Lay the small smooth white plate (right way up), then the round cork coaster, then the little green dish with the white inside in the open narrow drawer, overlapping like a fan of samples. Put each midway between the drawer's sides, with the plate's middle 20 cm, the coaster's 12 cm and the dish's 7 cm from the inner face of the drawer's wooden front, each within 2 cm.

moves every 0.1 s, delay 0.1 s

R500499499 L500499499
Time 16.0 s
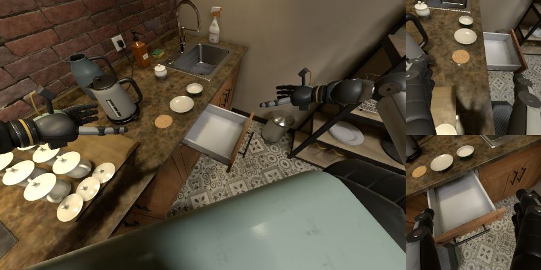C555 R580601366440558555573511568126t500425645i523574647m500574647r477574647e638582258 L428581319547555569584494447126t500576645i523426647m500426647r477426647e359552203

Rt500498499i500503499m500503499r500503499
Rt500490494i500510495m500510495r500510495
Rt500481487i500520489m500520489r500520489
Rt500476482i500522486m500522486r500522486
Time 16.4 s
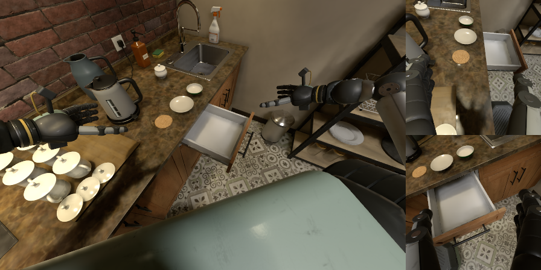C555 R580601366440558555573511568126t500420643i523579644m500579644r477579644e638582258 L428581319547555569584494447126t500576645i523426647m500426647r477426647e359552203

Rt500480484i500519486m500519486r500519486
hold
hold
hold
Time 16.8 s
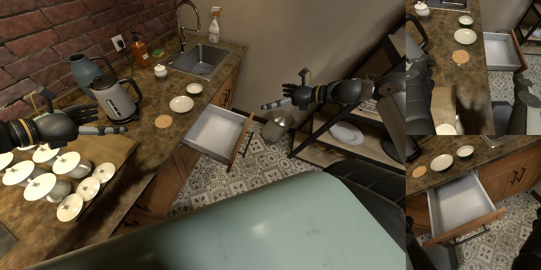C555 R580601366440558555573511568126t500399626i523601630m500601630r477601630e638582258 L428581319547555569584494447126t500576645i523426647m500426647r477426647e359552203

Rt500501500i500499500m500499500r500499500
R498500499501502500500t500505504i500495503m500495503r500495503
R497500500502504501500t500508507i500494503m500494503r500494503
R494501502504507502500t500509508i500494503m500494503r500494503
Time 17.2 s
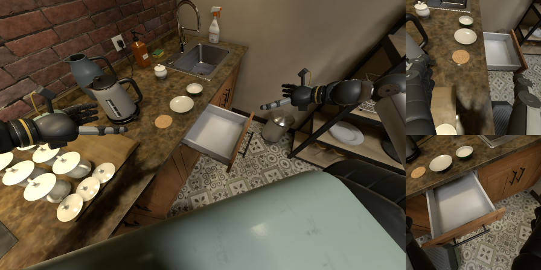C555 R579601366441557557574511566126t500401628i523596633m500596633r477596633e638584257 L428581319547555569584494447126t500576645i523426647m500426647r477426647e359552203

R492503503506511503500t500504503i500495503m500495503r500495503
R489504504508514504500t500504503i500497502m500497502r500497502
R486504506508516503500t500500501
R483504507507517503500t500505504i500497502m500497502r500497502
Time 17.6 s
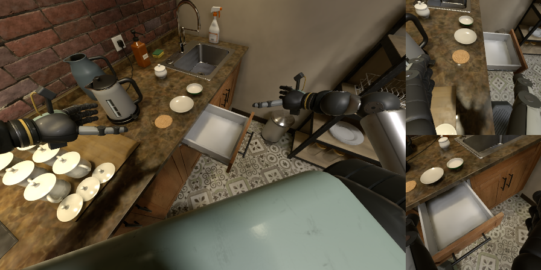C555 R575603369452548574586508551126t500406633i523591636m500591636r477591636e633594251 L428581319547555569584494447126t500576645i523426647m500426647r477426647e359552203

R481505508507518503500t500500501i500499501m500499501r500499501
R479505510506518502500t500502502 L500500499
R476505511504518502500t500501500
R472504512502519502500
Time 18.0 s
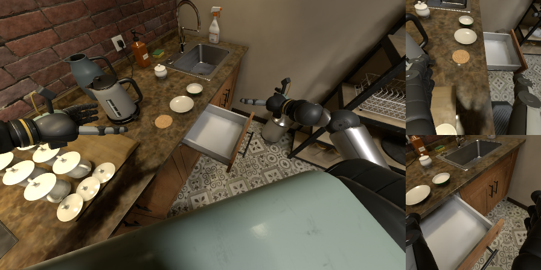C555 R565605375472540587596508527126t500408635i523590636m500590636r477590636e626605253 L428581319547555569584494447126t500576645i523426647m500426647r477426647e359552203

R467505514500519503500
R461506516495518503500t500499500
R457506518491515504500e446533554
R456505517488511504500e425538548
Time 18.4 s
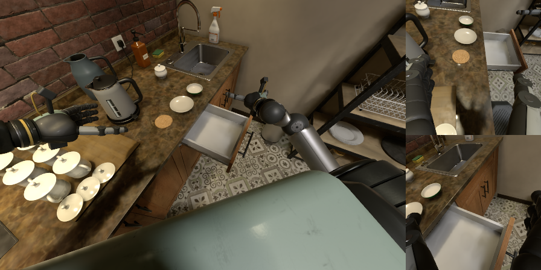C555 R549607382494545589599514500126t500408634i523590636m500590636r477590636e608619271 L428581319547555569584494447126t500576645i523426647m500426647r477426647e359552203

R458505515487508504500e417531539
R458504514485505504500e416521536
R457505514483503503500e416509535
R456505514482500502500e424497534
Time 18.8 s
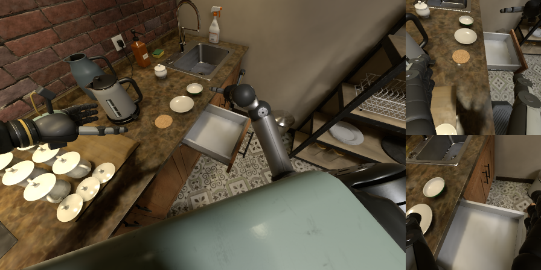C555 R531610389498564577598518488126t500408635i523590636m500590636r477590636e572629288 L428581319547555569584494447126t500576645i523426647m500426647r477426647e360551202

R458506514481498501500e434488531
R460507513481497500500
R462508512482495499500
R462509511483493497500
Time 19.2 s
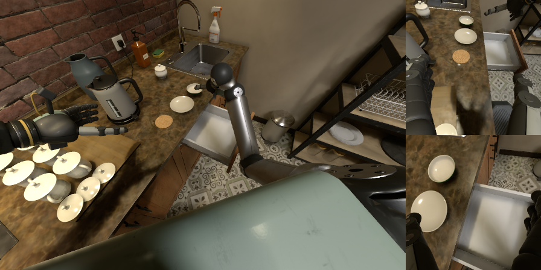C555 R512614395495583556598514488126t500408635i523590636m500590636r477590636e546622300 L428581319547555569584494447126t500576645i523426647m500426647r477426647e360551202

R464509510484492496500
R465510509485490495500
R466512509486489495500
R468512508488488495500
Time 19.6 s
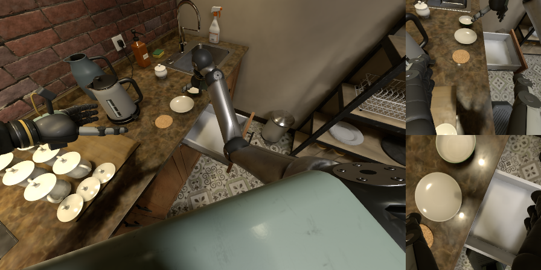C555 R496619399496594534600504501126t500408635i523590636m500590636r477590636e533610310 L428581318547555569584494447126t500576645i523426647m500426647r477426647e360551202

R469513508489487495500
R470514507490486495500
R471515506491485495500
R473515505493485495500
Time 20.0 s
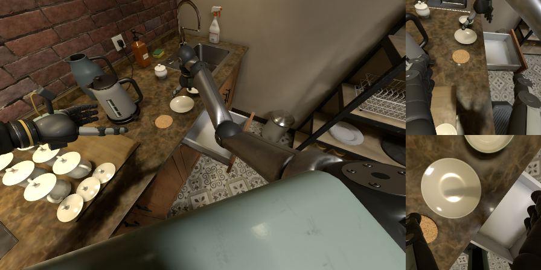C555 R482626402499598518598497522126t500408635i523590636m500590636r477590636e525596318 L429581318547555569584494447126t500576645i523426647m500426647r477426647e360551202

R477514504495486496500
R484510502496489498500
R491506500497493499500e495476510
R496503500499496500500
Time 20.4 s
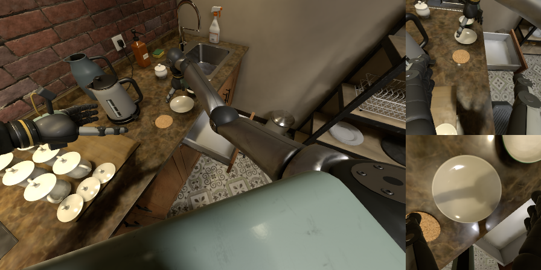C555 R474630404501599511593495537126t500408635i523590636m500590636r477590636e522587322 L429581318547555569584494447126t500576645i523426647m500426647r477426647e360551202

hold
hold
hold
hold
hold
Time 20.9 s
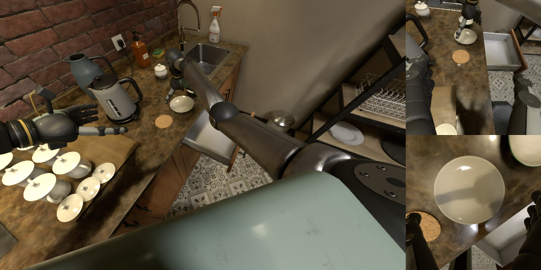C555 R473631404501599511592495539126t500408635i523590636m500590636r477590636e522583324 L429581318547555569584494447126t500576645i523426647m500426647r477426647e360551202

R502498498
R503498497
hold
R502499498
hold
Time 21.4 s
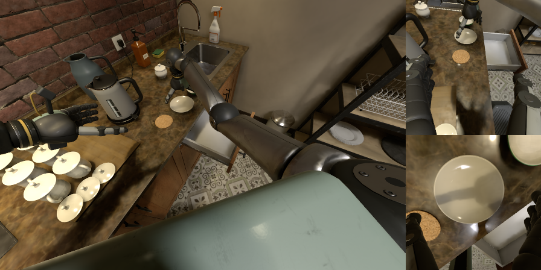C555 R474630404501599511592495539126t500408635i523590636m500590636r477590636e522584323 L429581318547555569584494447126t500576645i523426647m500426647r477426647e360551202

hold
R499509501
R496520503
R496525504
R496525504500500500500
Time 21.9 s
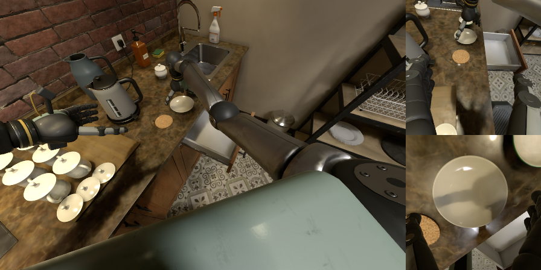C555 R472636405501599511592495539126t500408635i523590636m500590636r477590636e521581324 L429581318547555569584494447126t500576645i523426647m500426647r477426647e360551202

R498522502
R500516501
R502509499
R502501498
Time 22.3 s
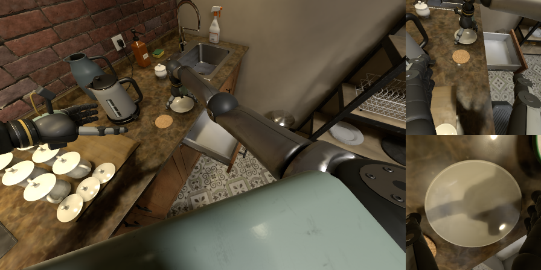C555 R471646407501599510592495539126t500408635i523590636m500590636r477590636e519574326 L429581318547555569584494447126t500576645i523426647m500426647r477426647e360551202

hold
Rt500504503i500498502m500498502r500498502
Rt500507505i500494504m500494504r500494504
Rt500510507i500491506m500491506r500491506
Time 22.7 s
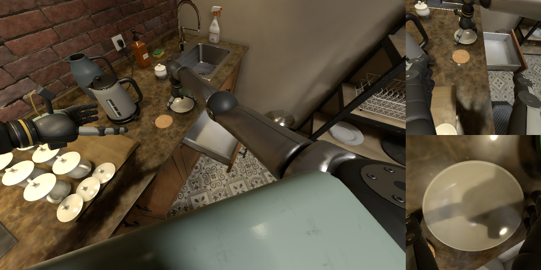C555 R471646407501599511592495539126t500411637i523588638m500588638r477588638e519575326 L429581318547555569584494447126t500576645i523426647m500426647r477426647e360551202

Rt500512507i500489507m500489507r500489507
Rt500513507i500489507m500489507r500489507
Rt500514505i500488504m500501499r500488504
Rt500501500i500499500m500497501r500499500
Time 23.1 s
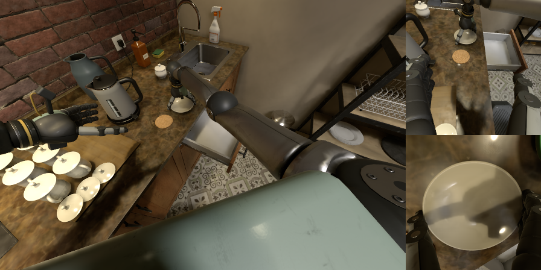C555 R471645407501599511592495539126t500418641i523578644m500582643r477578644e519575326 L429581318547555569584494447126t500576645i523426647m500426647r477426647e360551202

Rt500506503i500498501m500494503r500498501
Rt500512505i500495502m500490504r500495502
Rt500517507i500492503m500489504r500492503
Ri500492503
Rm500490504
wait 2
R503498498
R503494498
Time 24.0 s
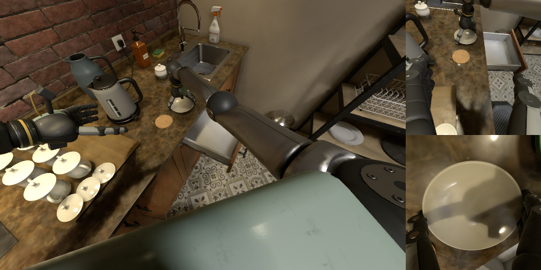C555 R471645407501599511592495539126t500419641i523577644m500580643r477577644e519575326 L429581318547555569584494447126t500576645i523426647m500426647r477426647e360551202

R505486496
R507478494
R513474492501501500500
R519474488502503501500e510527493
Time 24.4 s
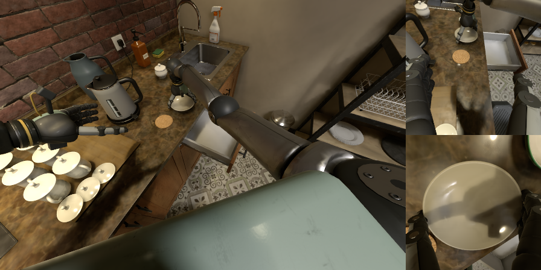C555 R473639405501599511592495539126t500419642i523578644m500580643r477577644e523583324 L429581318547555569584494447126t500576645i523426647m500426647r477426647e360551202

R530484483503505501500
R539493480504506502500
R544499476505507502500
R547500474505508502500
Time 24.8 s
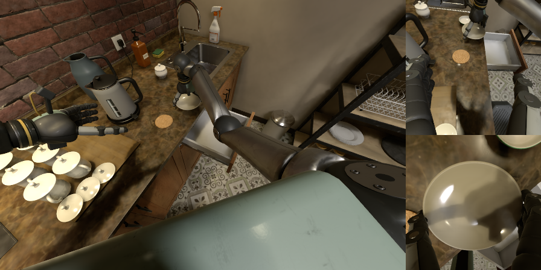C555 R486633398500599517595495531126t500419642i523578644m500580643r477577644e528604313 L429581318547555569584494447126t500576645i523426647m500426647r477426647e360551202

R546500474505508502500
R546501474505508502500
R545503475505508502500
R544506476504508502500
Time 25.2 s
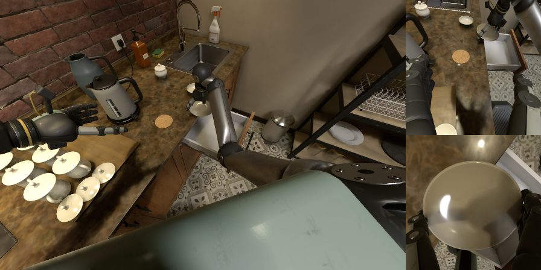C555 R506634387499597525598496519126t500419642i523578644m500580643r477577644e532619298 L428581318547555569584494447126t500576645i523426647m500426647r477426647e360551202

R540517478501509501500
R533528482499510500500
R522538489495510499500
R512546495492509499500
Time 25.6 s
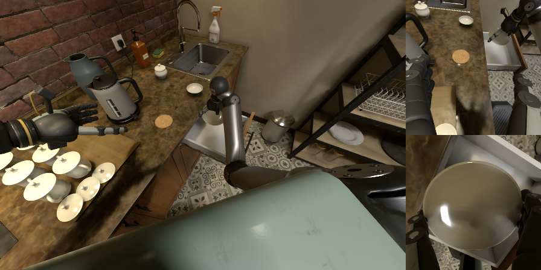C555 R522644379501596526600497505126t500419642i523578644m500580643r477577644e540627288 L428581319547555569584494447126t500576645i523426647m500426647r477426647e360551202

R504548499491508499500t500514506m500489505r500493503
R501548500491508498500
R496540502493506498500
R491530505495504500500
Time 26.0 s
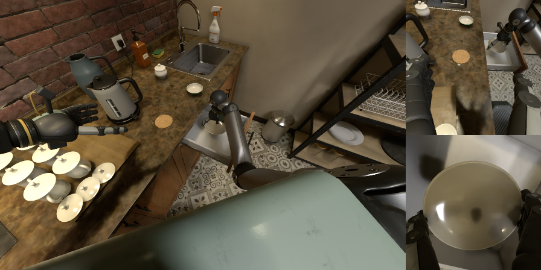C555 R523665378506599512600494493126t500419642i523577644m500580643r477577644e547627290 L428581319547555569584494447126t500576645i523426647m500426647r477426647e360551202

R486523507
R483517509
R485513508500500500500
R487510507
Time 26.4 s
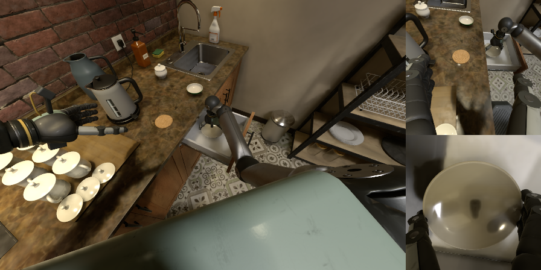C555 R517675382507599509599494491126t500419642i523577644m500580643r477577644e547624296 L428581318547555569584494447126t500576645i523426647m500426647r477426647e360551202

R492505504
hold
hold
R501499499
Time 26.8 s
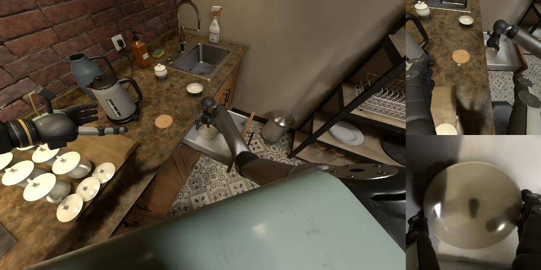C555 R514678383507599508599494491126t500419642i523577644m500580643r477577644e547623298 L428581318547555569584494447126t500576645i523426647m500426647r477426647e360551202

hold
R500501500
R499503500501500501500
R499503500
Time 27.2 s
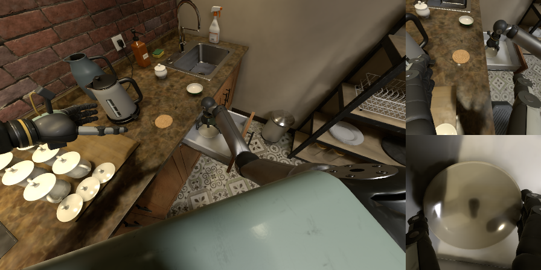C555 R513678384506599509599494491126t500419642i523577644m500580643r477577644e547623298 L428581318547555569584494447126t500576645i523426647m500426647r477426647e360551202

R500504499
R501504499e502496505
R501504499
R502504500
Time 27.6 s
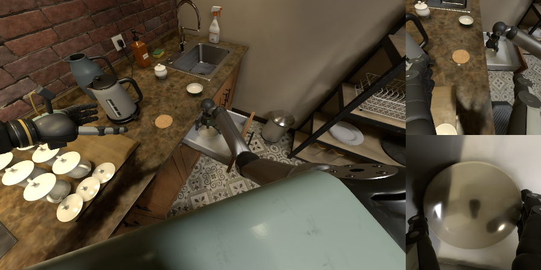C555 R513680384506599510599495491126t500419641i523577644m500580643r477577644e548623299 L428581318547555569584494447126t500576645i523426647m500426647r477426647e360551202

R501499499
hold
R501499500
hold
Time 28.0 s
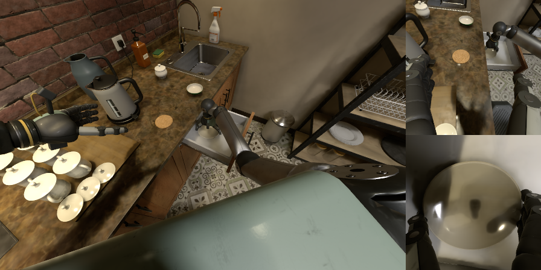C555 R513680384506599509599495491126t500419641i523577644m500580643r477577644e548623299 L428581319547555569584494447126t500576645i523426647m500426647r477426647e360551202

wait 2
Rt500510505i500496502m500492504r500496502
Rt500503501i500499500m500498501r500499500
Rt500500499i500500499m500500499r500500499
Rt500499499i500500499m500500499r500500499
Ri500501500m500501500r500501500
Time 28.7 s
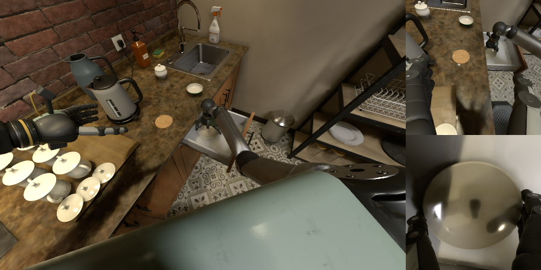C555 R513680384506599509599495491126t500418640i523578643m500581642r477578643e548623299 L428581318547555569584494447126t500576645i523426647m500426647r477426647e360551202

R501499499t500499500i500502500m500501500r500502500
Rt500497498i500504498m500503498r500504498
R502500499500499500500t500496498m500503498
Rt500497498i500503497m500503497r500503497
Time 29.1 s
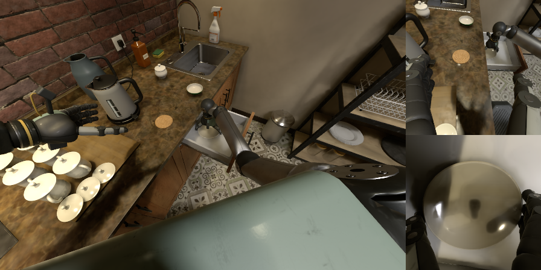C555 R513680384506599509599495491126t500415639i523581642m500584641r477581642e548623299 L428581318547555569584494447126t500576645i523426647m500426647r477426647e360551202

Ri500503498m500502499r500503498
hold
Ri500502499r500502499
hold
Rm500499500
Ri500501500r500501500
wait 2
R500499500
hold
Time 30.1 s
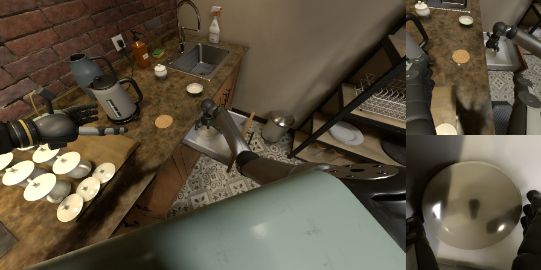C555 R513681384506599509600495492126t500413638i523586640m500585640r477586640e548623299 L428581318547555569584494447126t500576645i523426647m500426647r477426647e360551202

hold
R501498499t500499499i500501499m500501499r500501499
R503491499t500496497i500504497m500505497r500504497
R505484497t500495496i500505496m500505496r500505496
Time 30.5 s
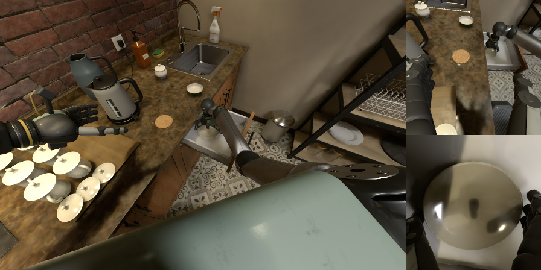C555 R513680384506599509600495492126t500413638i523586640m500585640r477586640e548623299 L428581318547555569584494447126t500576645i523426647m500426647r477426647e360551202

R511479494
R518477490
R521474488502500500500
R520469488505499500500t500499500
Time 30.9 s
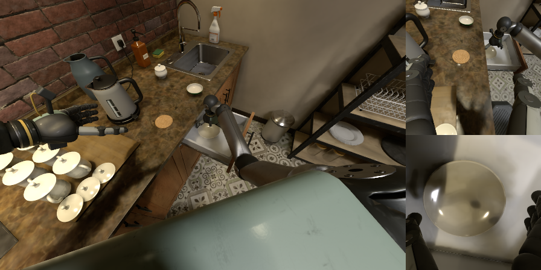C555 R518670381506599510600495492126t500409634i523590636m500590636r477590636e546626293 L428581318547555569584494447126t500576645i523426647m500426647r477426647e360551202

R513462492510498501500
R506456496514497501500
R502453497517496501500e500506487
R500455498517496501500
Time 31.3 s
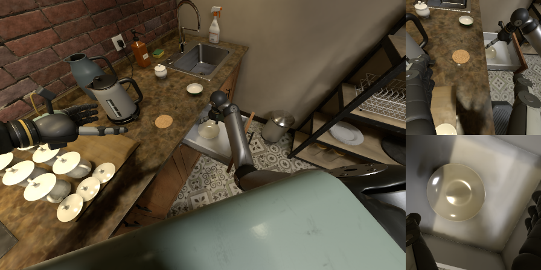C555 R523653378504596527600498495126t500408634i523591636m500590636r477591636e546630285 L428581319547555569584494447126t500576645i523426647m500426647r477426647e360551202

R497457499517496501500
R494463499515496501500
R493471499512497501500
R494481499508498501500
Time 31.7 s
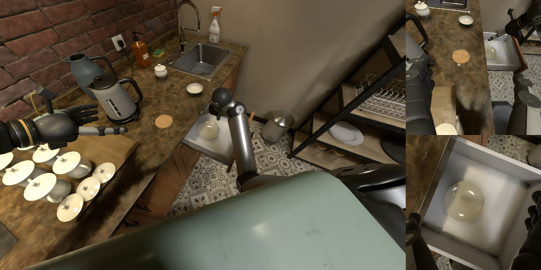C555 R520635378500587550600500500126t500408634i523591636m500590636r477591636e549631282 L428581319547555569584494447126t500576645i523426647m500426647r477426647e360552203

R498491500504499500500
R500497500
hold
hold
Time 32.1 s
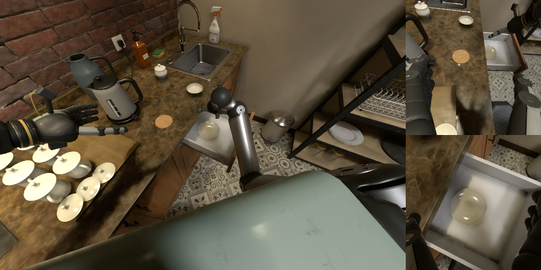C555 R519632378499584555600500502126t500408634i523591636m500590636r477591636e551631283 L428581319547555569584494447126t500576645i523426647m500426647r477426647e360552202

Rt500501501m500499501
Rt500505504i500504498m500496504r500504498
Rt500511507i500507497m500490507r500507497
Rt500514509i500507496m500486509r500507497
Rt500513508i500508495m500487508r500508495
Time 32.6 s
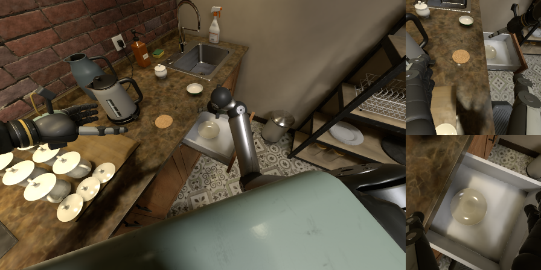C555 R519632378499584554600500502126t500416640i523597633m500582642r477597633e551631283 L428581319547555569584494447126t500576645i523426647m500426647r477426647e360551202

hold
Rm500496502
hold
hold
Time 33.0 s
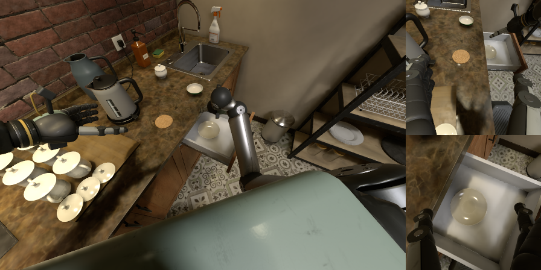C555 R519632378499584554600500502126t500424645i523603629m500574647r477602629e551631283 L428581319547555569584494447126t500576645i523426647m500426647r477426647e360551202

R498498500502499500500t500504500m500497500
R495498501504497500500t500507500m500493500
R489497502506494499500t500509500m500491500
R483496503508491498500t500510500m500490500
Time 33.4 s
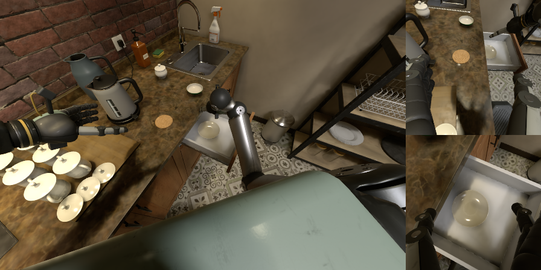C555 R516631379497581559600499506118t500431646i523603629m500567647r477602629e555631283 L428581319547555569584494447126t500576645i523426647m500426647r477426647e360551202

R477494503510488497500t500509500m500490500
R474494503510486497500t500508499m500489499
R473495502509485498500t500506499m500496500
R473495501508484498500t500506499m500496500
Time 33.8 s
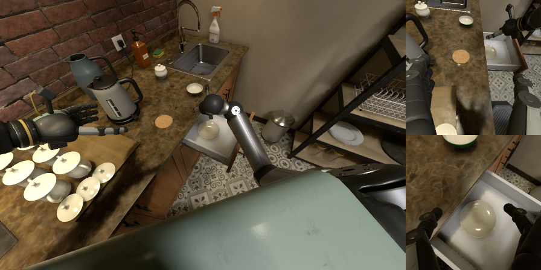C555 R504629381488572569596492525096t500441645i523603629m500555646r477602629e568628291 L428581319547555569584494447126t500576645i523426647m500426647r477426647e360551202

R472495500507482498500t500500501m500497500e515491511
R472494500506482498500t500500501i500497502m500487500r500498502e506494508
R472495499505482498500t500499500i500500501m500498500r500501500e498496508
R472495499504482498500t500503499e492497507
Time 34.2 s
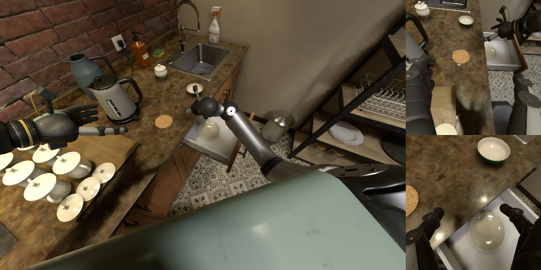C555 R491627381473566570586485548088t500442646i523601630m500548647r477602630e572625296 L428581319547555569584494447126t500576645i523426647m500426647r477426647e360551202

R472496498503481498500t500505499i500502499e485499505
R473497498502482498500e481499506
R474498497500482498500e477498508
R473499497499482498500
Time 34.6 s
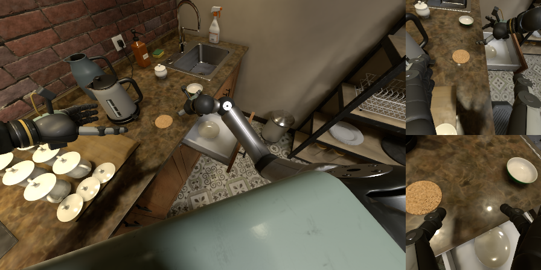C555 R478626380457566562569480570087t500446645i523603629m500552647r477601630e564624298 L428581319547555569584494447126t500576645i523426647m500426647r477426647e360551202

R473499497499482497500
R474501496498482496500
R474503496496483496500e480481524
R474505496494483495500e480477528
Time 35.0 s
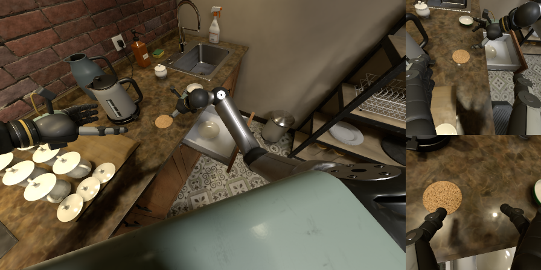C555 R466627379446570546546479586087t500447645i523603629m500552647r477601630e554619306 L428581319547555569584494447126t500576645i523426647m500426647r477426647e360551202

R475507496493484494500e478473528
R476509495492485493500e482467530
R477511495490487491500e484460533
R481513495489490491500e481458531
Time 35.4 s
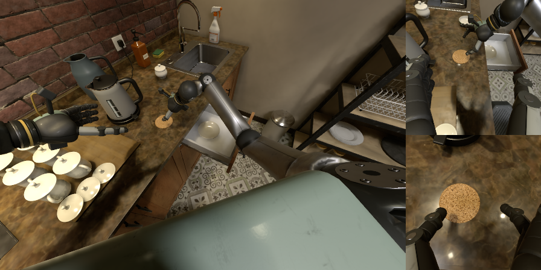C555 R454632376446581524524487596087t500447645i523603629m500552647r477601630e546605318 L428581318547555569584494447126t500576645i523426647m500426647r477426647e360551202

R485513496489493491500e479460524
R488512497490495492500e477463518
R493508498492497494500
R497505498495498497500
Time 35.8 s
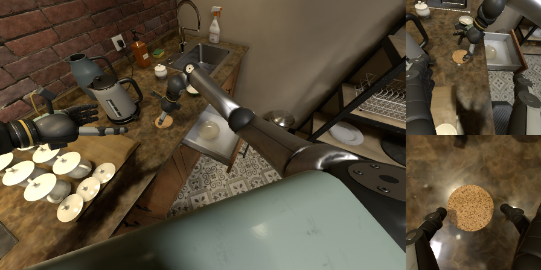C555 R449638375455589507515499599087t500447645i523603629m500552647r477601630e537590326 L429581318547555569584494447126t500576645i523426647m500426647r477426647e360551202

hold
R501500499500500500500
R502499499
hold
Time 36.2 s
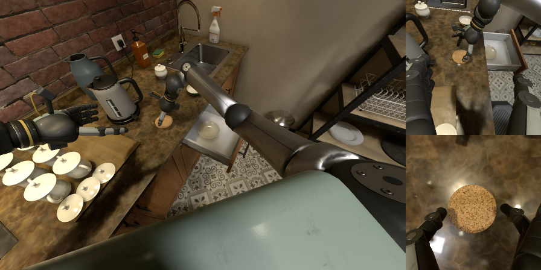C555 R449639375456590505514501599087t500447645i523603629m500552647r477601630e536589327 L429581318547555569584494447126t500576645i523426647m500426647r477426647e360551202

hold
R501501499 L501499499
R501503498
R500504498
R500503498
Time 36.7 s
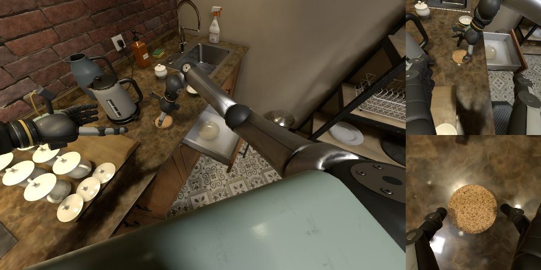C555 R448640374456590505514501599087t500447645i523603629m500552647r477601630e536590326 L429581318547555569584494447126t500576645i523426647m500426647r477426647e360551202

R500504498
R501504498
R501504498
R500504498
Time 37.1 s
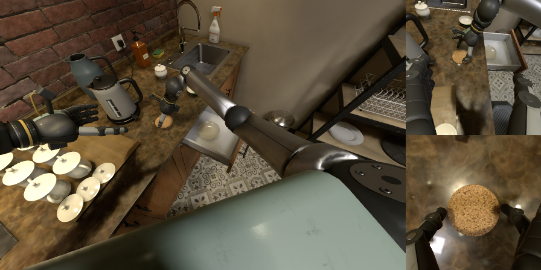C555 R448642374456590505514501599087t500447645i523603629m500552647r477601630e536591326 L429581318547555569584494447126t500576645i523426647m500426647r477426647e360551202

R500504498
R501504498501500499500
R502504499
R501504499500500500500
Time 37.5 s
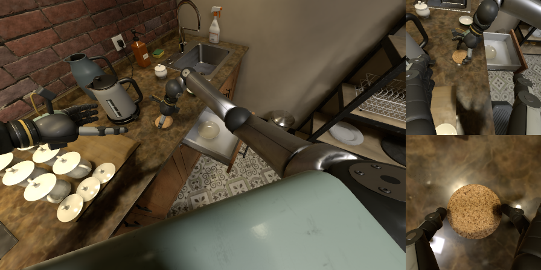C555 R448644374457590506514500599087t500447645i523603629m500552647r477601630e536592325 L429581318547555569584494447126t500576645i523426647m500426647r477426647e360551202

R501504499
R501504499
R501499499
R502498499
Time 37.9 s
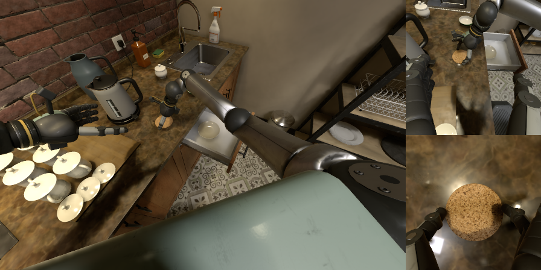C555 R447645374457590506514500599089t500446645i523603629m500553646r477601630e536592325 L428581318547555569584494447126t500576645i523426647m500426647r477426647e360551202

hold
hold
Rm500498500
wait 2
R501500499m500498501
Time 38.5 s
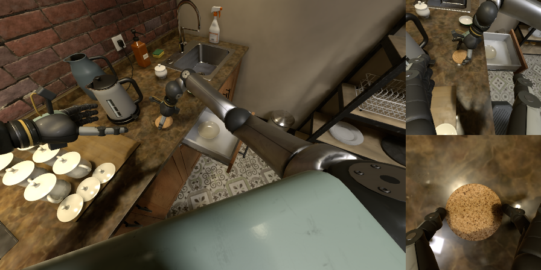C555 R448645374457590506514500599089t500446645i523603629m500553646r477601630e536592325 L429581318547555569584494447126t500576645i523426647m500426647r477426647e360551202

R501501499m500497501
Rt500504501i500499501m500492501r500500499
Rt500506500i500496503m500489500r500498502
Ri500495505m500490500r500496503
Ri500495504r500497502
Rt500506500i500494505m500490500r500497502
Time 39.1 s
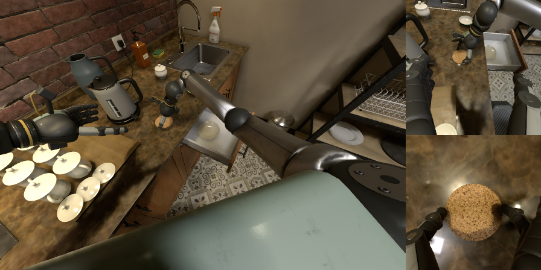C555 R447645374457590506514500599084t500448645i523598633m500551646r477597634e536592325 L428581318547555569584494447126t500576645i523426647m500426647r477426647e360551202

Rt500507500i500494505m500488500r500494504
Rt500508500i500493505m500487500r500493505
Rt500508500i500496503m500487500r500493504
R502501498i500497502r500493504
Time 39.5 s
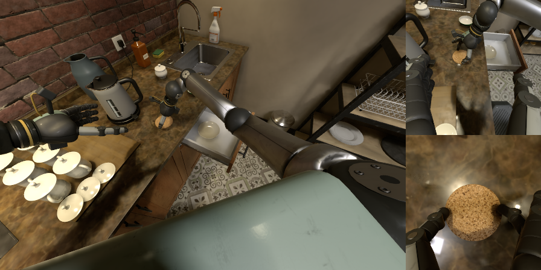C555 R447645374457590506514500599076t500452645i523593638m500546646r477592637e536592325 L428581318547555569584494447126t500576645i523426647m500426647r477426647e360551202

Ri500497502r500493504
R501500498i500498501r500493504
R501499498i500498501r500493503
Ri500497501r500493503
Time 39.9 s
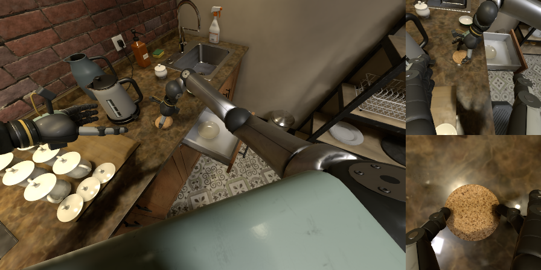C555 R447645374457590506514500599074t500453645i523588640m500545647r477584642e536592325 L428581318547555569584494447126t500576645i523426647m500426647r477426647e360551202

R501497498i500496502
R502495498i500495503
R505488499i500494503
R509480500
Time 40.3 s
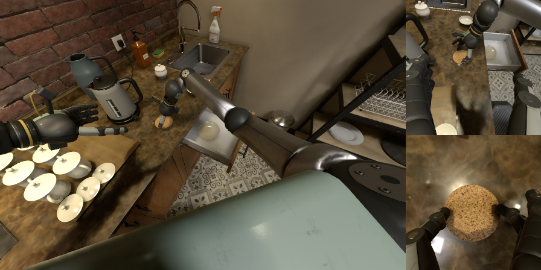C555 R448643373457590506514500599074t500453645i523584643m500544647r477578644e536591325 L429581318547555569584494447126t500576645i523426647m500426647r477426647e360551202

R517476501501498501500e520486512
R527478500502495502500i500498501e538483517
R542486500503492503500e552488514
R552495500504489504500e562492508
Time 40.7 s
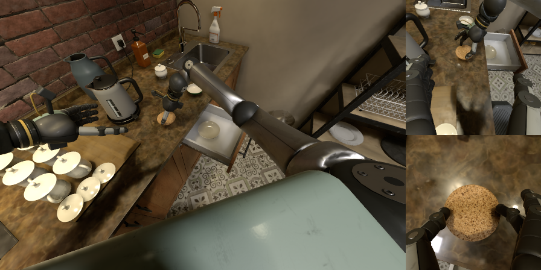C555 R457634374455589506509498600074t500453645i523579645m500545647r477578645e552586331 L429581318547555569584494447126t500576645i523426647m500426647r477426647e360551202

R556500500505487504500e566491503
R556500500506486504500e565487499
R556500500506486505500e562483496
R555500500505487505500e556486490
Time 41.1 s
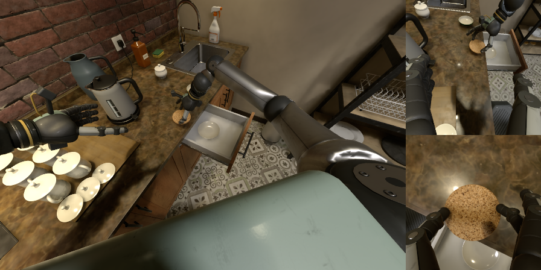C555 R480634374449586504490489599075t500452645i523579645m500545647r477578645e580581330 L428581318547555569584494447126t500576645i523426647m500426647r477426647e360551202

R556500501505487504500
R555501501505487504500
R555501501505487504500
R553501500505487504500
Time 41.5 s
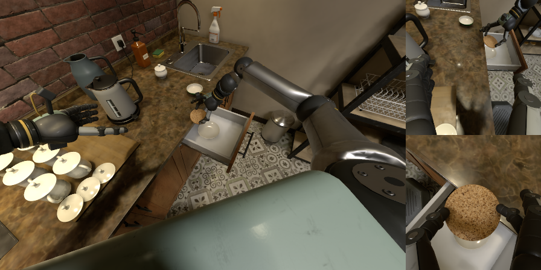C555 R504635374443582500472480594075t500452645i523579645m500545647r477578645e600578323 L428581318547555569584494447126t500576645i523426647m500426647r477426647e360551202

R551509500506486505500
R545519501506485505500
R532534500506485505500
R517546500506486504500
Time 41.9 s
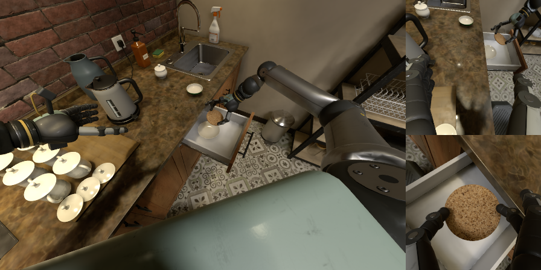C555 R524641375437578494455470584075t500452645i523579645m500545647r477578645e609578317 L428581318547555569584494447126t500576645i523426647m500426647r477426647e359551202

R507549499506487503500
R504546499505489503500
R505540496504493502500
R507530495502497501500
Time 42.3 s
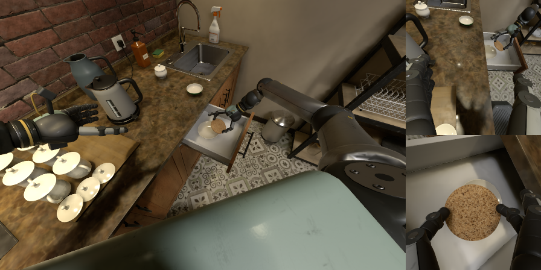C555 R528662374434575488442461572075t500452645i523579645m500545647r477578645e604584317 L428581318547555569584494447126t500576645i523426647m500426647r477426647e360551202

R510524494
R509519495
R506512495
R502504498
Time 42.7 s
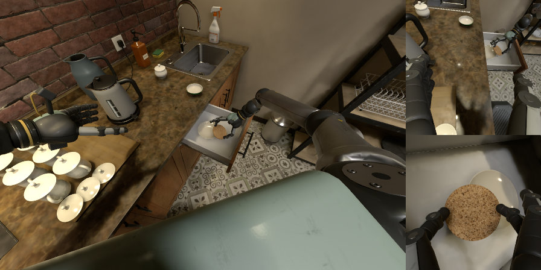C555 R532672372434574488441460570075t500452645i523579645m500545647r477578645e603587317 L428581318547555569584494447126t500576645i523426647m500426647r477426647e359551202

R500499500501500500500
hold
R500499499
R500501499
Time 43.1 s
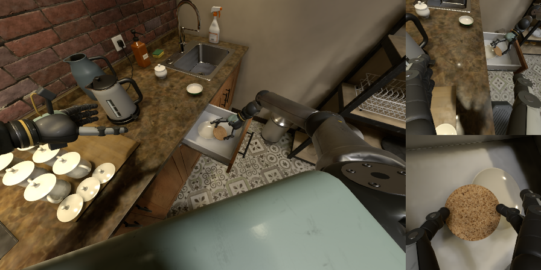C555 R532673372434574488441459570075t500452645i523579645m500545647r477578645e603587317 L428581318547555569584494447126t500576645i523426647m500426647r477426647e360551202

R499503499
R499504499
R499505499
R500505499
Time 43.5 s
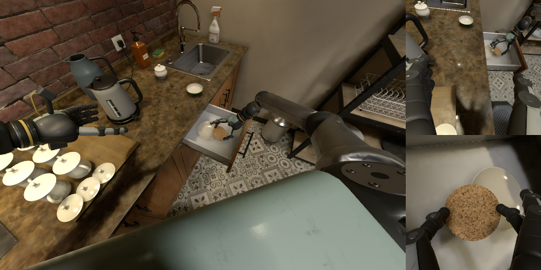C555 R531674373434574488442459570075t500452645i523579645m500545647r477578645e602588317 L428581318547555569584494447126t500576645i523426647m500426647r477426647e359551202

R500505499
R500498499
hold
hold
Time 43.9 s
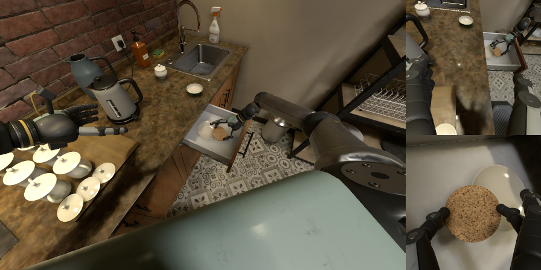C555 R531675373434574488441459570075t500452645i523579645m500545647r477578645e602588317 L428581319547555569584494447126t500576645i523426647m500426647r477426647e359551202

hold
hold
hold
Rt500506500i500501499m500491499r500502499
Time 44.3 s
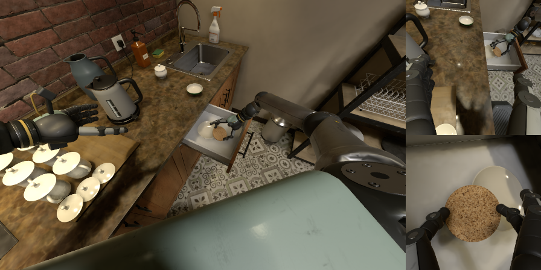C555 R531675373434574488441459570075t500452645i523579645m500545647r477578645e602588317 L428581318547555569584494447126t500576645i523426647m500426647r477426647e359551202

Rt500501500i500511494m500498500r500512494
Rt500496500i500516491m500505500r500516491
Rt500494500i500517489m500508500r500519489
Rt500493500i500513491m500509500r500515489
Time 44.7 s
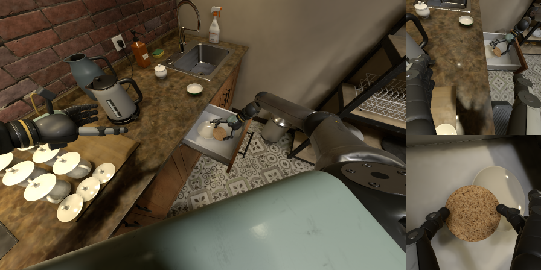C555 R531675373434574488441459570081t500449645i523593637m500548647r477593637e602588317 L428581318547555569584494447126t500576645i523426647m500426647r477426647e359551202

Ri500509492m500505500r500509493
Rt500498500i500506495r500505496
hold
Rt500501500
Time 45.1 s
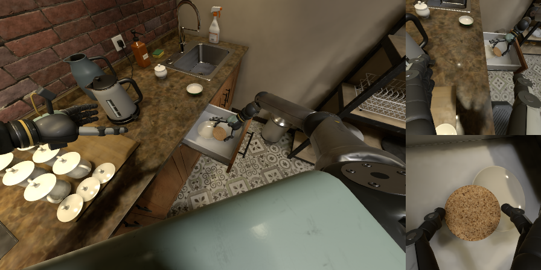C555 R531675373434574488441459570090t500445645i523602630m500553647r477602629e602588317 L428581318547555569584494447126t500576645i523426647m500426647r477426647e359551202

R500493499
R500484499
R497474501
R492468503t500499500m500501500
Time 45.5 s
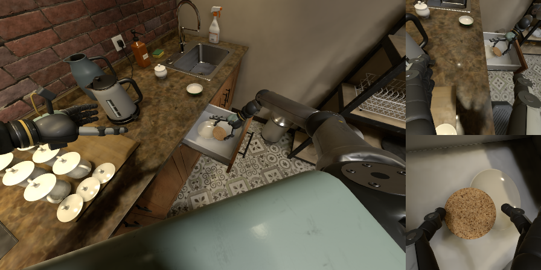C555 R531669373434574488442459570090t500445645i523603629m500553647r477603629e604586316 L428581318547555569584494447126t500576645i523426647m500426647r477426647e359551202

R490463504500503500500t500496500m500504500
R492460504498509501500t500492500m500508500
R495461501496513501500t500489500m500510500
R498465499496516501500t500491500m500511499
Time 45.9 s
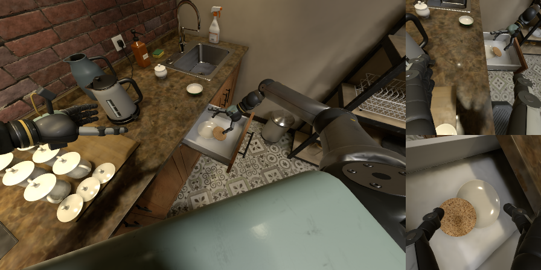C555 R527652375433574494450461578103t500439645i523603629m500560647r477603629e609582314 L428581318547555569584494447126t500576645i523426647m500426647r477426647e360551202

R500468499496517501500t500492500m500510499
R500469499496517501500t500494500
R497472502495517501500t500494500m500503500
R495476507495517502500t500496500
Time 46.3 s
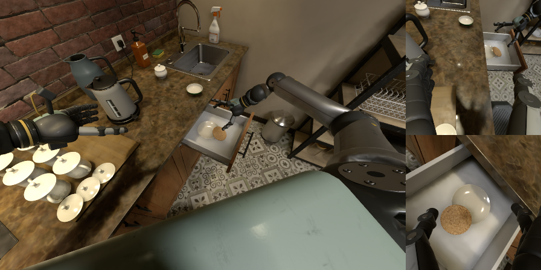C555 R526640375433574506470465589120t500431645i523603629m500570646r477603629e616580310 L428581318547555569584494447126t500576645i523426647m500426647r477426647e359551202

R493481511496517501500t500498500
R490486515496517501500
R487491520495517501500e489502510
R486495523495517501500
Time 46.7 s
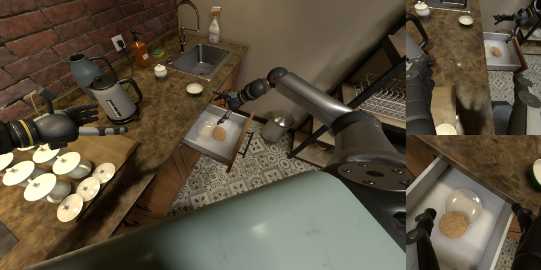C555 R523633382435573518495472596124t500428645i523603629m500570646r477603629e616580309 L428581319547555569584494447126t500576645i523426647m500426647r477426647e359551202

R485498524496516501500
R485499525496517501500
R485499525496517500500
R485499524496517500500
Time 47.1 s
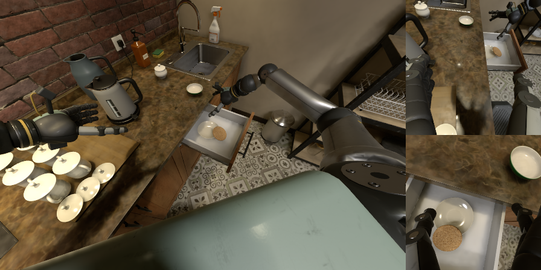C555 R515633395441575530523480595124t500428645i523603629m500570646r477603629e606583317 L428581318547555569584494447126t500576645i523426647m500426647r477426647e359551202

R485498524496517501500
R485499525496517501500
R485499525496517500500
R485499524496517500500
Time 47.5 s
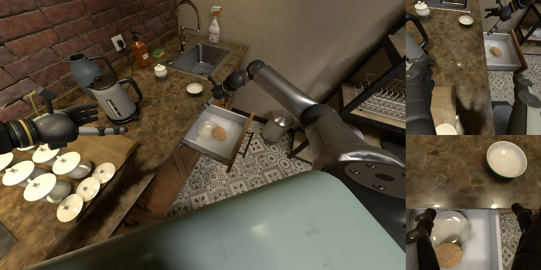C555 R509633407449577539547487587124t500428645i523603629m500570646r477603629e594585323 L428581318547555569584494447126t500576645i523426647m500426647r477426647e359551202

R486499524497517500500
R485498524496517501500
R484499525496517501500
R484499525496517500500
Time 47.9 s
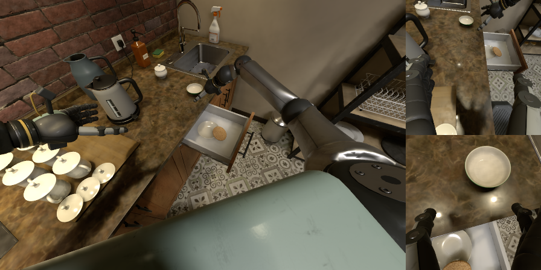C555 R502632418459579546568493573124t500428645i523603629m500570646r477603629e581584329 L428581318547555569584494447126t500576645i523426647m500426647r477426647e360551202

R485498526496518500500
R485498526496518501500e453492510
R485499526496517501500e449493507
R485500524496516500500e448488505
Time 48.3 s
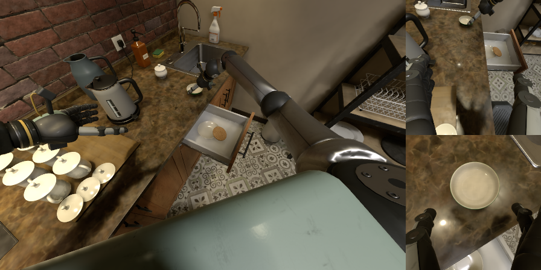C555 R495632430471582549585498553124t500428645i523603629m500570646r477603629e561580334 L428581318547555569584494447126t500576645i523426647m500426647r477426647e360551202

R487499520497513500500e455484503
R491499513498509500500e466482502
R496499507499506500500
hold
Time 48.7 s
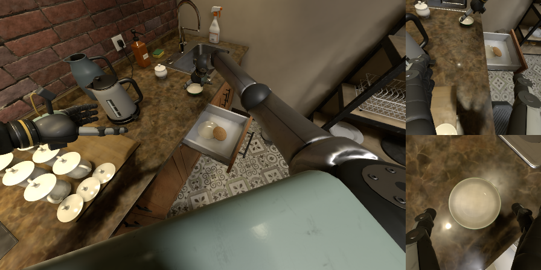C555 R491633437479584549592500539124t500428645i523603629m500570646r477603629e546573335 L428581318547555569584494447126t500576645i523426647m500426647r477426647e360551201

R502499500
hold
hold
R501504499
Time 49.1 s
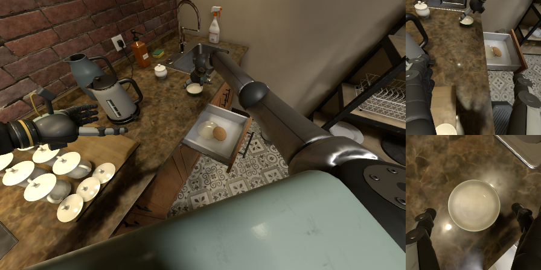C555 R491633438479584550592500539124t500428645i523603629m500570646r477603629e546573335 L428581318547555569584494447126t500576645i523426647m500426647r477426647e360551202

R501512501
R500518502
R499519503
R499518503e473487497
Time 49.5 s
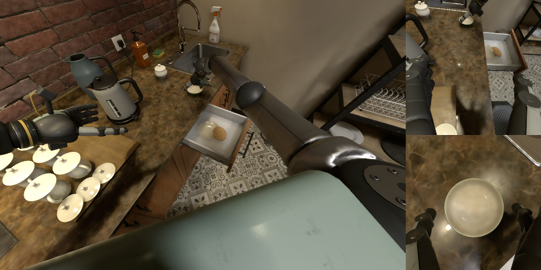C555 R491639439479584550592500539124t500428645i523603629m500570646r477603629e543573334 L428581318547555569584494447126t500576645i523426647m500426647r477426647e360551202

R499514503e479491497
R500510499500500500500e487497497
R502505497
hold
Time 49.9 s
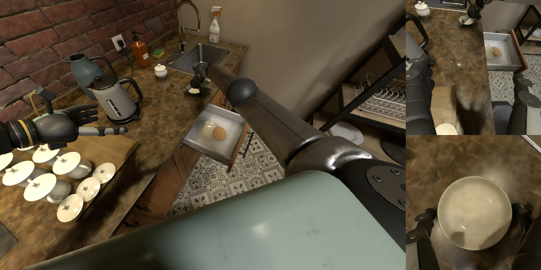C555 R490645441479584550592500539124t500428645i523603629m500570646r477603629e534569333 L429581318547555569584494447126t500576645i523426647m500426647r477426647e360551202

R503499497500500500500t500501500m500499500
R502498497t500504500m500496500
Rt500508500m500492500
Rt500510500m500490500
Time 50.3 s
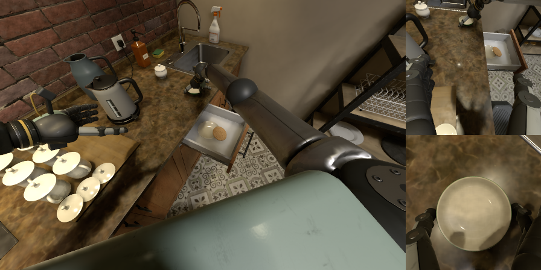C555 R490645441479584549592500539115t500432645i523603629m500565647r477603629e534569333 L428581318547555569584494447126t500576645i523426647m500426647r477426647e360551202

Rt500510500m500490500
Rt500508500m500490500
Rt500501500m500498500
Rt500499501i500498502m500493501r500498501
Rt500501502i500494505m500491502r500495505
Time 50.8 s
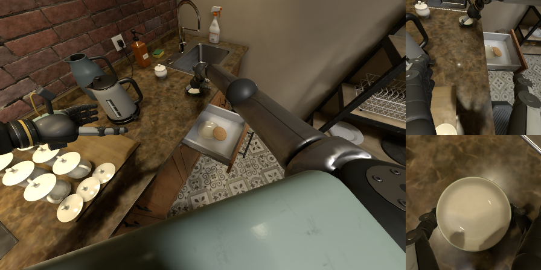C555 R490645441479584549592500539103t500438645i523603629m500559646r477603629e534569333 L428581318547555569584494447126t500576645i523426647m500426647r477426647e360551202

Rt500503501i500494505m500488501r500494505
Rt500507501i500494505m500490501r500494505
Ri500494505r500494505
Rt500506501i500494505r500494505
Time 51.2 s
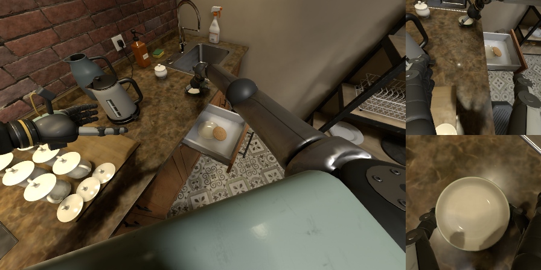C555 R490645441479584549592500539102t500437646i523596635m500557647r477596635e534569333 L428581318547555569584494447126t500576645i523426647m500426647r477426647e360551202

Ri500496503r500493505
Rr500497502
R503495497
R504487496r500499501e513509501
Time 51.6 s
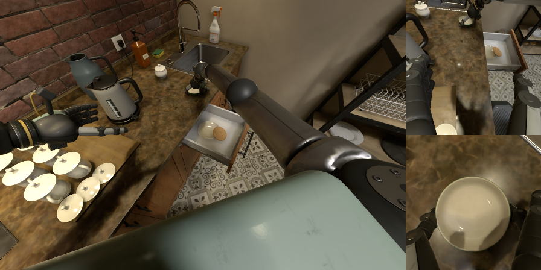C555 R490645441479584549592500539102t500437646i523592638m500557647r477591638e534569333 L428581318547555569584494447126t500576645i523426647m500426647r477426647e360551202

R505478492r500498501e527521501
R509475485500498501500e534523501
R514475480500495501500
R520482470500489501500r500498501
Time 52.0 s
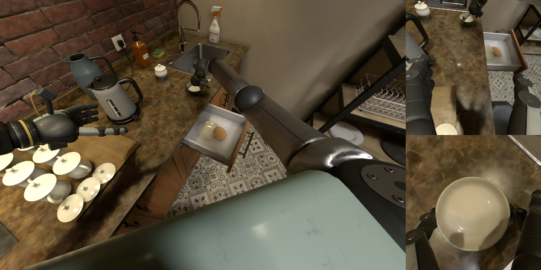C555 R492637437478584549591500541102t500437646i523592638m500557647r477589640e549580333 L429581318547555569584494447126t500576645i523426647m500426647r477426647e360551201

R525492462500485500500r500497502
R529498458500483500500
R529499457499482501500
R529499457499482501500e541513488
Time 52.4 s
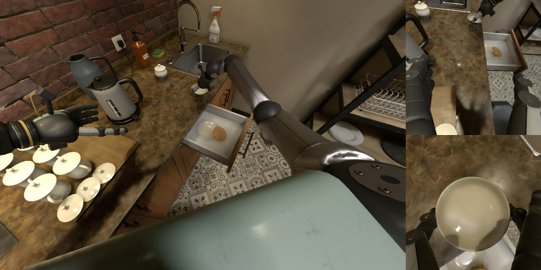C555 R502634421468584544580499560102t500437646i523592638m500557647r477586641e568593327 L428581318547555569584494447126t500576645i523426647m500426647r477426647e360551201

R528498458500483500500e542507488
R528498458499484500500e545500487
R528499457499485501500e550493486
R529499456499486501500e554487484
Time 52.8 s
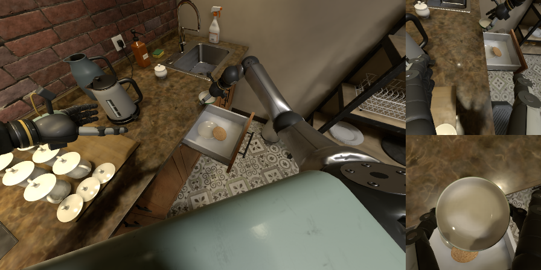C555 R512634404460584536565499576102t500437646i523592638m500557647r477586642e583595322 L428581318547555569584494447126t500576645i523426647m500426647r477426647e360551202

R528499456499487500500e553481482
R527499457499487500500e551475481
R526504458499488500500e543479479
R522516464498490497500e526490483
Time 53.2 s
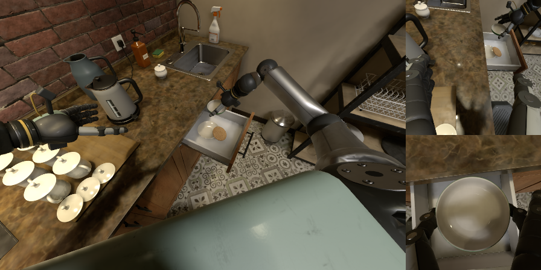C555 R526635382454585525547499588102t500437646i523592638m500557647r477586642e611585311 L428581318547555569584494447126t500576645i523426647m500426647r477426647e359551202

R517529472496491494500
R509539485495495491500
R503544495495499489500e483508511
R503541497496500490500e485504511
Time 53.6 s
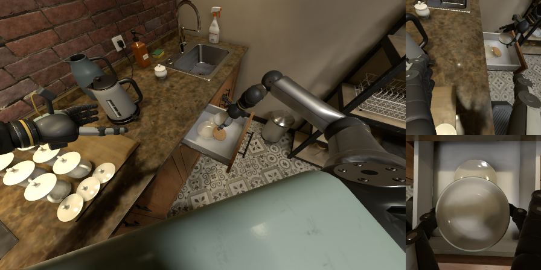C555 R532650372461591516538500593102t500437646i523592638m500557647r477586642e611587311 L428581319547555569584494447126t500576645i523426647m500426647r477426647e359552202

R506534497497500492500e490504506
R510527494498500495500
R512522492499500497500
R513519492499500497500
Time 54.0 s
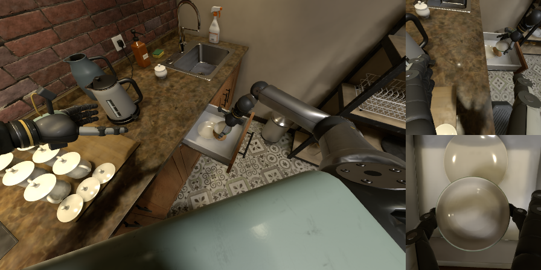C555 R535665370471595511538501593102t500437646i523592638m500557647r477586642e609589311 L428581318547555569584494447126t500576645i523426647m500426647r477426647e360551202

R511514494
R506507497
hold
hold
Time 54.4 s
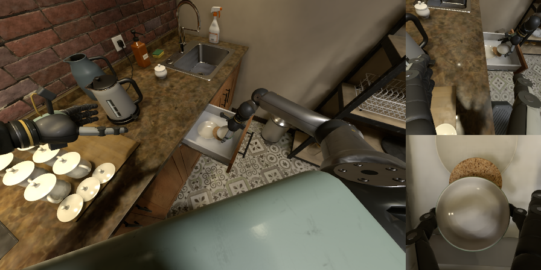C555 R539670368473596511537500593102t500437646i523592638m500557647r477586642e610590309 L428581318547555569584494447126t500576645i523426647m500426647r477426647e359551202

hold
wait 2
R499498499
hold
hold
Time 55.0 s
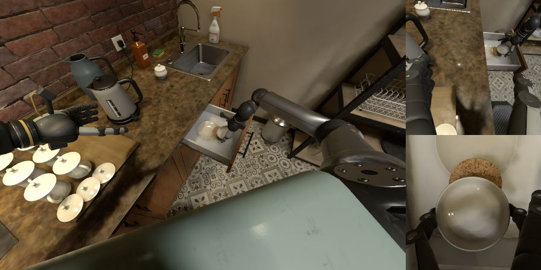C555 R538670368472596511537500593102t500437646i523592638m500557647r477586642e610590310 L428581318547555569584494447126t500576645i523426647m500426647r477426647e359551202

hold
R501500499
R502502499
R503504499
R503504499
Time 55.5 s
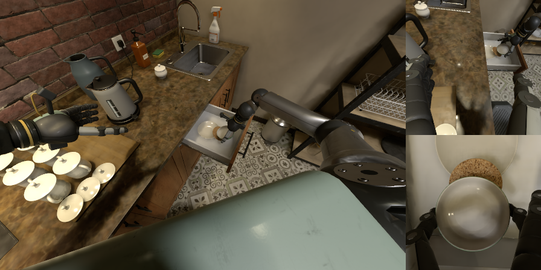C555 R539671369472596511537500593102t500437646i523592638m500557647r477586642e610590309 L428581318547555569584494447126t500576645i523426647m500426647r477426647e359551202

R503504498
R503504498
R503504499
R502504499
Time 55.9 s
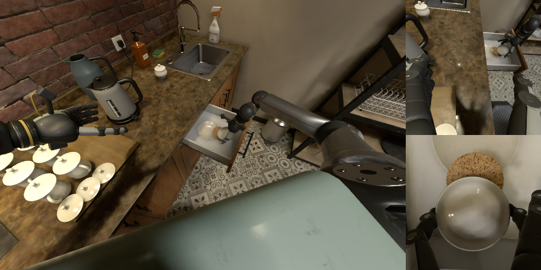C555 R540673368473596511537500593102t500437646i523592638m500557647r477586642e610591309 L428581318547555569584494447126t500576645i523426647m500426647r477426647e359551202

R502504499501500499500
R502504498
R502504498
R503504498
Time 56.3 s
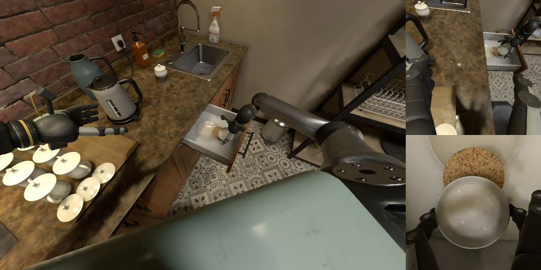C555 R541675368473596511537499593102t500437646i523592638m500557647r477586642e610591308 L428581318547555569584494447126t500576645i523426647m500426647r477426647e359551202

R503503498
R502503499
R502503499
R502503498
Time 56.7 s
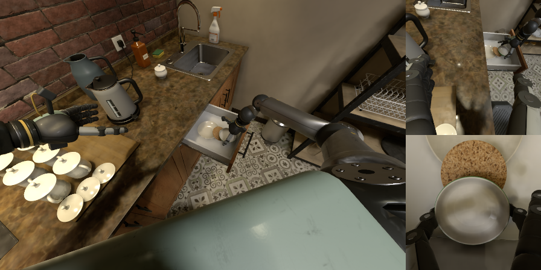C555 R542677368473596511537499593102t500437646i523592638m500557647r477586642e611592307 L428581319547555569584494447126t500576645i523426647m500426647r477426647e359551202

R502503498
R502503498
Rt500503500m500496500
R501501499t500499500m500501500
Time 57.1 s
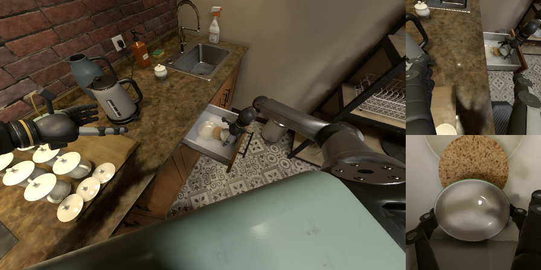C555 R542678367473596511537499593102t500437646i523592638m500557647r477586642e611592307 L428581319547555569584494447126t500576645i523426647m500426647r477426647e359551202

R500499499
Rt500499500m500501500
Rt500499500m500501500
Rt500498500m500502500
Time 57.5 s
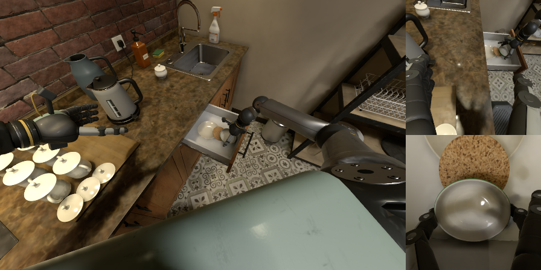C555 R542678367473596511537499593105t500436645i523592638m500559646r477586642e611592307 L428581319547555569584494447126t500576645i523426647m500426647r477426647e359551202

Rt500495500i500501499m500506500r500502499
Rt500494500i500506495m500508500r500509494
Rt500496500i500508494m500507500r500510493
Rt500499500i500508493r500512491
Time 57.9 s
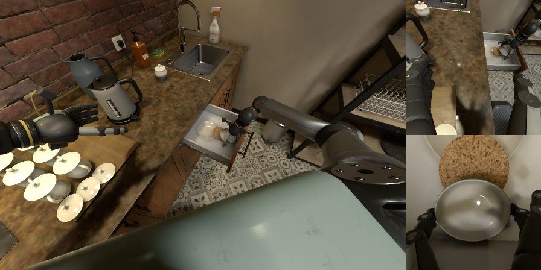C555 R542678367473596511537499593117t500430645i523594636m500566647r477591639e611592307 L428581319547555569584494447126t500576645i523426647m500426647r477426647e359551202

Ri500506495r500509493
Rr500506495
Rr500503497
Ri500501499r500502498
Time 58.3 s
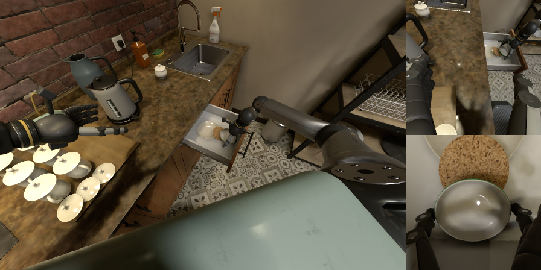C555 R542678367473596511537499593120t500430645i523602630m500568647r477601631e611592307 L428581319547555569584494447126t500576645i523426647m500426647r477426647e359551202

Rr500502498
Rr500504497
R500494500
R500484500r500502498
R495477502
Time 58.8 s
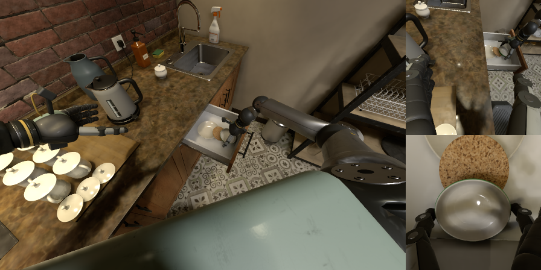C555 R542678367473596511537499593120t500430645i523602629m500568647r477602630e611592307 L428581319547555569584494447126t500576645i523426647m500426647r477426647e359551202

R488473506
R481469509500500501500
R476464512500499502500
R478459511501499503500e491482518
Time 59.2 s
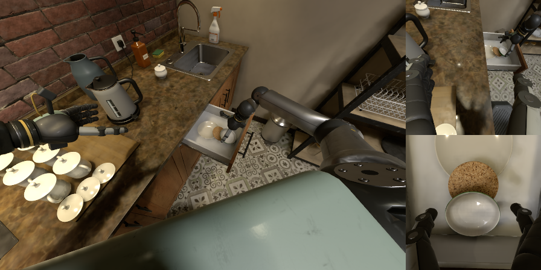C555 R536664371472595512537500593120t500430645i523603629m500568647r477603629e607589313 L428581319547555569584494447126t500576645i523426647m500426647r477426647e359551202

R485454508502498505500e502472514
R492452504502497506500e508474507
R494450503502497507500e508477504
R494451503502498507500e508476504
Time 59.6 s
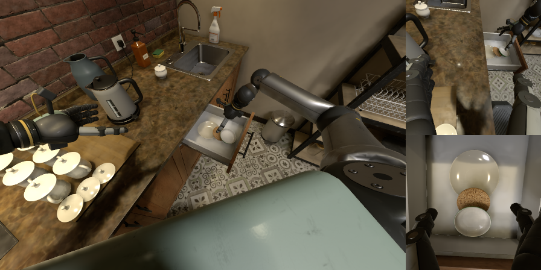C555 R530647374466593513535499594120t500430645i523603629m500568647r477603629e609580316 L428581318547555569584494447126t500576645i523426647m500426647r477426647e360551202

R494454503502498507500e507477503
R495463503502498506500e505479503
R496473502501498504500e502485503
R499484501e500493502
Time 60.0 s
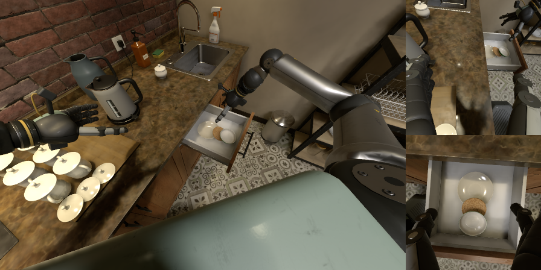C555 R527627376457589515532500595120t500430645i523603629m500568647r477603629e613569317 L428581318547555569584494447126t500576645i523426647m500426647r477426647e360551202

R500493499e499499501
R500498499e499500501
hold
hold
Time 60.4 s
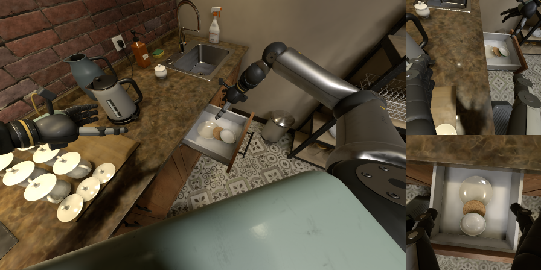C555 R527624376456588514531500595120t500430645i523603629m500568647r477603629e613568317 L428581318547555569584494447126t500576645i523426647m500426647r477426647e359551202

hold
hold
hold
hold
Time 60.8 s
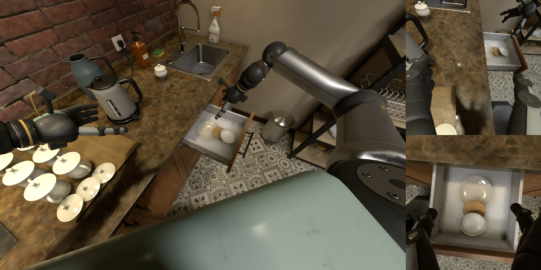C555 R527624376456588514531500595120t500430645i523603629m500568647r477603629e613568317 L428581318547555569584494447126t500576645i523426647m500426647r477426647e359551202

hold
hold
hold
hold
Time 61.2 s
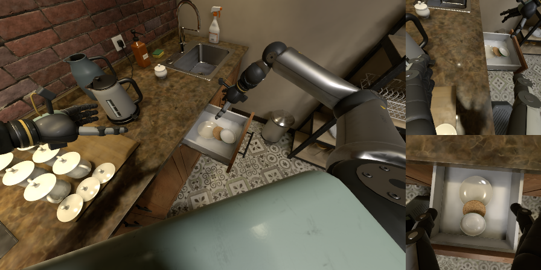C555 R527624376456588514531500595120t500430645i523603629m500568647r477603629e613568317 L428581318547555569584494447126t500576645i523426647m500426647r477426647e359551202

done
